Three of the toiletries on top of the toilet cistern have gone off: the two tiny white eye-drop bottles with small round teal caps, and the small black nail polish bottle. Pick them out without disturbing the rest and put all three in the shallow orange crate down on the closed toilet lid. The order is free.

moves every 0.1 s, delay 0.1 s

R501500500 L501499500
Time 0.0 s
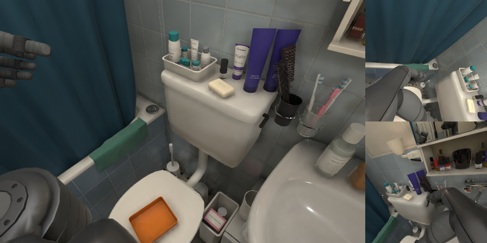C544 R556534279436559549557495582096t515488623i521606624m504606625r487607622l472604602e625561210 L446531318570552548570461440096t515512623i521394624m504394625r487393622l472396602e378553270

Lm500502500
Li498500500m500519499r500511501l500502501
Li496500500m500544485r500542494l502524507
Li495500500m502554462r502563467l506554496
Lm502540457r503550448l507560468
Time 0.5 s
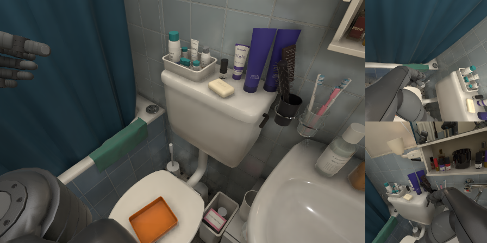C544 R556534278436559549557495582096t515488623i521606624m504606625r487607622l472604602e625561210 L446531318571552548570461440091t515512623i519395624m504417622r487411622l472403606e378553270

Li498500500m502517470l505537455
Ll501510465
Lm500501494l500500486
L502500501i500501500m500500495r500499495l500499495
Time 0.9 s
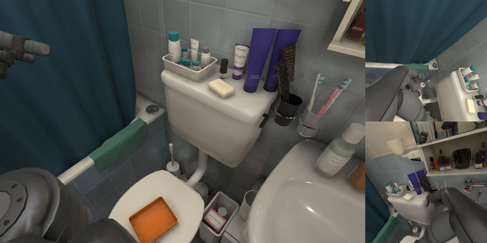C544 R556534278436559549557495582096t515488623i521606624m504606625r487607622l472604602e625561210 L446531318571552548570461440071t515512623i515395624m506457579r490461571l479462566e378553270

L504501506500501501500t500494501i500506501l500499497e500499498
L507504515500502502500t500489501i500511501e500496495
L510508527501503504500t500488501i500514501e501494502
L514511538502504505500t500487500i500514500e501495517
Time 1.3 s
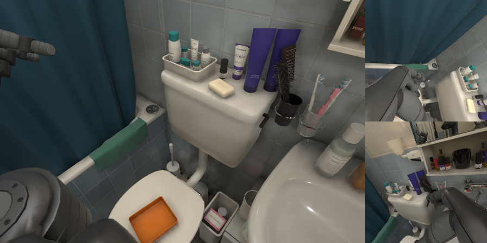C544 R556534278436559549557495582096t515488623i521606624m504606625r487607622l472604602e625561210 L447532320571553547569462439062t515506624i515402625m506457574r490460566l478461560e378552269

R502500501 L518514547502505507500t500488500i500513500e502493530
L520515551502506507500t500487500i500513500e503492532
L521516552502506507500t500487500i500511500
L523515550502506507500t500490500i500505500
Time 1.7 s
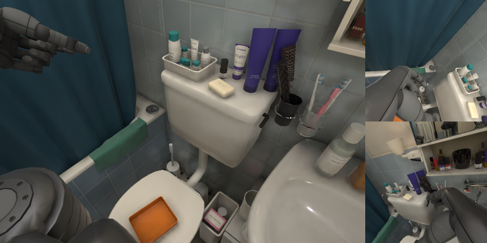C544 R556534279436559549557495582096t515488623i521606624m504606625r487607622l472604602e625561210 L453537337569558544568469433037t515490624i515419625m506457574r490460566l478461560e379549278

L526515548502505508500t500501500
L530514547502505508500t501492499i501511498m500500499r500500498l501500499
L533514546502505507500t500499500i500502500m500500501r499500500l501500500
L536514545502506507500t500494499i500505499m501500500r499500500
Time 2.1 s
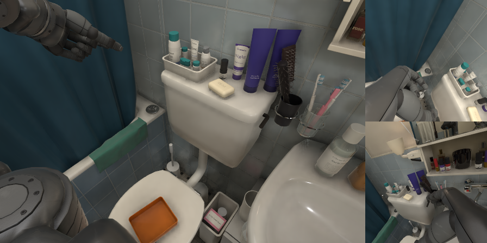C544 R556534278436559549557495582096t515488623i521606624m504606625r487607622l472604602e625561210 L462544356566564539565477427026t515483624i516427625m506457574r490460566l478461559e383545294

L539514543503506507500t499501500i499495501m500500501r500500501
L541513540503506507500
L543513537502505507500
L546512535502505507500e549532559
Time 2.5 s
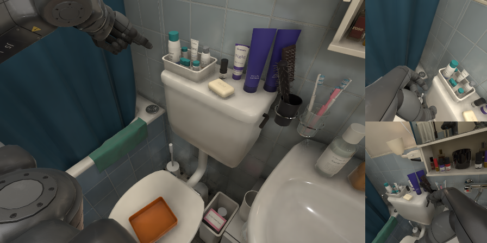C544 R556534278436559549558495582096t515488623i521606624m504606625r487607622l472604602e625561210 L476550372563569535560485421023t515480624i515427625m506457574r490460566l479461560e393547316

L548512532502505507500e552528550
L549510530503505507500e552523541
L549509528503505507500
L550509527502505506500
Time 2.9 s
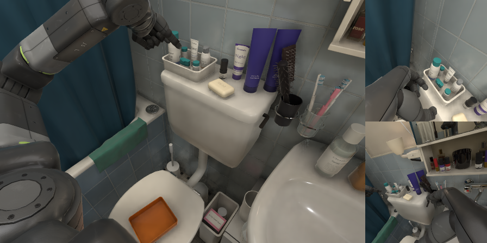C544 R556534278436559549557495582096t515488623i521606624m504606625r487607622l472604602e625561209 L494555385559574532555492417024t515480624i515426625m506457574r490460566l479461560e413558335

L550510527502505506500
L549511527502505506500
L545513525502505506500
L541517523502504505500
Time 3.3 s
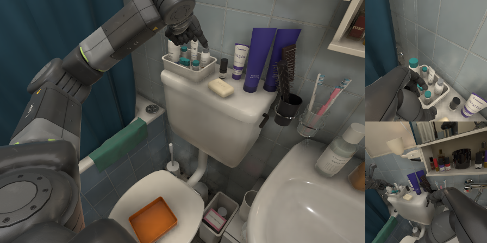C544 R556534278436559549557495582096t515488623i521606624m504606625r487607622l472604602e625561209 L513560397554579529549499413024t515480624i515426625m506457574r490460566l479461560e433563345

L531519517502503503500
L520519510
L509513505
L503505501
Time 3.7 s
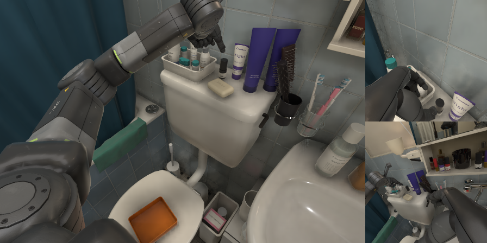C544 R557530277436559548557495582096t515488623i521606624m504606625r487607622l472604602e626556209 L526563403551581528545503411024t515480624i515426625m506457574r490460566l479461560e445561347

hold
hold
hold
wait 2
L499498498
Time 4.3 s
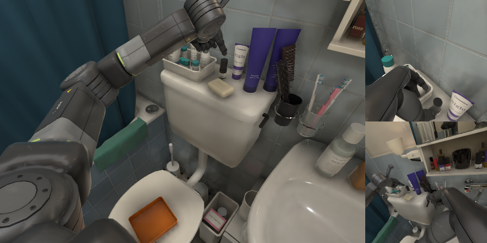C544 R556534278436559549557495582096t515488623i521606624m504606625r487607622l472604602e625561209 L527569405551581529545503411024t515480624i515426625m506457574r490460566l479461560e445566348

L499497498
hold
hold
hold
L502506501
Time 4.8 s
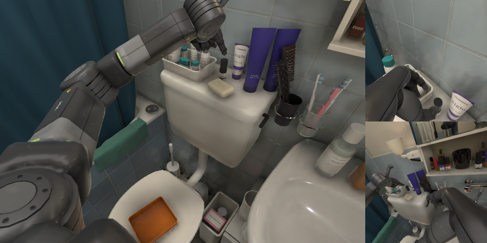C544 R556534278436559549557495582096t515488623i521606624m504606625r487607622l472604602e625561209 L527569404551581529545503411024t515480624i515426625m506457574r490460566l479461560e445566348

L505514503
L508522505
L509523505
L510523505
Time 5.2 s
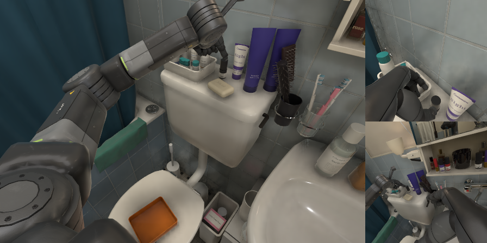C544 R556534278436559549557495582096t515488623i521606624m504606625r487607622l472604602e625561209 L529575406551581529545503411024t515480624i515426625m506457574r490460566l479461560e446568348

L509521504
L507516503
L505513501
L503507500
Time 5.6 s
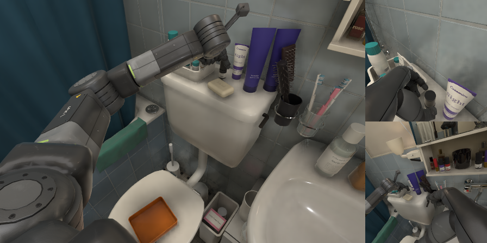C544 R556534278436559549557495582096t515488623i521606624m504606625r487607622l472604602e625561209 L532584408551581528545503411024t515480624i515426625m506457574r490460566l479461560e448571348

hold
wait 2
Lt500495500i500505500
hold
Li500505500
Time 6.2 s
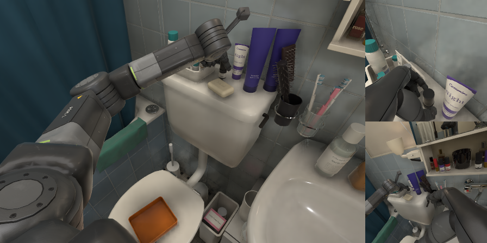C544 R556534278436559549557495582096t515488623i521606624m504606625r487607622l472604602e625561209 L533585408551581529545503411023t515479624i515427625m506457574r490460566l479461560e448572347

Lt500497500i500505500
Lt500497500i500505500
Lt500497500i500505500
Lt500497500i500505500
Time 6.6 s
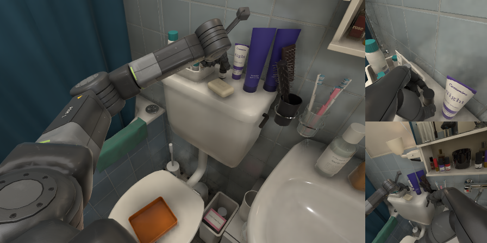C544 R556534278436559549557495582096t515488623i521606624m504606625r487607622l472604602e625561209 L533585408551581529545503411014t515474624i515433626m506457574r490460566l479461560e448572347

Lt500496500i500505500
Lt500499500i500503499
Lt500493498i501508497m500500498r500500498l500500499
Lt501487496i502514495m500500497r500500497l500500497
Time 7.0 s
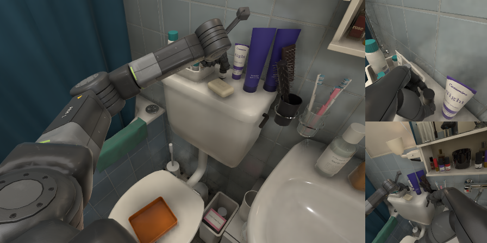C544 R556534278436559549557495582096t515488623i521606624m504606625r487607622l472604602e625561209 L533585408551581529545503411011t515473624i515436626m506457574r490460566l479461560e448572347

Lt501484495i502514495m500500497r500500497
L499495499i502514496m500500497r500500497l501500497
L498489498m500500497r500500497
L497480497m500500497r500500497l501499498
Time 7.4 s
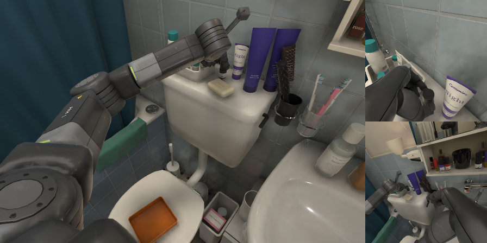C544 R556534278436559549557495582096t515488623i521606624m504606625r487607622l472604602e625561209 L533585408551581528545503411010t515472624i515438625m506456571r490460563l479461557e448572347

L496470496t502486496i503515495m500500497r500500497l500500498
L496467496
L496470496m500500497r500499497l500500498
L497479497
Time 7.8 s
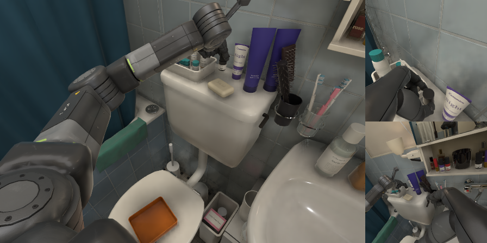C544 R556534278436559549557495582096t515488623i521606624m504606625r487607622l472604602e625561209 L531575408552581529545503411009t515471624i516437625m506456568r490460559l479460554e448568348

L498488498i501515495m500500497l500499498
hold
Lm500499498r500499499l500499499
hold
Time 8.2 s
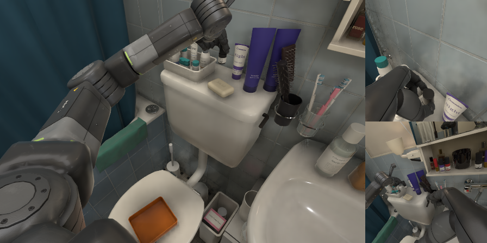C544 R556534278436559549557495582096t515488623i521606624m504606625r487607622l472604602e625561209 L530570407551581529545503411009t515471624i515438625m506456564r490459557l478459552e449566349

L499499497
L494498491500498500500r499499499l500499499
L486497483500496500500
L477496472500493500500
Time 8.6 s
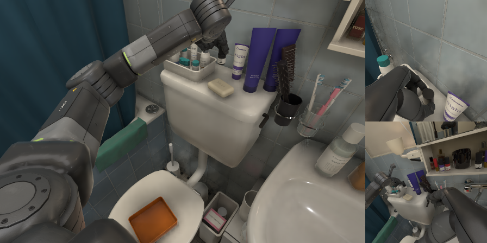C544 R556534278436559549557495582096t515488623i521606624m504606625r487607622l472604602e625561209 L530570406551581529546503411010t515471624i515438625m506455563r490458556l478458551e448566348

L469496463500491500500
L465499457500490501500e471492494
L464504455500489501500e468485493
L465514457500487500500e469483492
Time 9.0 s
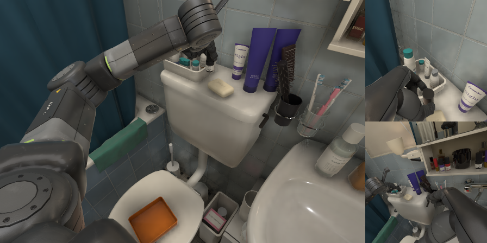C544 R556534278436559549557495582096t515488623i521606624m504606625r487607622l472604602e625561209 L517570392547581536557503418010t515471624i515438625m506455563r490458556l478458551e439565347

L467524460499486500500e474488492
L471536467499486500500e481496493
L477544474499487501500e488502495
L483552482499487501500e495507498
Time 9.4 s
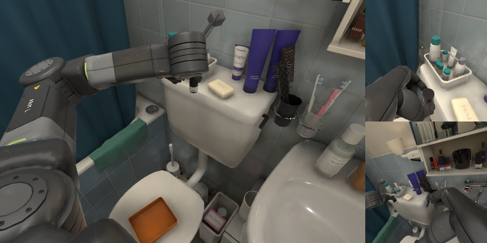C544 R556535278436559549557495582096t515488623i521606624m504606625r487607622l472604602e625561209 L505581378540580544571503430010t515471624i515438625m506455563r490458556l478458551e429561344

L488553488499488500500e501510499
L491556492499489500500e505510501
L492555494500489500500e508509502
L491556493500489501500e511510503
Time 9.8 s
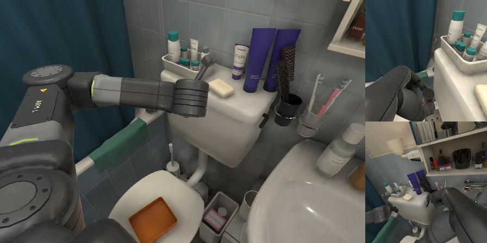C544 R556534278436559549557495582096t515488623i521606624m504606625r487607622l472604602e625561210 L499602374532581549581503442010t515471624i515438625m506455563r490458556l478458551e428564343

L490554491500489500500e513507504
L488555488499489500500e515505505
L487552487500489500500e517503506
L485551484499489500500e519505505
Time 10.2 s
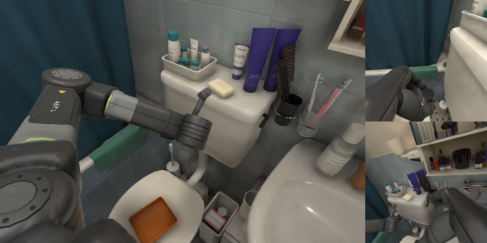C544 R556534278436559549557495582096t515488623i521606624m504606625r487607622l472604602e625561209 L495624370524581554589503455010t515471624i515438625m506455563r490458556l478458551e433567345

L482550483499489500500e520507504
L479549481499489500500e516512502
L478547479500489501500
L477545476500489500500
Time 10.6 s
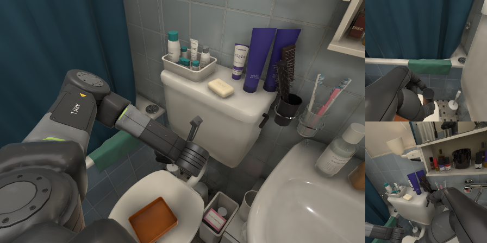C544 R556535283435559548557495582096t515488623i521606624m504606625r487607622l472604602e626562215 L487645368516581557595503469010t515471624i515438625m506455563r490458556l478458551e440571351

L475544474500489500500
L474542473499489500500
L473540472499490500500
L472540471500489500500
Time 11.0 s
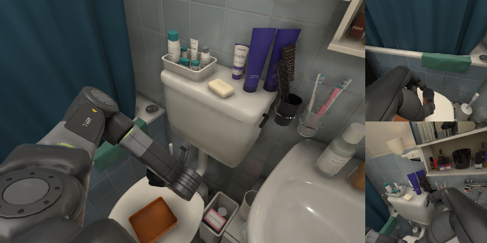C544 R556534278436559549557495582096t515488623i521606624m504606625r487607622l472604602e625561210 L477662354507581558599503483010t515471624i515438625m506455563r490458556l478458551e442580344

L472539471500490500500
L472541471500490500500
L473541472499490500500
L478542477499491500500
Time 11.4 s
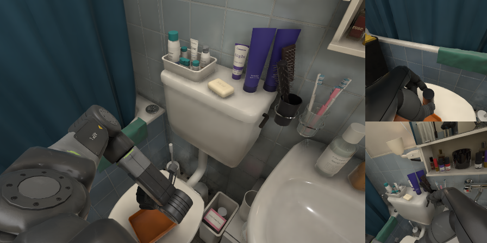C544 R556535283436559548557495582096t515488623i521606624m504606625r487607622l472604602e626561215 L466680347499581559600503498010t515471624i515438625m506455563r490458556l478458551e443592344

L483542483499494500500
L490537490500496500500
L496527495
L500513498
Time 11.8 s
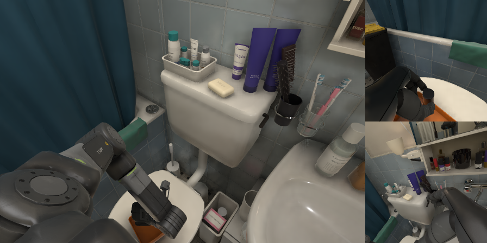C544 R556535283436559548557495582096t515488623i521606624m504606625r487607622l472604602e626561215 L459695341494581559600503506010t515471624i515438625m506455563r490458556l478458551e445602338

L500504499
hold
hold
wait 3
L501499501
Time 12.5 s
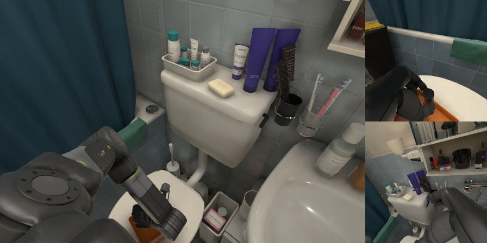C544 R556535283435559548557495582096t515488623i521606624m504606625r487607622l472604602e626561215 L459698341494581559600503506010t515471624i515438625m506455563r490458556l478458551e446604337

hold
hold
hold
L500507500
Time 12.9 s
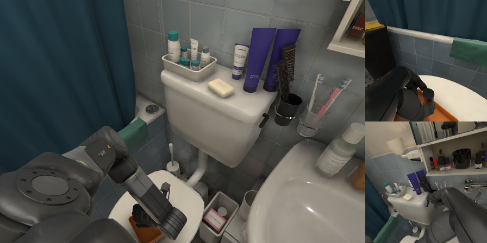C544 R556535283435559548557495582096t515488623i521606624m504606625r487607622l472604602e626562215 L460698341494581559600503506010t515471624i515438625m506455563r490458556l478458551e446604337

L500516500
L500525500
L501529500
L500531499
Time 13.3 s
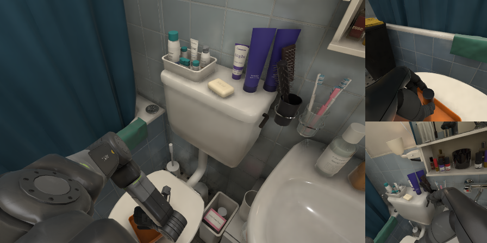C544 R556535283436559548557495582096t515488623i521606624m504606625r487607622l472604602e626561215 L460705342494581559600503506010t515471624i515438625m506455563r490458556l478458551e448607335

L500529499
L500523499
L500517500
L500509500
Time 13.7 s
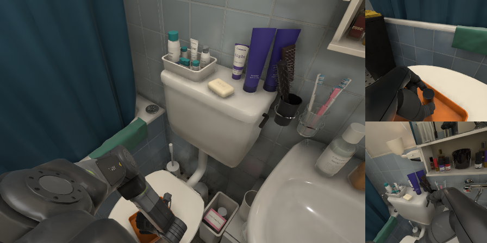C544 R556535283436559548557495582096t515488623i521606624m504606625r487607622l472604602e626561215 L459716341494581559600503506010t515471624i515438625m506455563r490458556l478458551e453614329

hold
hold
hold
hold
L500500500
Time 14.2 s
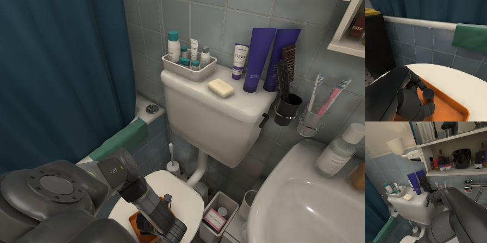C544 R556535283435559548557495582096t515488623i521606624m504606625r487607622l472604602e626561215 L459718341494581559600503506010t515471624i515438625m506455563r490458556l478458551e454616328

L500502500
L500504500
L501504500
L501504500
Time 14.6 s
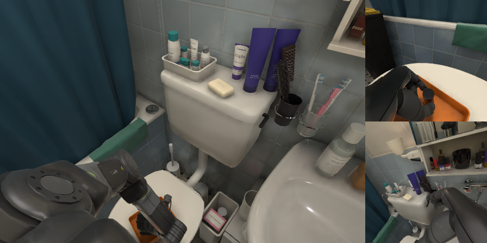C544 R556535283435559548557495582096t515488623i521606624m504606625r487607622l472604602e626562215 L459719341494581559600503506010t515471624i515438625m506455563r490458556l478458551e455616327

L500504500
L500499500
hold
hold
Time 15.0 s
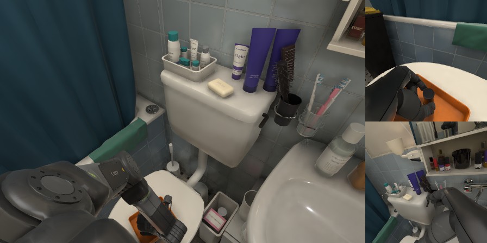C544 R556535283435559548557495582096t515488623i521606624m504606625r487607622l472604602e626562215 L460719342494581559600503506010t516471624i515438625m506455563r490458556l478458551e455617327

hold
hold
hold
Lt501488497i502513496r500499500
Lt500495499i501506499
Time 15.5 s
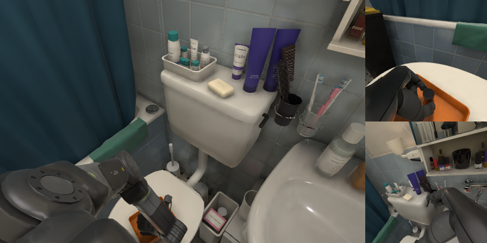C544 R556535283435559548557495582096t515488623i521606624m504606625r487607622l472604602e626562215 L460719342494581559600503506010t516471624i515438625m506455563r490458556l478458551e455617327

Lt500501500i500499500r500501500
Lt500501500i500499500r500501500
Lt500501500i500498500
Lt500502500i500498500
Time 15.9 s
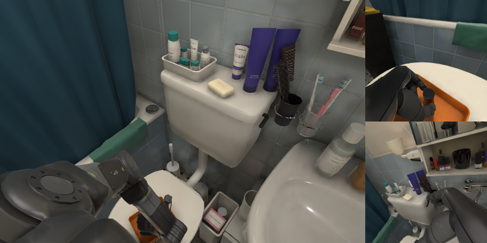C544 R556535283435559548557495582096t515488623i521606624m504606625r487607622l472604602e626561215 L460719342494581559600503506013t515473624i515436626m506455563r490458556l478458551e455617327

Lt500504500i500495500m500500501l500500501
Lt500506500i500494500m500501505r500500503l500501501
Lm500501504r500501503l501502505
Lt500501501i500497500m500500506r500501507l501502506
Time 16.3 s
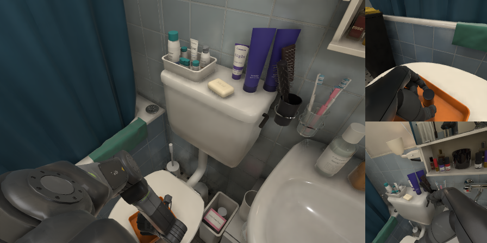C544 R556535283435559548557495582096t515488623i521606624m504606625r487607622l472604602e626561215 L460719342494581559600503506020t515478624i515430626m506456566r490458557l478459552e455617327

L500499499m500500506r500500505l500501504
L500491499t500499500m500500506r500500503l500500502
L500480500r500500502l500500502
L502468504500502500500r500500502
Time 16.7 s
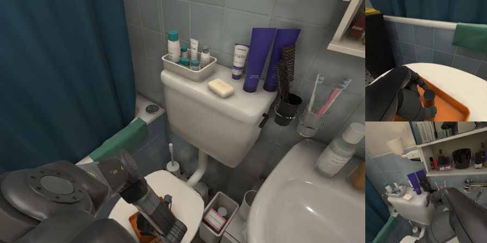C544 R556535283435559548557495582096t515488623i521606624m504606625r487607622l472604602e626562215 L460717341494581559600503506021t515478625i515428626m506456573r490459563l478460557e455616327

L505460506500504500500r500500502
L511454513499507500500r500500502l501500501
L515451519499510500500
L519449524499512500500r500501501
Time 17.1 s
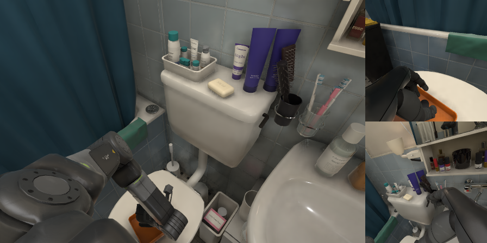C544 R556535283435559548557495582096t515488623i521606624m504606625r487607622l472604602e626562215 L463701345498582558600503500021t515478624i515428626m506456574r490459565l478460559e449607335

L521450526500513499500l500501501
L523450527500514499500
L522450527500514500500
L522450527499514500500
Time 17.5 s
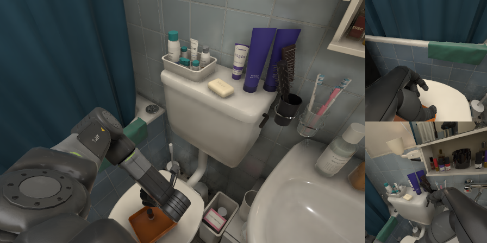C544 R556535283435559548557495582096t515488623i521606624m504606625r487607622l472604602e626562215 L471682355509582556598502482021t515478624i515428626m506456574r490460566l478461560e444593343

L522450527499514500500
L521449526499514499500
L520449524500514499500e483464506
L519447524500515499500
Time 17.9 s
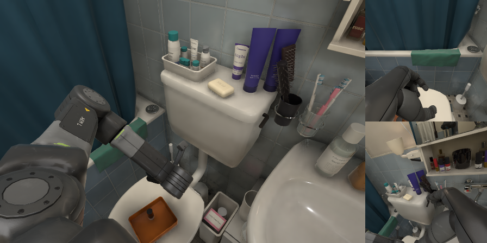C544 R556534278436559549557495582096t515488623i521606624m504606625r487607622l472604602e625561210 L480662361520583552593501463021t515478624i515428626m506456574r490460566l478461560e438579343

L519446522500515499500
L517446521499514499500
L516445519499514499500
L514443518499515500500
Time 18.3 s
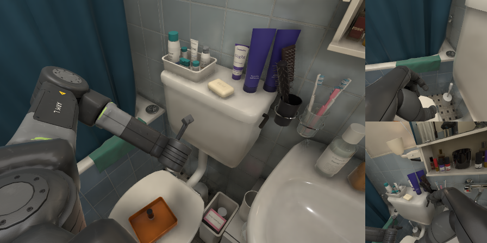C544 R556534278436559549557495582096t515488623i521606624m504606625r487607622l472604602e625561209 L487641369531583546584499445021t515478624i515428626m506456574r490460566l478461560e429566344

L513442516500515500500
L511441514499514499500
L510442512499514499500
L508440511499514499500
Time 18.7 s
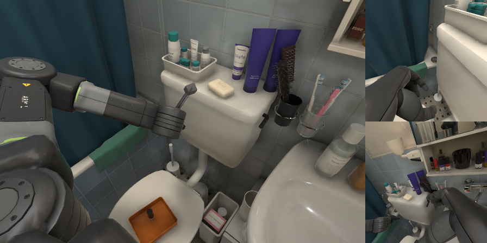C544 R556534278436559549557495582096t515488623i521606624m504606625r487607622l472604602e625561209 L493618375540584538572497430021t515478624i515428626m506456574r490460566l478461560e419557339

L507440509500515499500
L506440508500514499500
L506441508499514500500
L507441513499515500500
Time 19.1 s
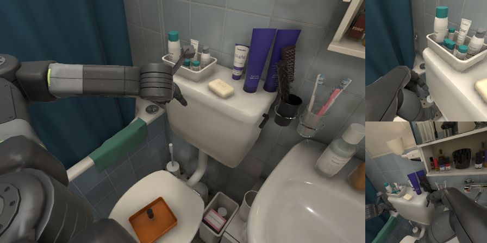C544 R556534278436559549557495582096t515488623i521606624m504606625r487607622l472604602e625561209 L495595379547583528557496418021t515478624i515428626m506456574r490460566l478461560e410553334

L507443519499517499500
L507449530499518499500
Re500500501 L508457540499519499500e506489504
L509470548499518499500
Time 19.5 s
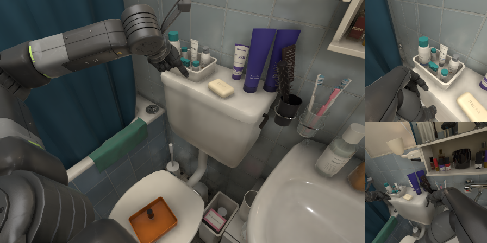C544 R556534278436559549557495582096t515488623i521606624m504606625r487607622l472604602e625561210 L498576385552584517539494408021t515478624i515428626m506456574r490460566l478461560e408551332

L509481552499516499500
L507493545500513499500
L505499534500509500500
L502501518501504500500
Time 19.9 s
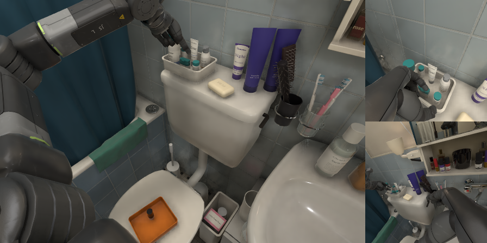C544 R556534278436559549557495582096t515488623i521606624m504606625r487607622l472604602e625561209 L501567405556583502516492402021t515478624i515428626m506456574r490460566l478461560e414546336

L501500507
hold
hold
L501500498500500500500
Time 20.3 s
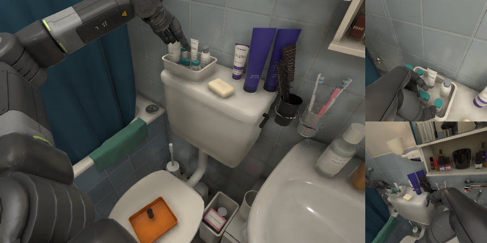C544 R556534278436559549557495582096t515488623i521606624m504606625r487607622l472604602e625561209 L502568409556583501514492401021t515478624i515428626m506456574r490460566l478461560e416546337

hold
L502502499
L505508499
L509515499
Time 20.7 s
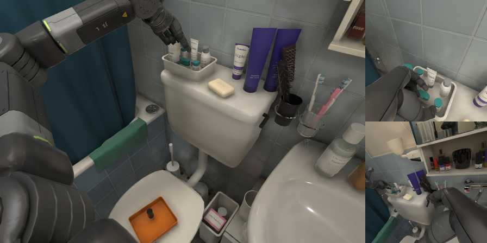C544 R556534278436559549557495582096t515488623i521606624m504606625r487607622l472604602e625561209 L502568409556583501514492401021t515478624i515428626m506456574r490460566l478461560e416546337

L511521499
L512524500
L512523500
L511520500
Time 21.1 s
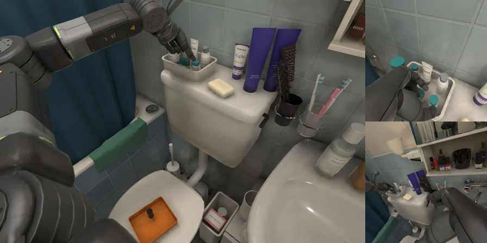C544 R556534278436559549557495582096t515488623i521606624m504606625r487607622l472604602e625561209 L506577409556583501514492401021t515478624i515428626m506456574r490460566l478461560e418547338

L509516500
L506511500
L503505499
hold
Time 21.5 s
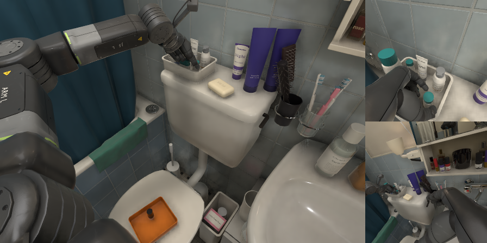C544 R556534278436559549557495582096t515488623i521606624m504606625r487607622l472604602e625561209 L509584409556583501514492401021t515478624i515428626m506456574r490460566l478461560e420549340

hold
hold
hold
L500498498
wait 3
Lt500496500i500505500
Li500506500
Lt500496500i500506500
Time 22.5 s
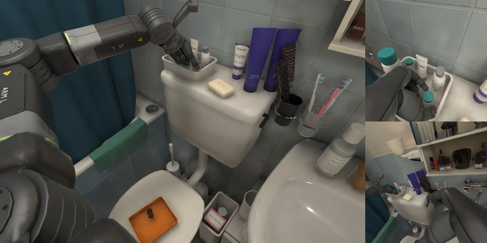C544 R556534278436559549557495582096t515488623i521606624m504606625r487607622l472604602e625561209 L509584409556583501514492401020t515477624i515429626m506456574r490460566l478461560e420549340

Lt500496500i500506500
Li500506500
Lt499496500i500507499
L501498498t500499500i500504499
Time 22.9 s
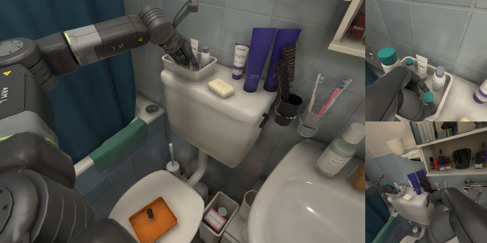C544 R556534278436559549557495582096t515488623i521606624m504606625r487607622l472604602e625561209 L509584409556583501514492401012t515473624i515436626m506456574r490460566l478461560e420549340

Lt500494499i501507498m500500499r500499498l501500499
Lt501489497i502510497m500500497r500500497l501500497
Lt501487496i502511496r500500497
L500496499t501487496i502512496m500500497r500500497l501500497
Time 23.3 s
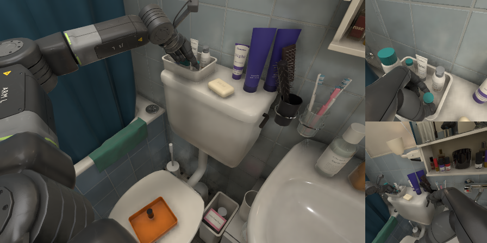C544 R556534278436559549557495582096t515488623i521606624m504606625r487607622l472604602e625561209 L509584409556583501514492401010t515472624i516439626m506456573r490460564l479461559e420549340

L500490500i502513496m500500497r500500497l501499497
L500481500m500500497r500500497
L501470501t501488497m500500497r500500497l500500498
L501464502m500500497r500499497l500500498e507487502
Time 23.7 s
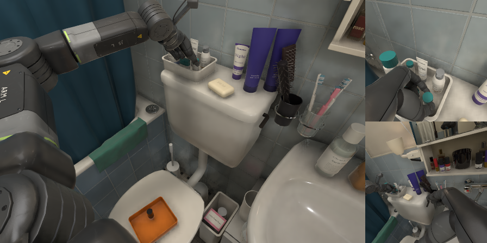C544 R556534278436559549557495582096t515488623i521606624m504606625r487607622l472604602e625561209 L509580409556583501514492401008t515471624i516439626m507456569r490460561l479460555e420548340

L501466502m500500497l500500498
L500474500t502487497m500500497r500499498l500499498
L500486499
Lm500499498r499499498l500499499
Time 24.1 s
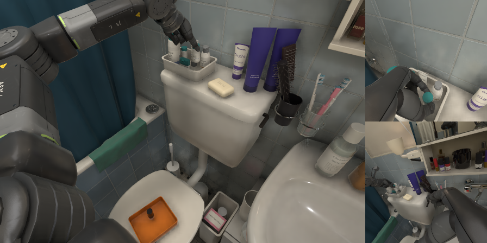C544 R556534278436559549557495582096t515488623i521606624m504606625r487607622l472604602e625561210 L509568410556583501514492401008t515471624i516439626m507456565r490459558l479460552e422544340

hold
hold
Lm500500499r500498499l500499499
hold
L500498490500498500500
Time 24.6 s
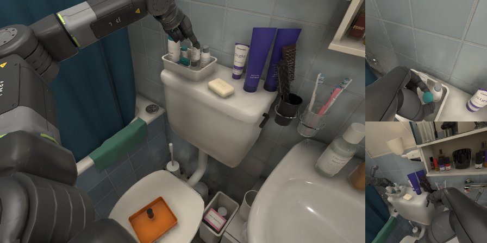C544 R556534278436559549557495582096t515488623i521606624m504606625r487607622l472604602e625561209 L509567411556583501514492401009t515471624i516439626m507455563r490458556l478459551e422543340

L498497480500496500500
L496496464500493500500
L495497452500490500500
L494503444500487500500
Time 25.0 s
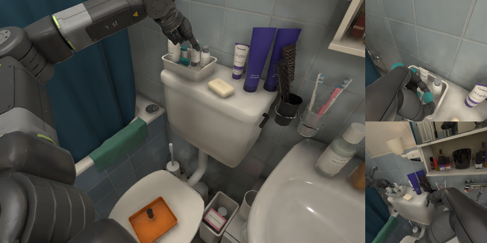C544 R556534278436559549557495582096t515488623i521606624m504606625r487607622l472604602e625561209 L508567404556583504519492402009t515471624i516439626m507455563r490457555l478458551e419544338

L494512442500484500500
L493524447500483501500
L494535454499483501500
L494545465499484501500
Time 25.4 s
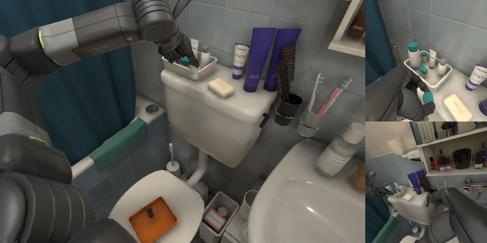C544 R556534278436559549557495582096t515488623i521606624m504606625r487607622l472604602e625561210 L506571383554583516538493408009t516471624i516439626m507455563r490457555l478458551e414546336

L494553474499484500500e506505504
L495556483500485500500
L495557489500487500500
L495558490499487501500
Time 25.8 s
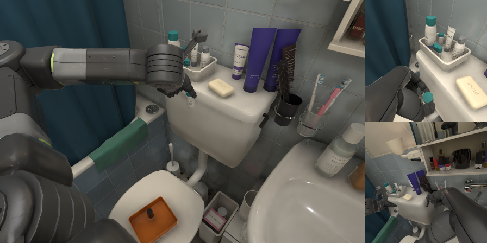C544 R556534278436559549557495582096t515488623i521606624m504606625r487607622l472604602e625561210 L503591373549583527558492419009t516471624i516439626m507455563r490457555l478458551e416549337

L494557490499487500500
L493556488500487500500
L490555486500486500500e522515511
L487554483500486500500
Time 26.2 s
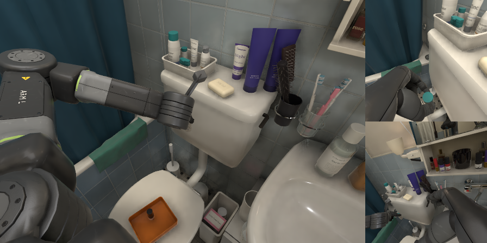C544 R556534278436559549557495582096t515488623i521606624m504606625r487607622l472604602e625561210 L500614369544583535571492430009t516471624i516439626m507455563r490457555l478458551e423555341

L485552480500486500500
L482550477500486501500
L480548475500486501500
L478546473500486500500
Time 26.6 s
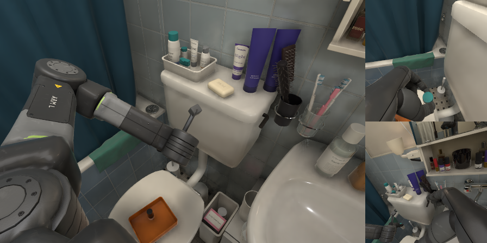C544 R556534278436559549557495582096t515488623i521606624m504606625r487607622l472604602e625561210 L494636362536583543583492445009t516471624i516439626m507455563r490457555l478458551e431563345

L477544471500486500500e515527500
L475542469499487500500t503487497i501513496e513526498
L474540467499487500500
L472538465500487500500
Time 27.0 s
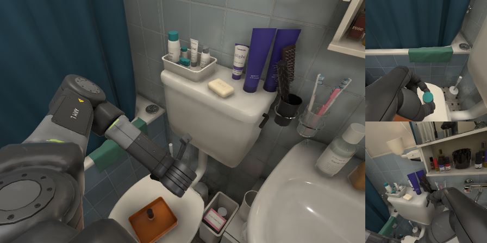C544 R556534278436559549557495582096t515488623i521606624m504606625r487607622l472604602e625561210 L485654351528583549592492461009t516471624i516439626m507455563r490457555l478458551e437574345

L472536464500487500500
L472535465500487500500
L471535465500487500500t500488496
L471536465499487500500
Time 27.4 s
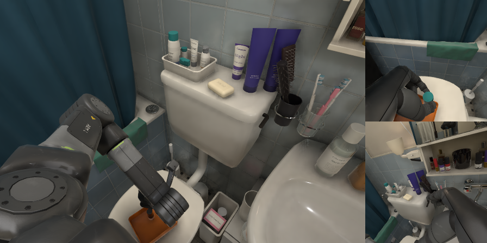C544 R556535283436559548557495582096t515488623i521606624m504606625r487607622l472604602e626562215 L473669342518583553597492479009t518470624i515438626m507455562r490457555l478458551e440586346

L472537465499487500500
L475540470499489500500
L480543475500491500500e509528485
L487538485500494500500
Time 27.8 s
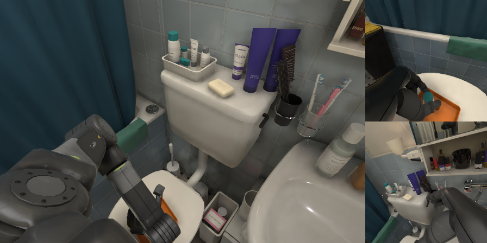C544 R556535283436559548557495582096t515488623i521606624m504606625r487607622l472604602e626562215 L462685329509583555600492496008t517470624i515438626m507455562r490457555l478458551e440598340

L494529492
L499516498
Lt499488497
hold
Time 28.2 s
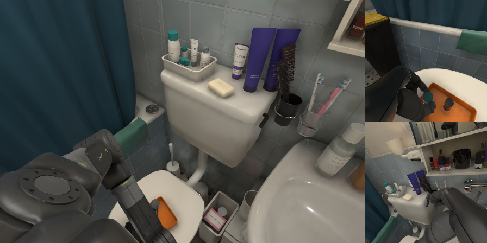C544 R556534283436559548557495582096t515488623i521606624m504606625r487607622l472604602e626561215 L458697325506583556600492501008t517470624i515438626m507455562r490457555l478458551e444605336

L500499500
hold
hold
hold
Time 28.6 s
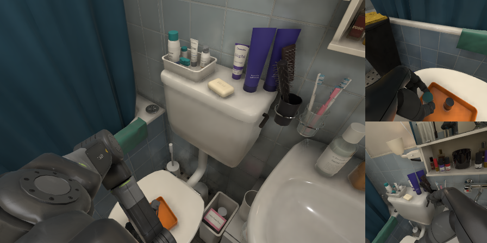C544 R556534283435559548557495582096t515488623i521606624m504606625r487607622l472604602e626561215 L458697325506583556600492501009t515470624i515438626m507455562r490457555l478458551e444605336

L500500501
hold
hold
hold
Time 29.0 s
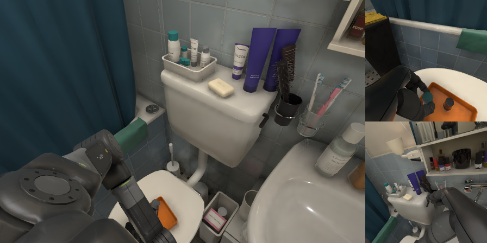C544 R556534283435559548557495582096t515488623i521606624m504606625r487607622l472604602e626561215 L458698325506583556600492501009t515470624i515438626m507455562r490457555l478458551e444605336

L501510500
L501522500
L501533500
L500536500
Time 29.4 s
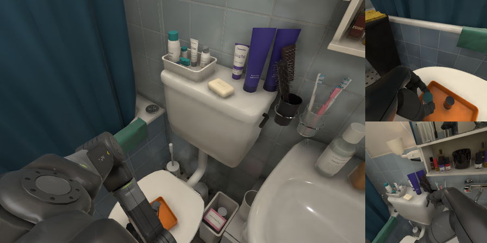C544 R556534283436559548557495582096t515488623i521606624m504606625r487607622l472604602e626561215 L459702326506583556600492501009t515470624i515438626m507455562r490457555l478458551e445607334

L500534500
L500529499
L500521499
L500514499
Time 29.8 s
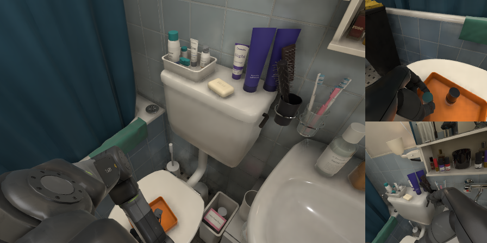C544 R556534283436559548557495582096t515488623i521606624m504606625r487607622l472604602e626561215 L459715326506583556600492501009t515470624i515438626m507455562r490457555l478458551e450615328

L500507500
hold
hold
hold
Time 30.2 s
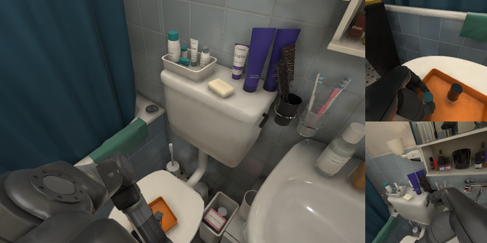C544 R556534283435559548557495582096t515488623i521606624m504606625r487607622l472604602e626561215 L459719326506583556600492501009t516471624i515439626m507455562r490457555l478458551e451617326

L500500500500500500500
hold
L500500500
hold
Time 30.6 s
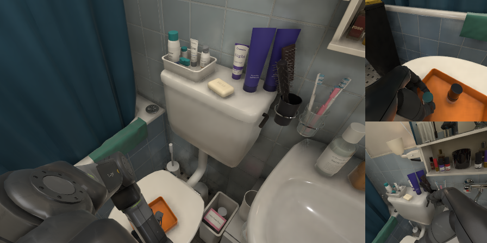C544 R556535283435559548557495582096t515488623i521606624m504606625r487607622l472604602e626561215 L459719326506583556600492501009t516471624i515439626m507455562r490457555l478458551e451617326

L500499500
hold
hold
hold
hold
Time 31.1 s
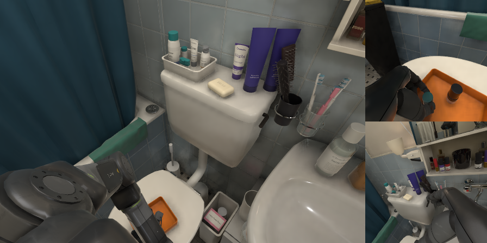C544 R556534283435559548557495582096t515488623i521606624m504606625r487607622l472604602e626561215 L459719326506583556600492501009t516471624i515439626m507455562r490457555l478458551e451617326

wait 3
Lt501490497i502511497
Lt500496499i500504499
Lt500501500i500499500
Lt500501500i500499500
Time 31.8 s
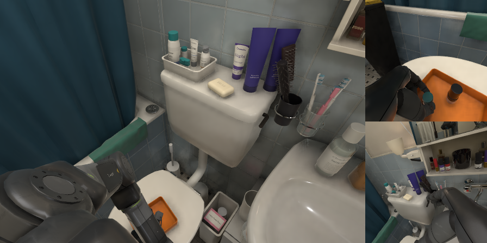C544 R556534283435559548557495582096t515488623i521606624m504606625r487607622l472604602e626561215 L459719326506583556600492501010t515471624i515438626m507455562r490457555l478458551e451617326

Lt500502500i500498500
Lt500502500i500498500
Lt500505500i500494500m500500501r500501501l500500501
Lt500507500i500492499m500501505r500502504l500502504
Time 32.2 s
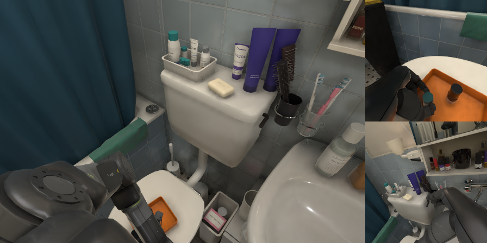C544 R556534283435559548557495582096t515488623i521606624m504606625r487607622l472604602e626561215 L459719326506583556600492501014t515474624i515435626m507455562r490457555l478458551e451617326

Lt500505500m500501506l501503504
Lt500501500i500497500m500500506r500502506l500501504
L500498500m500500506r500500504l501500502
L500491500m500500505r500500504l501500502
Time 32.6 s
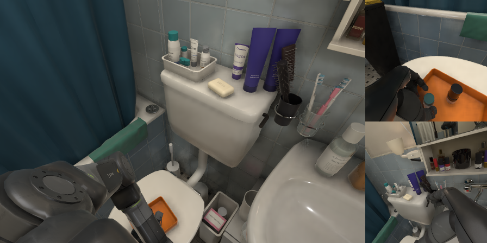C544 R556534283435559548557495582096t515488623i521606624m504606625r487607622l472604602e626561215 L459719326506583556600492501022t515479624i515428625m507456569r490460561l478460555e451617326

L501481501499500500500r500500502
L503469504499501501500r500500502l500500502
L505461509499503502500m499500501r500500502l500500502
L510456518499506503500
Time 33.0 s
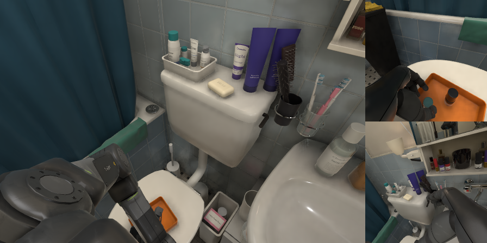C544 R556534283435559548557495582096t515488623i521606624m504606625r487607622l472604602e626561215 L459710326506583555600493500021t515478624i515428626m507456573r490459564l478461558e448613330

L515454527498509505500m500500501l500500501
L518454533497511506500l500500501
L520455536497512507500
L520455537497512507500
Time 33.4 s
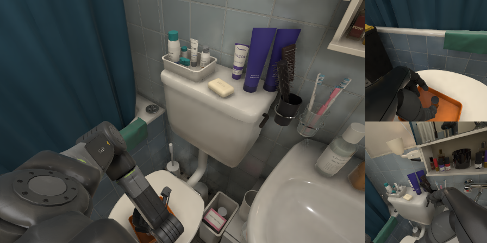C544 R556534283435559548557495582096t515488623i521606624m504606625r487607622l472604602e626561215 L465693337507586551599499488021t515478624i515428626m506456574r490459566l478461559e445601339

L521455537497512507500
L520455536497512507500
L520456535497512507500
L519455535497512507500e498465513
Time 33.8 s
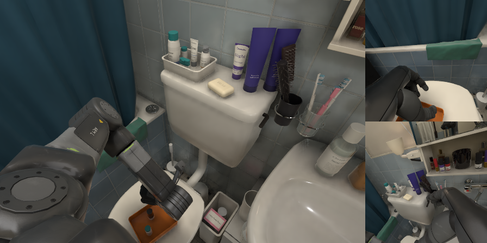C544 R556534283435559548557495582096t515488623i521606624m504606625r487607622l472604602e626561215 L473675351507589546596507471021t515478624i515428626m506456574r490459566l478461559e444588346

L519454534497512507500
L518452533497512507500
L516451532497512507500
L515449530497513507500
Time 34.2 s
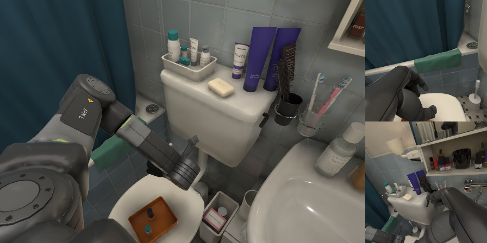C544 R556534283435559548557495582096t515488623i521606624m504606625r487607622l472604602e626561215 L480657364505591540588514456021t515478624i515428626m506456574r490459566l478461559e442574350

L514449528497513507500
L512447527497512507500
L511446525496512508500
L509444524496513508500
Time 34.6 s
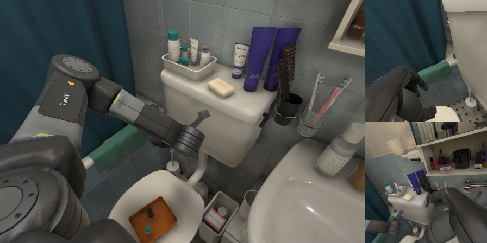C544 R556534278436559549557495582096t515488623i521606624m504606625r487607622l472604602e625561210 L485639370504593535579519442021t515478624i515428626m506456574r490459566l478461559e437561347

L508444522497513507500e485474495
L506443519497513507500e485475494
L504443517497512507500e486477494
L502442515497512507500e486481492
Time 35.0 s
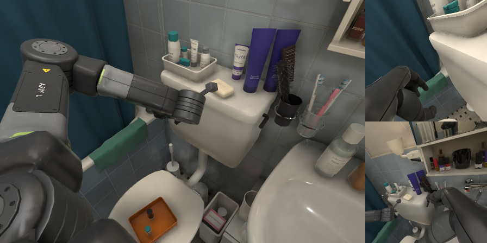C544 R556534278436559549557495582096t515488623i521606624m504606625r487607622l472604602e625561209 L488615379500596529563523426021t515478624i515428626m506456574r490459566l478461559e431551345

L501441514497512507500e486483492
L500441512497512507500e487483492
L500441511497512507500
L500440512497512507500
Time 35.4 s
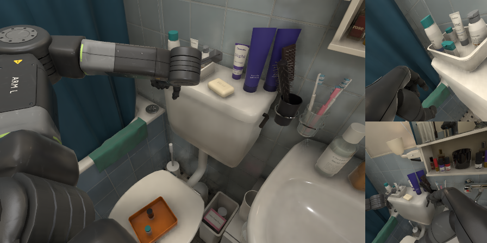C544 R556534278436559549557495582096t515488623i521606624m504606625r487607622l472604602e625561210 L488591385495597526548525416021t515478624i515428626m506456574r490459566l478461559e425544342

L500441513496513507500
L502443518496513508500
L505447525496514509500
L511454534496515509500
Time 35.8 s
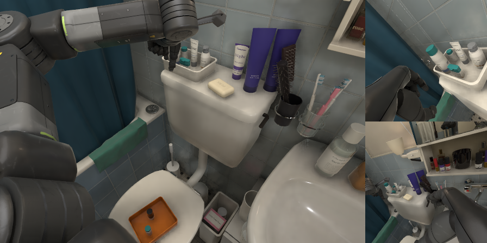C544 R556534278436559549557495582096t515488623i521606624m504606625r487607622l472604602e625561210 L488569391489597521530524408021t515478624i515428626m506456574r490459566l478461559e424538340

L515463542496516509500e522480504
L518476549496515508500e529482506
L521487553497514508500
L523497554497513507500
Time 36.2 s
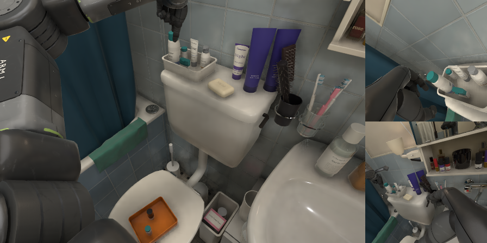C544 R556534278436559549557495582096t515488623i521606624m504606625r487607622l472604602e625561210 L494556408482597518508519402021t515478624i515428626m506456574r490459566l478461559e432530341

L523502555498513507500
L521508552498512506500
L518514546499511506500
L511519532500507504500
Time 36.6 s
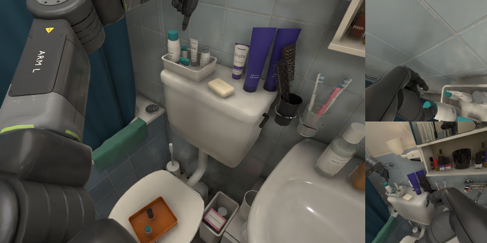C544 R556534278436559549558495582096t515488623i521606624m504606625r487607622l472604602e625561209 L502557429476596516490514402021t515478624i515428626m506456574r490459566l478461559e450528345

L504521518500504502500
L499515506
hold
hold
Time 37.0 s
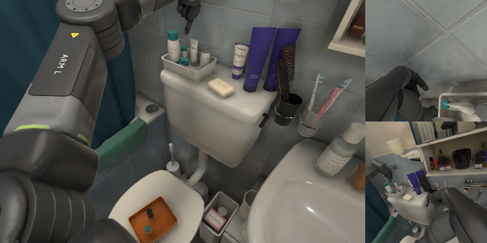C544 R554533275436559549558495581096t515488623i521606624m504606625r487607622l472604602e623560205 L503563433475595517484513402021t515478624i515428626m506456574r490459566l478461559e458531344

hold
hold
hold
hold
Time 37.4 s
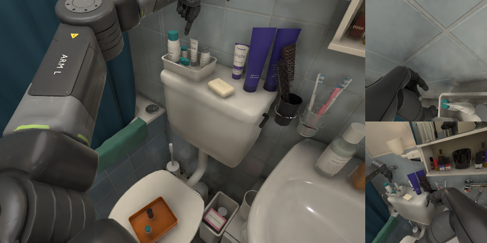C544 R556534278436559549557495582096t515488623i521606624m504606625r487607622l472604602e625561209 L503564436475595517484513402021t515478624i515428626m506456574r490459566l478461559e458532347

L500498498
hold
hold
L500498498
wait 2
L498507499
L496516500
L494525501
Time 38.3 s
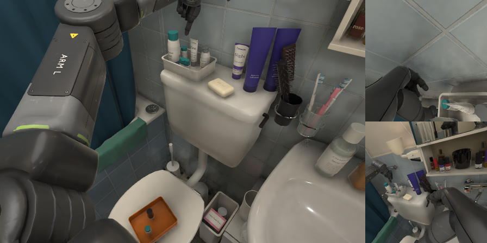C544 R554533275436559549558495581096t515488623i521606624m504606625r487607622l472604602e623560205 L504564433475595517484514402021t515478624i515428626m506456574r490459566l478461559e457531344

L494528502
L494528502
L496526501
L496520500
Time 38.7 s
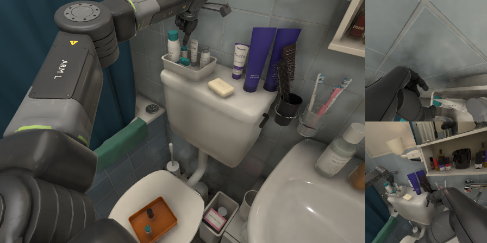C544 R556534278436559549557495582096t515488623i521606624m504606625r487607622l472604602e625561209 L501576437474595517485513402021t515478624i515428626m506456574r490459566l478461559e455537348

L497516500
L499508499
hold
hold
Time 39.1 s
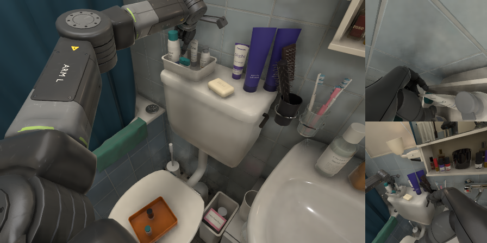C544 R556534278436559549557495582096t515488623i521606624m504606625r487607622l472604602e625561209 L500583438475595517485513402021t515478624i515428626m506456574r490459566l478461559e453540348

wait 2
Lt500498500i500503500
Lt500495500i500506500
hold
Lt500496500i500506500
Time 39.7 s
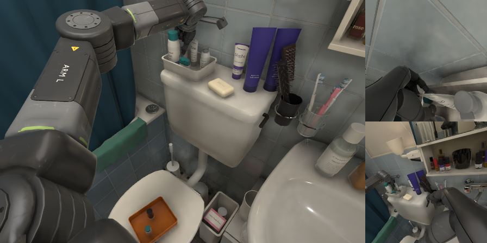C544 R556534278436559549557495582096t515488623i521606624m504606625r487607622l472604602e625561209 L500583438475595517485513402016t516475624i516432626m506456574r490459566l478461559e453540348

Lt500496500i500506500
Li500506500
Lt500501500i500502499
Lt500496499i501506498m500500499
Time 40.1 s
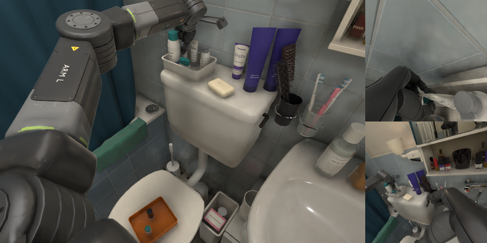C544 R556534278436559549557495582096t515488623i521606624m504606625r487607622l472604602e625561209 L500583438475595517485513402011t516472625i515437626m506456574r490459566l478461559e453540348

Lt500490498i501510497m500500497r500500497l501500498
Lt501486496i502512496
L500498499m500500497r500500497l501499497
L500493499t502486496i502512496m500500497r500500497
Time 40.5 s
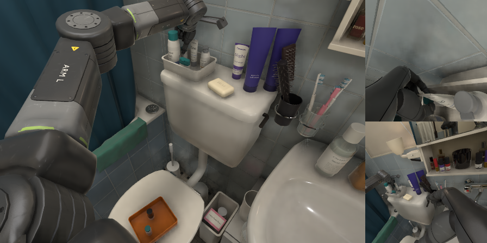C544 R556534278436559549557495582096t515488623i521606624m504606625r487607622l472604602e625561209 L500583438475595517485513402010t515472624i515439625m507456572r490459563l479461558e453540348

L500488498m500500497l501500498
L502479498m500500497r500500497l500500498
L503473498
L503466498m500500497r500499497l500500498
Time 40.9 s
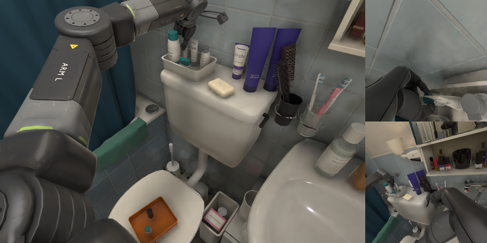C544 R554533275436559549558495581096t515488623i521606624m504606625r487607622l472604602e623560205 L501577435475595517484513402009t515472624i516439625m507456568r490459560l479460555e453538346

L503464498
L503461498m500500497r500499498l500499498
L503462498
L502468498m500499497r499499498l500499498
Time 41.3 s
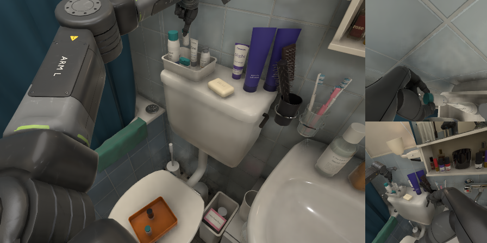C544 R556534278436559549557495582096t515488623i521606624m504606625r487607622l472604602e625561209 L502564438475595517485513402009t515472624i516439625m507456565r490458557l478459552e457534347

L503477498
L501487498
hold
hold
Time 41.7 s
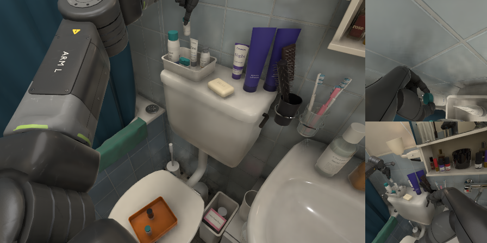C544 R556534278436559549557495582096t515488623i521606624m504606625r487607622l472604602e625561209 L502557438475595517484513402010t515472624i516439625m507455563r490458556l478459551e461530346

hold
hold
L500488498
L499478495501499500500
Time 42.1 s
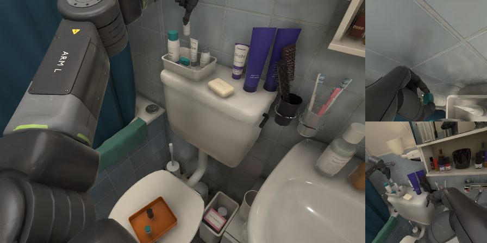C544 R554533275436559549558495581096t515488623i521606624m504606625r487607622l472604602e623560205 L503556435475595517484513402010t515472624i516439625m507455562r490458556l478459551e460529344

L496471482501498500500
L491473467500497500500
L485480454500497500500
L483489447500497500500e452493491
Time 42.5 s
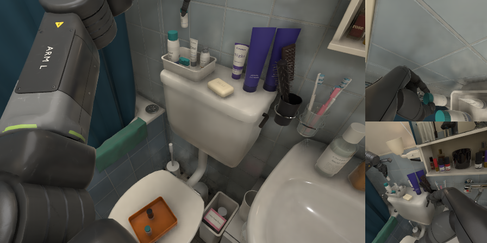C544 R556529277436559548557495582096t515488623i521606624m504606625r487607622l472604602e626556209 L500543428474595517488514402010t515472624i516439625m507455562r490458556l478459551e457521343

L482497443499497500500e453497490
L484500443499497500500
L485507443499497500500
L487515446499497500500
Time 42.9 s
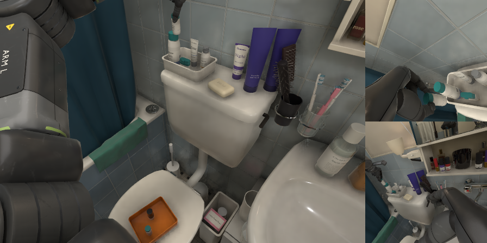C544 R556534278436559549557495582096t515488623i521606624m504606625r487607622l472604602e625561210 L494546408474595517491515402010t515472624i516439625m507455562r490458556l478459551e438524341

L489527451499496500500
L491537458499496501500
L495547467498496501500
L498553475498497500500
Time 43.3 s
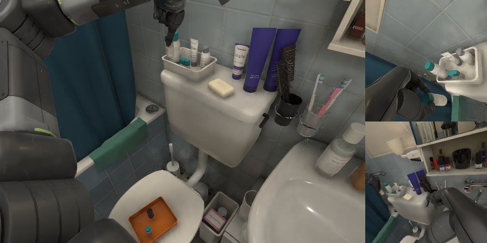C544 R556534278436559549557495582096t515488623i521606624m504606625r487607622l472604602e625561210 L489557391473595516495515401010t515472624i516439625m507455562r490458556l478459551e427530339

L501556482499497500500
L502556487499497500500e499513503
L503557488499497500500
L503556489500497500500
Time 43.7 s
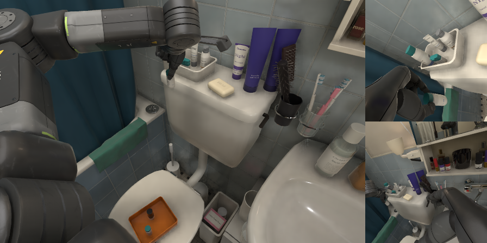C544 R556534278436559549557495582096t515488623i521606624m504606625r487607622l472604602e625561210 L489580384472595514500514401010t515472624i516439625m507455562r490458556l478459551e424537340

L502557488500497500500
L502556487500498500500
L501556486500498500500t502486496i501511497r500499500
L501555485500498500500e512512507
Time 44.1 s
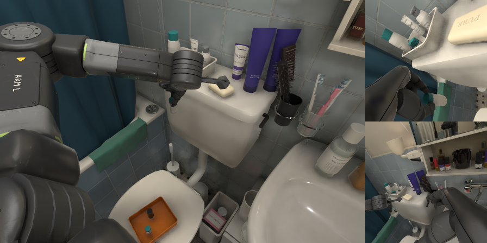C544 R556534278436559549557495582096t515488623i521606624m504606625r487607622l472604602e625561210 L490603380471595513503514401010t515472624i516439625m507455562r490458556l478459551e427542342

L499554484500497500500
L499553482500497500500
L497554480500497500500
L496553479500497500500
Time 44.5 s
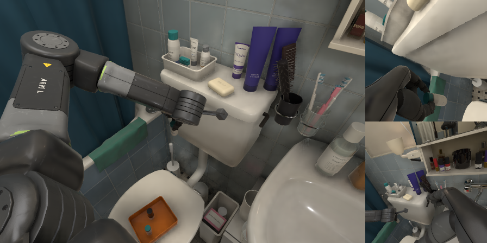C544 R556533278436559549557495582096t515488623i521606624m504606625r487607622l472604602e625560210 L490624373471595512507514401009t516471624i515438626m507455562r490457556l478459551e432548345

L494552476500497499500
L493551474500497499500
L491549473500498500500
L490548470500498500500
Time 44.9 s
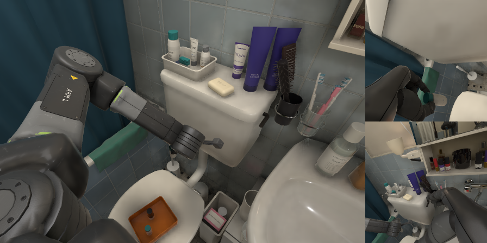C544 R556533278436559549557495582096t515488623i521606624m504606625r487607622l472604602e625560210 L487645364471595511511514402009t516471624i515438626m507455562r490457556l478459551e439557347

L488545468500497500500e517527500
L487544465e517528499
L485543464500497500500
L485543464
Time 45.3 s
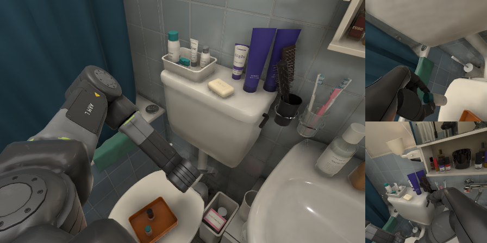C544 R556534278436559549557495582096t515488623i521606624m504606625r487607622l472604602e625561210 L483662353470595510514514402009t516471624i515438626m507455562r490457556l478459551e446569348

L485542464500497500500
L486543466
L488545471500498500500i502513496
L491545478500498500500
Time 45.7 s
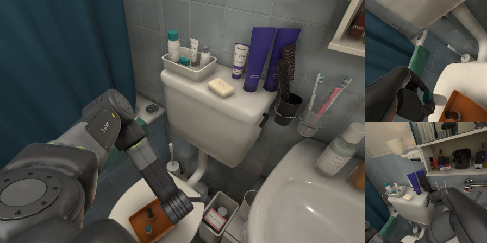C544 R556534283436559548557495582096t515488623i521606624m504606625r487607622l472604602e626561215 L477680344470595508518514403009t516471624i515438626m507455562r490457556l478459551e452584349

L495537487
L498527494
L499513498
L500505499
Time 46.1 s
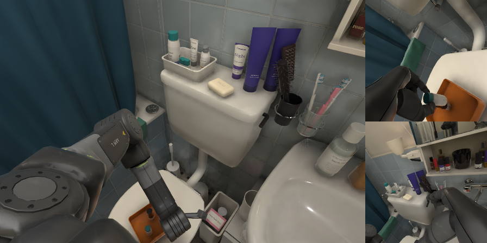C544 R556534283436559548557495582096t515488623i521606624m504606625r487607622l472604602e626561215 L475696338470595508520514403009t516471624i515438626m507455562r490457556l478459551e457595344

L500499500
hold
Lt500487497
hold
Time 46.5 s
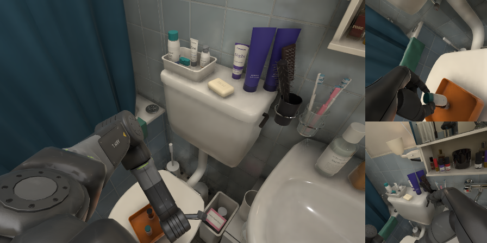C544 R556534283435559548557495582096t515488623i521606624m504606625r487607622l472604602e626561215 L475697337470595508520514403009t516471624i515438626m507455562r490457556l478459551e457596344

hold
L499499501
hold
hold
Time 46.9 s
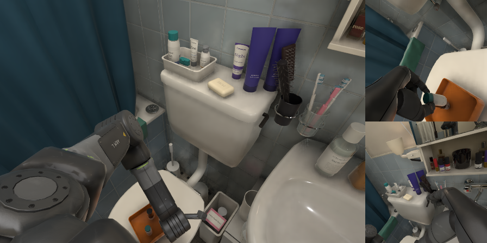C544 R556534283435559548557495582096t515488623i521606624m504606625r487607622l472604602e626561215 L475697338470595508520514403009t515471624i515438626m507455562r490457556l478459551e457596344

hold
hold
L501507500
L501516500
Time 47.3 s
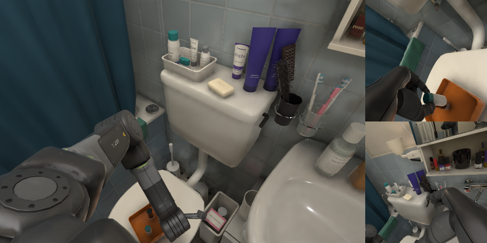C544 R556534283435559548557495582096t515488623i521606624m504606625r487607622l472604602e626561215 L475697338470595508520514403009t515471624i515438626m507455562r490457556l478459551e457596344

L502526500
L502530500
L501531499
L500529499
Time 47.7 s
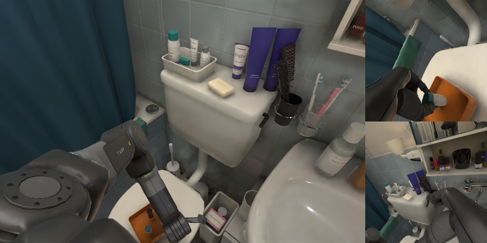C544 R556534283436559548557495582096t515488623i521606624m504606625r487607622l472604602e626561215 L475707338470595508520514403009t515471624i515438626m507455562r490457556l478459551e460601340

L500524499
L500518500
L500513500
L500509500
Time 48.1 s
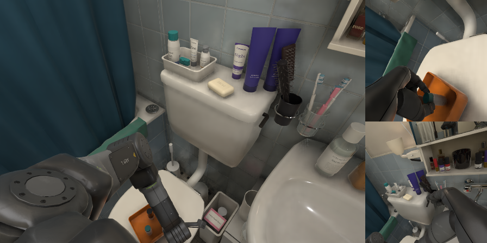C544 R556534283435559548557495582096t515488623i521606624m504606625r487607622l472604602e626561215 L475717338469595508520514403009t515471624i515438626m507455562r490457556l478459551e463608336

L500505500
hold
Lt503488497
hold
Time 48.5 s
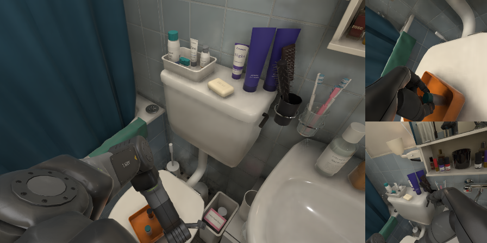C544 R556534283435559548557495582096t515488623i521606624m504606625r487607622l472604602e626561215 L475718338470595508520514403009t514471624i515438626m507455562r490457556l478459551e464609334

hold
L500499500
hold
hold
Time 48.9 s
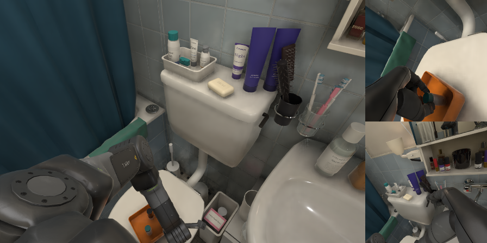C544 R556534283435559548557495582096t515488623i521606624m504606625r487607622l472604602e626561215 L475718338470595508520514403009t515471624i515438626m507455562r490457556l478459551e464609334

hold
L500499500
hold
hold
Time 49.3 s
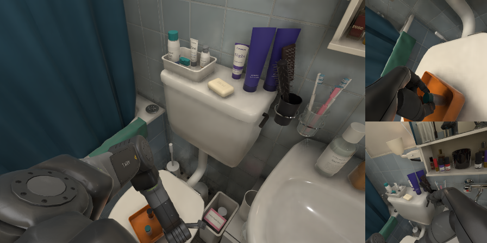C544 R556534283435559548557495582096t515488623i521606624m504606625r487607622l472604602e626561215 L476718338470595508520514403009t515471624i515438626m507455562r490457556l478459551e464609334

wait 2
Lt501493498i501506498
Lt500499500i500501500
Lt500501500i500499500
Lt500502500i500499500
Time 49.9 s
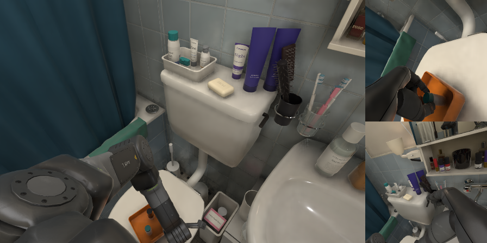C544 R556534283435559548557495582096t515488623i521606624m504606625r487607622l472604602e626561215 L476718338470595508520514403010t516471624i515438626m507455562r490457556l478459551e464609334

Lt500502500i500498500
Lt501503500i500498500
Lt500508500i500491500m500501504r500502503l500500502
Li500491500r500503504l500501503
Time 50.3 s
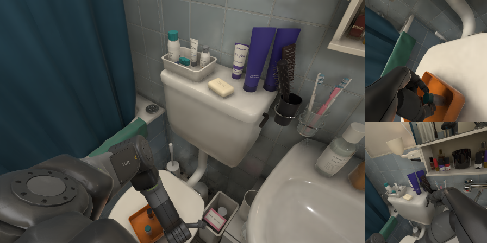C544 R556534283435559548557495582096t515488623i521606624m504606625r487607622l472604602e626561215 L476718338470595508520514403013t515473624i515435626m507455562r490457556l478459551e464609334

Lm500502508r500502506l501502506
Lm499501507l500501504
Lm499500506l500500502
Lr500500502l500500502
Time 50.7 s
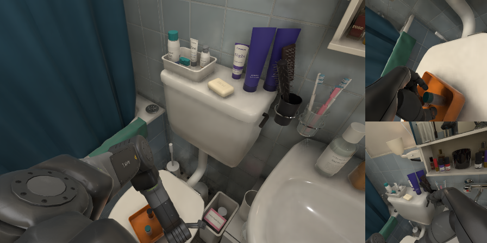C544 R556534283435559548557495582096t515488623i521606624m504606625r487607622l472604602e626561215 L475718338470595508520514403024t515481624i515426626m507457569r490460561l478460556e464609334

L500495500m500499502r500500502
L499487499m500500501r500500502
L499476500r500500502l501500501
L500466501l501500501
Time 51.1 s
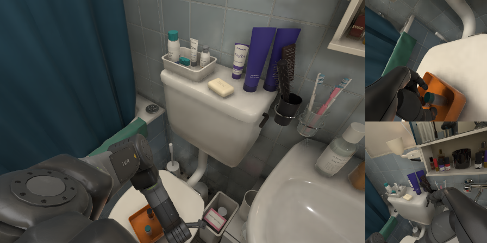C544 R556534283435559548557495582096t515488623i521606624m504606625r487607622l472604602e626561215 L475716338470595508520514403025t515481624i515426626m506456574r490460564l478461558e463608335

L502458503
L504452504l500500501
L505448506
L506449507
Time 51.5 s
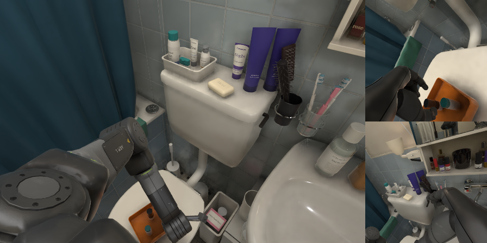C544 R556534283435559548557495582096t515488623i521606624m504606625r487607622l472604602e626561215 L476701339470595508520514403025t515481624i515426626m506457574r490460566l479461559e459598343

L506456506
L504467505
L503479503
L501490502
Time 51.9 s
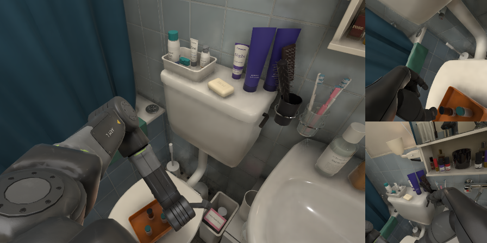C544 R556534283435559548557495582096t515488623i521606624m504606625r487607622l472604602e626561215 L478685341470595508519514403025t515481624i515426626m506457574r490460566l478461560e454587348

hold
hold
L500499499
L500499499
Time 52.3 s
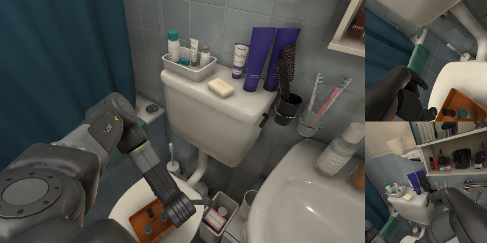C544 R556534283435559548557495582096t515488623i521606624m504606625r487607622l472604602e626561215 L479681342470595508520514403025t515481624i515426626m506457574r490460566l478461560e454586348

hold
hold
hold
hold
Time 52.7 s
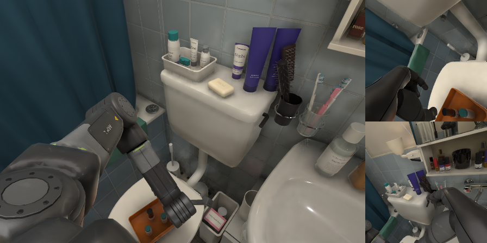C544 R556534283435559548557495582096t515488623i521606624m504606625r487607622l472604602e626561215 L479681342470595508520514403025t515481624i515426626m506457574r490460566l478461560e454586348

hold
hold
hold
hold
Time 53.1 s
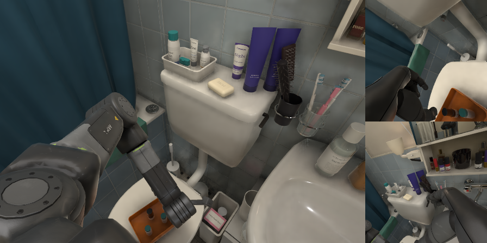C544 R556534283435559548557495582096t515488623i521606624m504606625r487607622l472604602e626561215 L479681342470595508520514403025t515481624i515426626m506457574r490460566l478461560e454586348

done
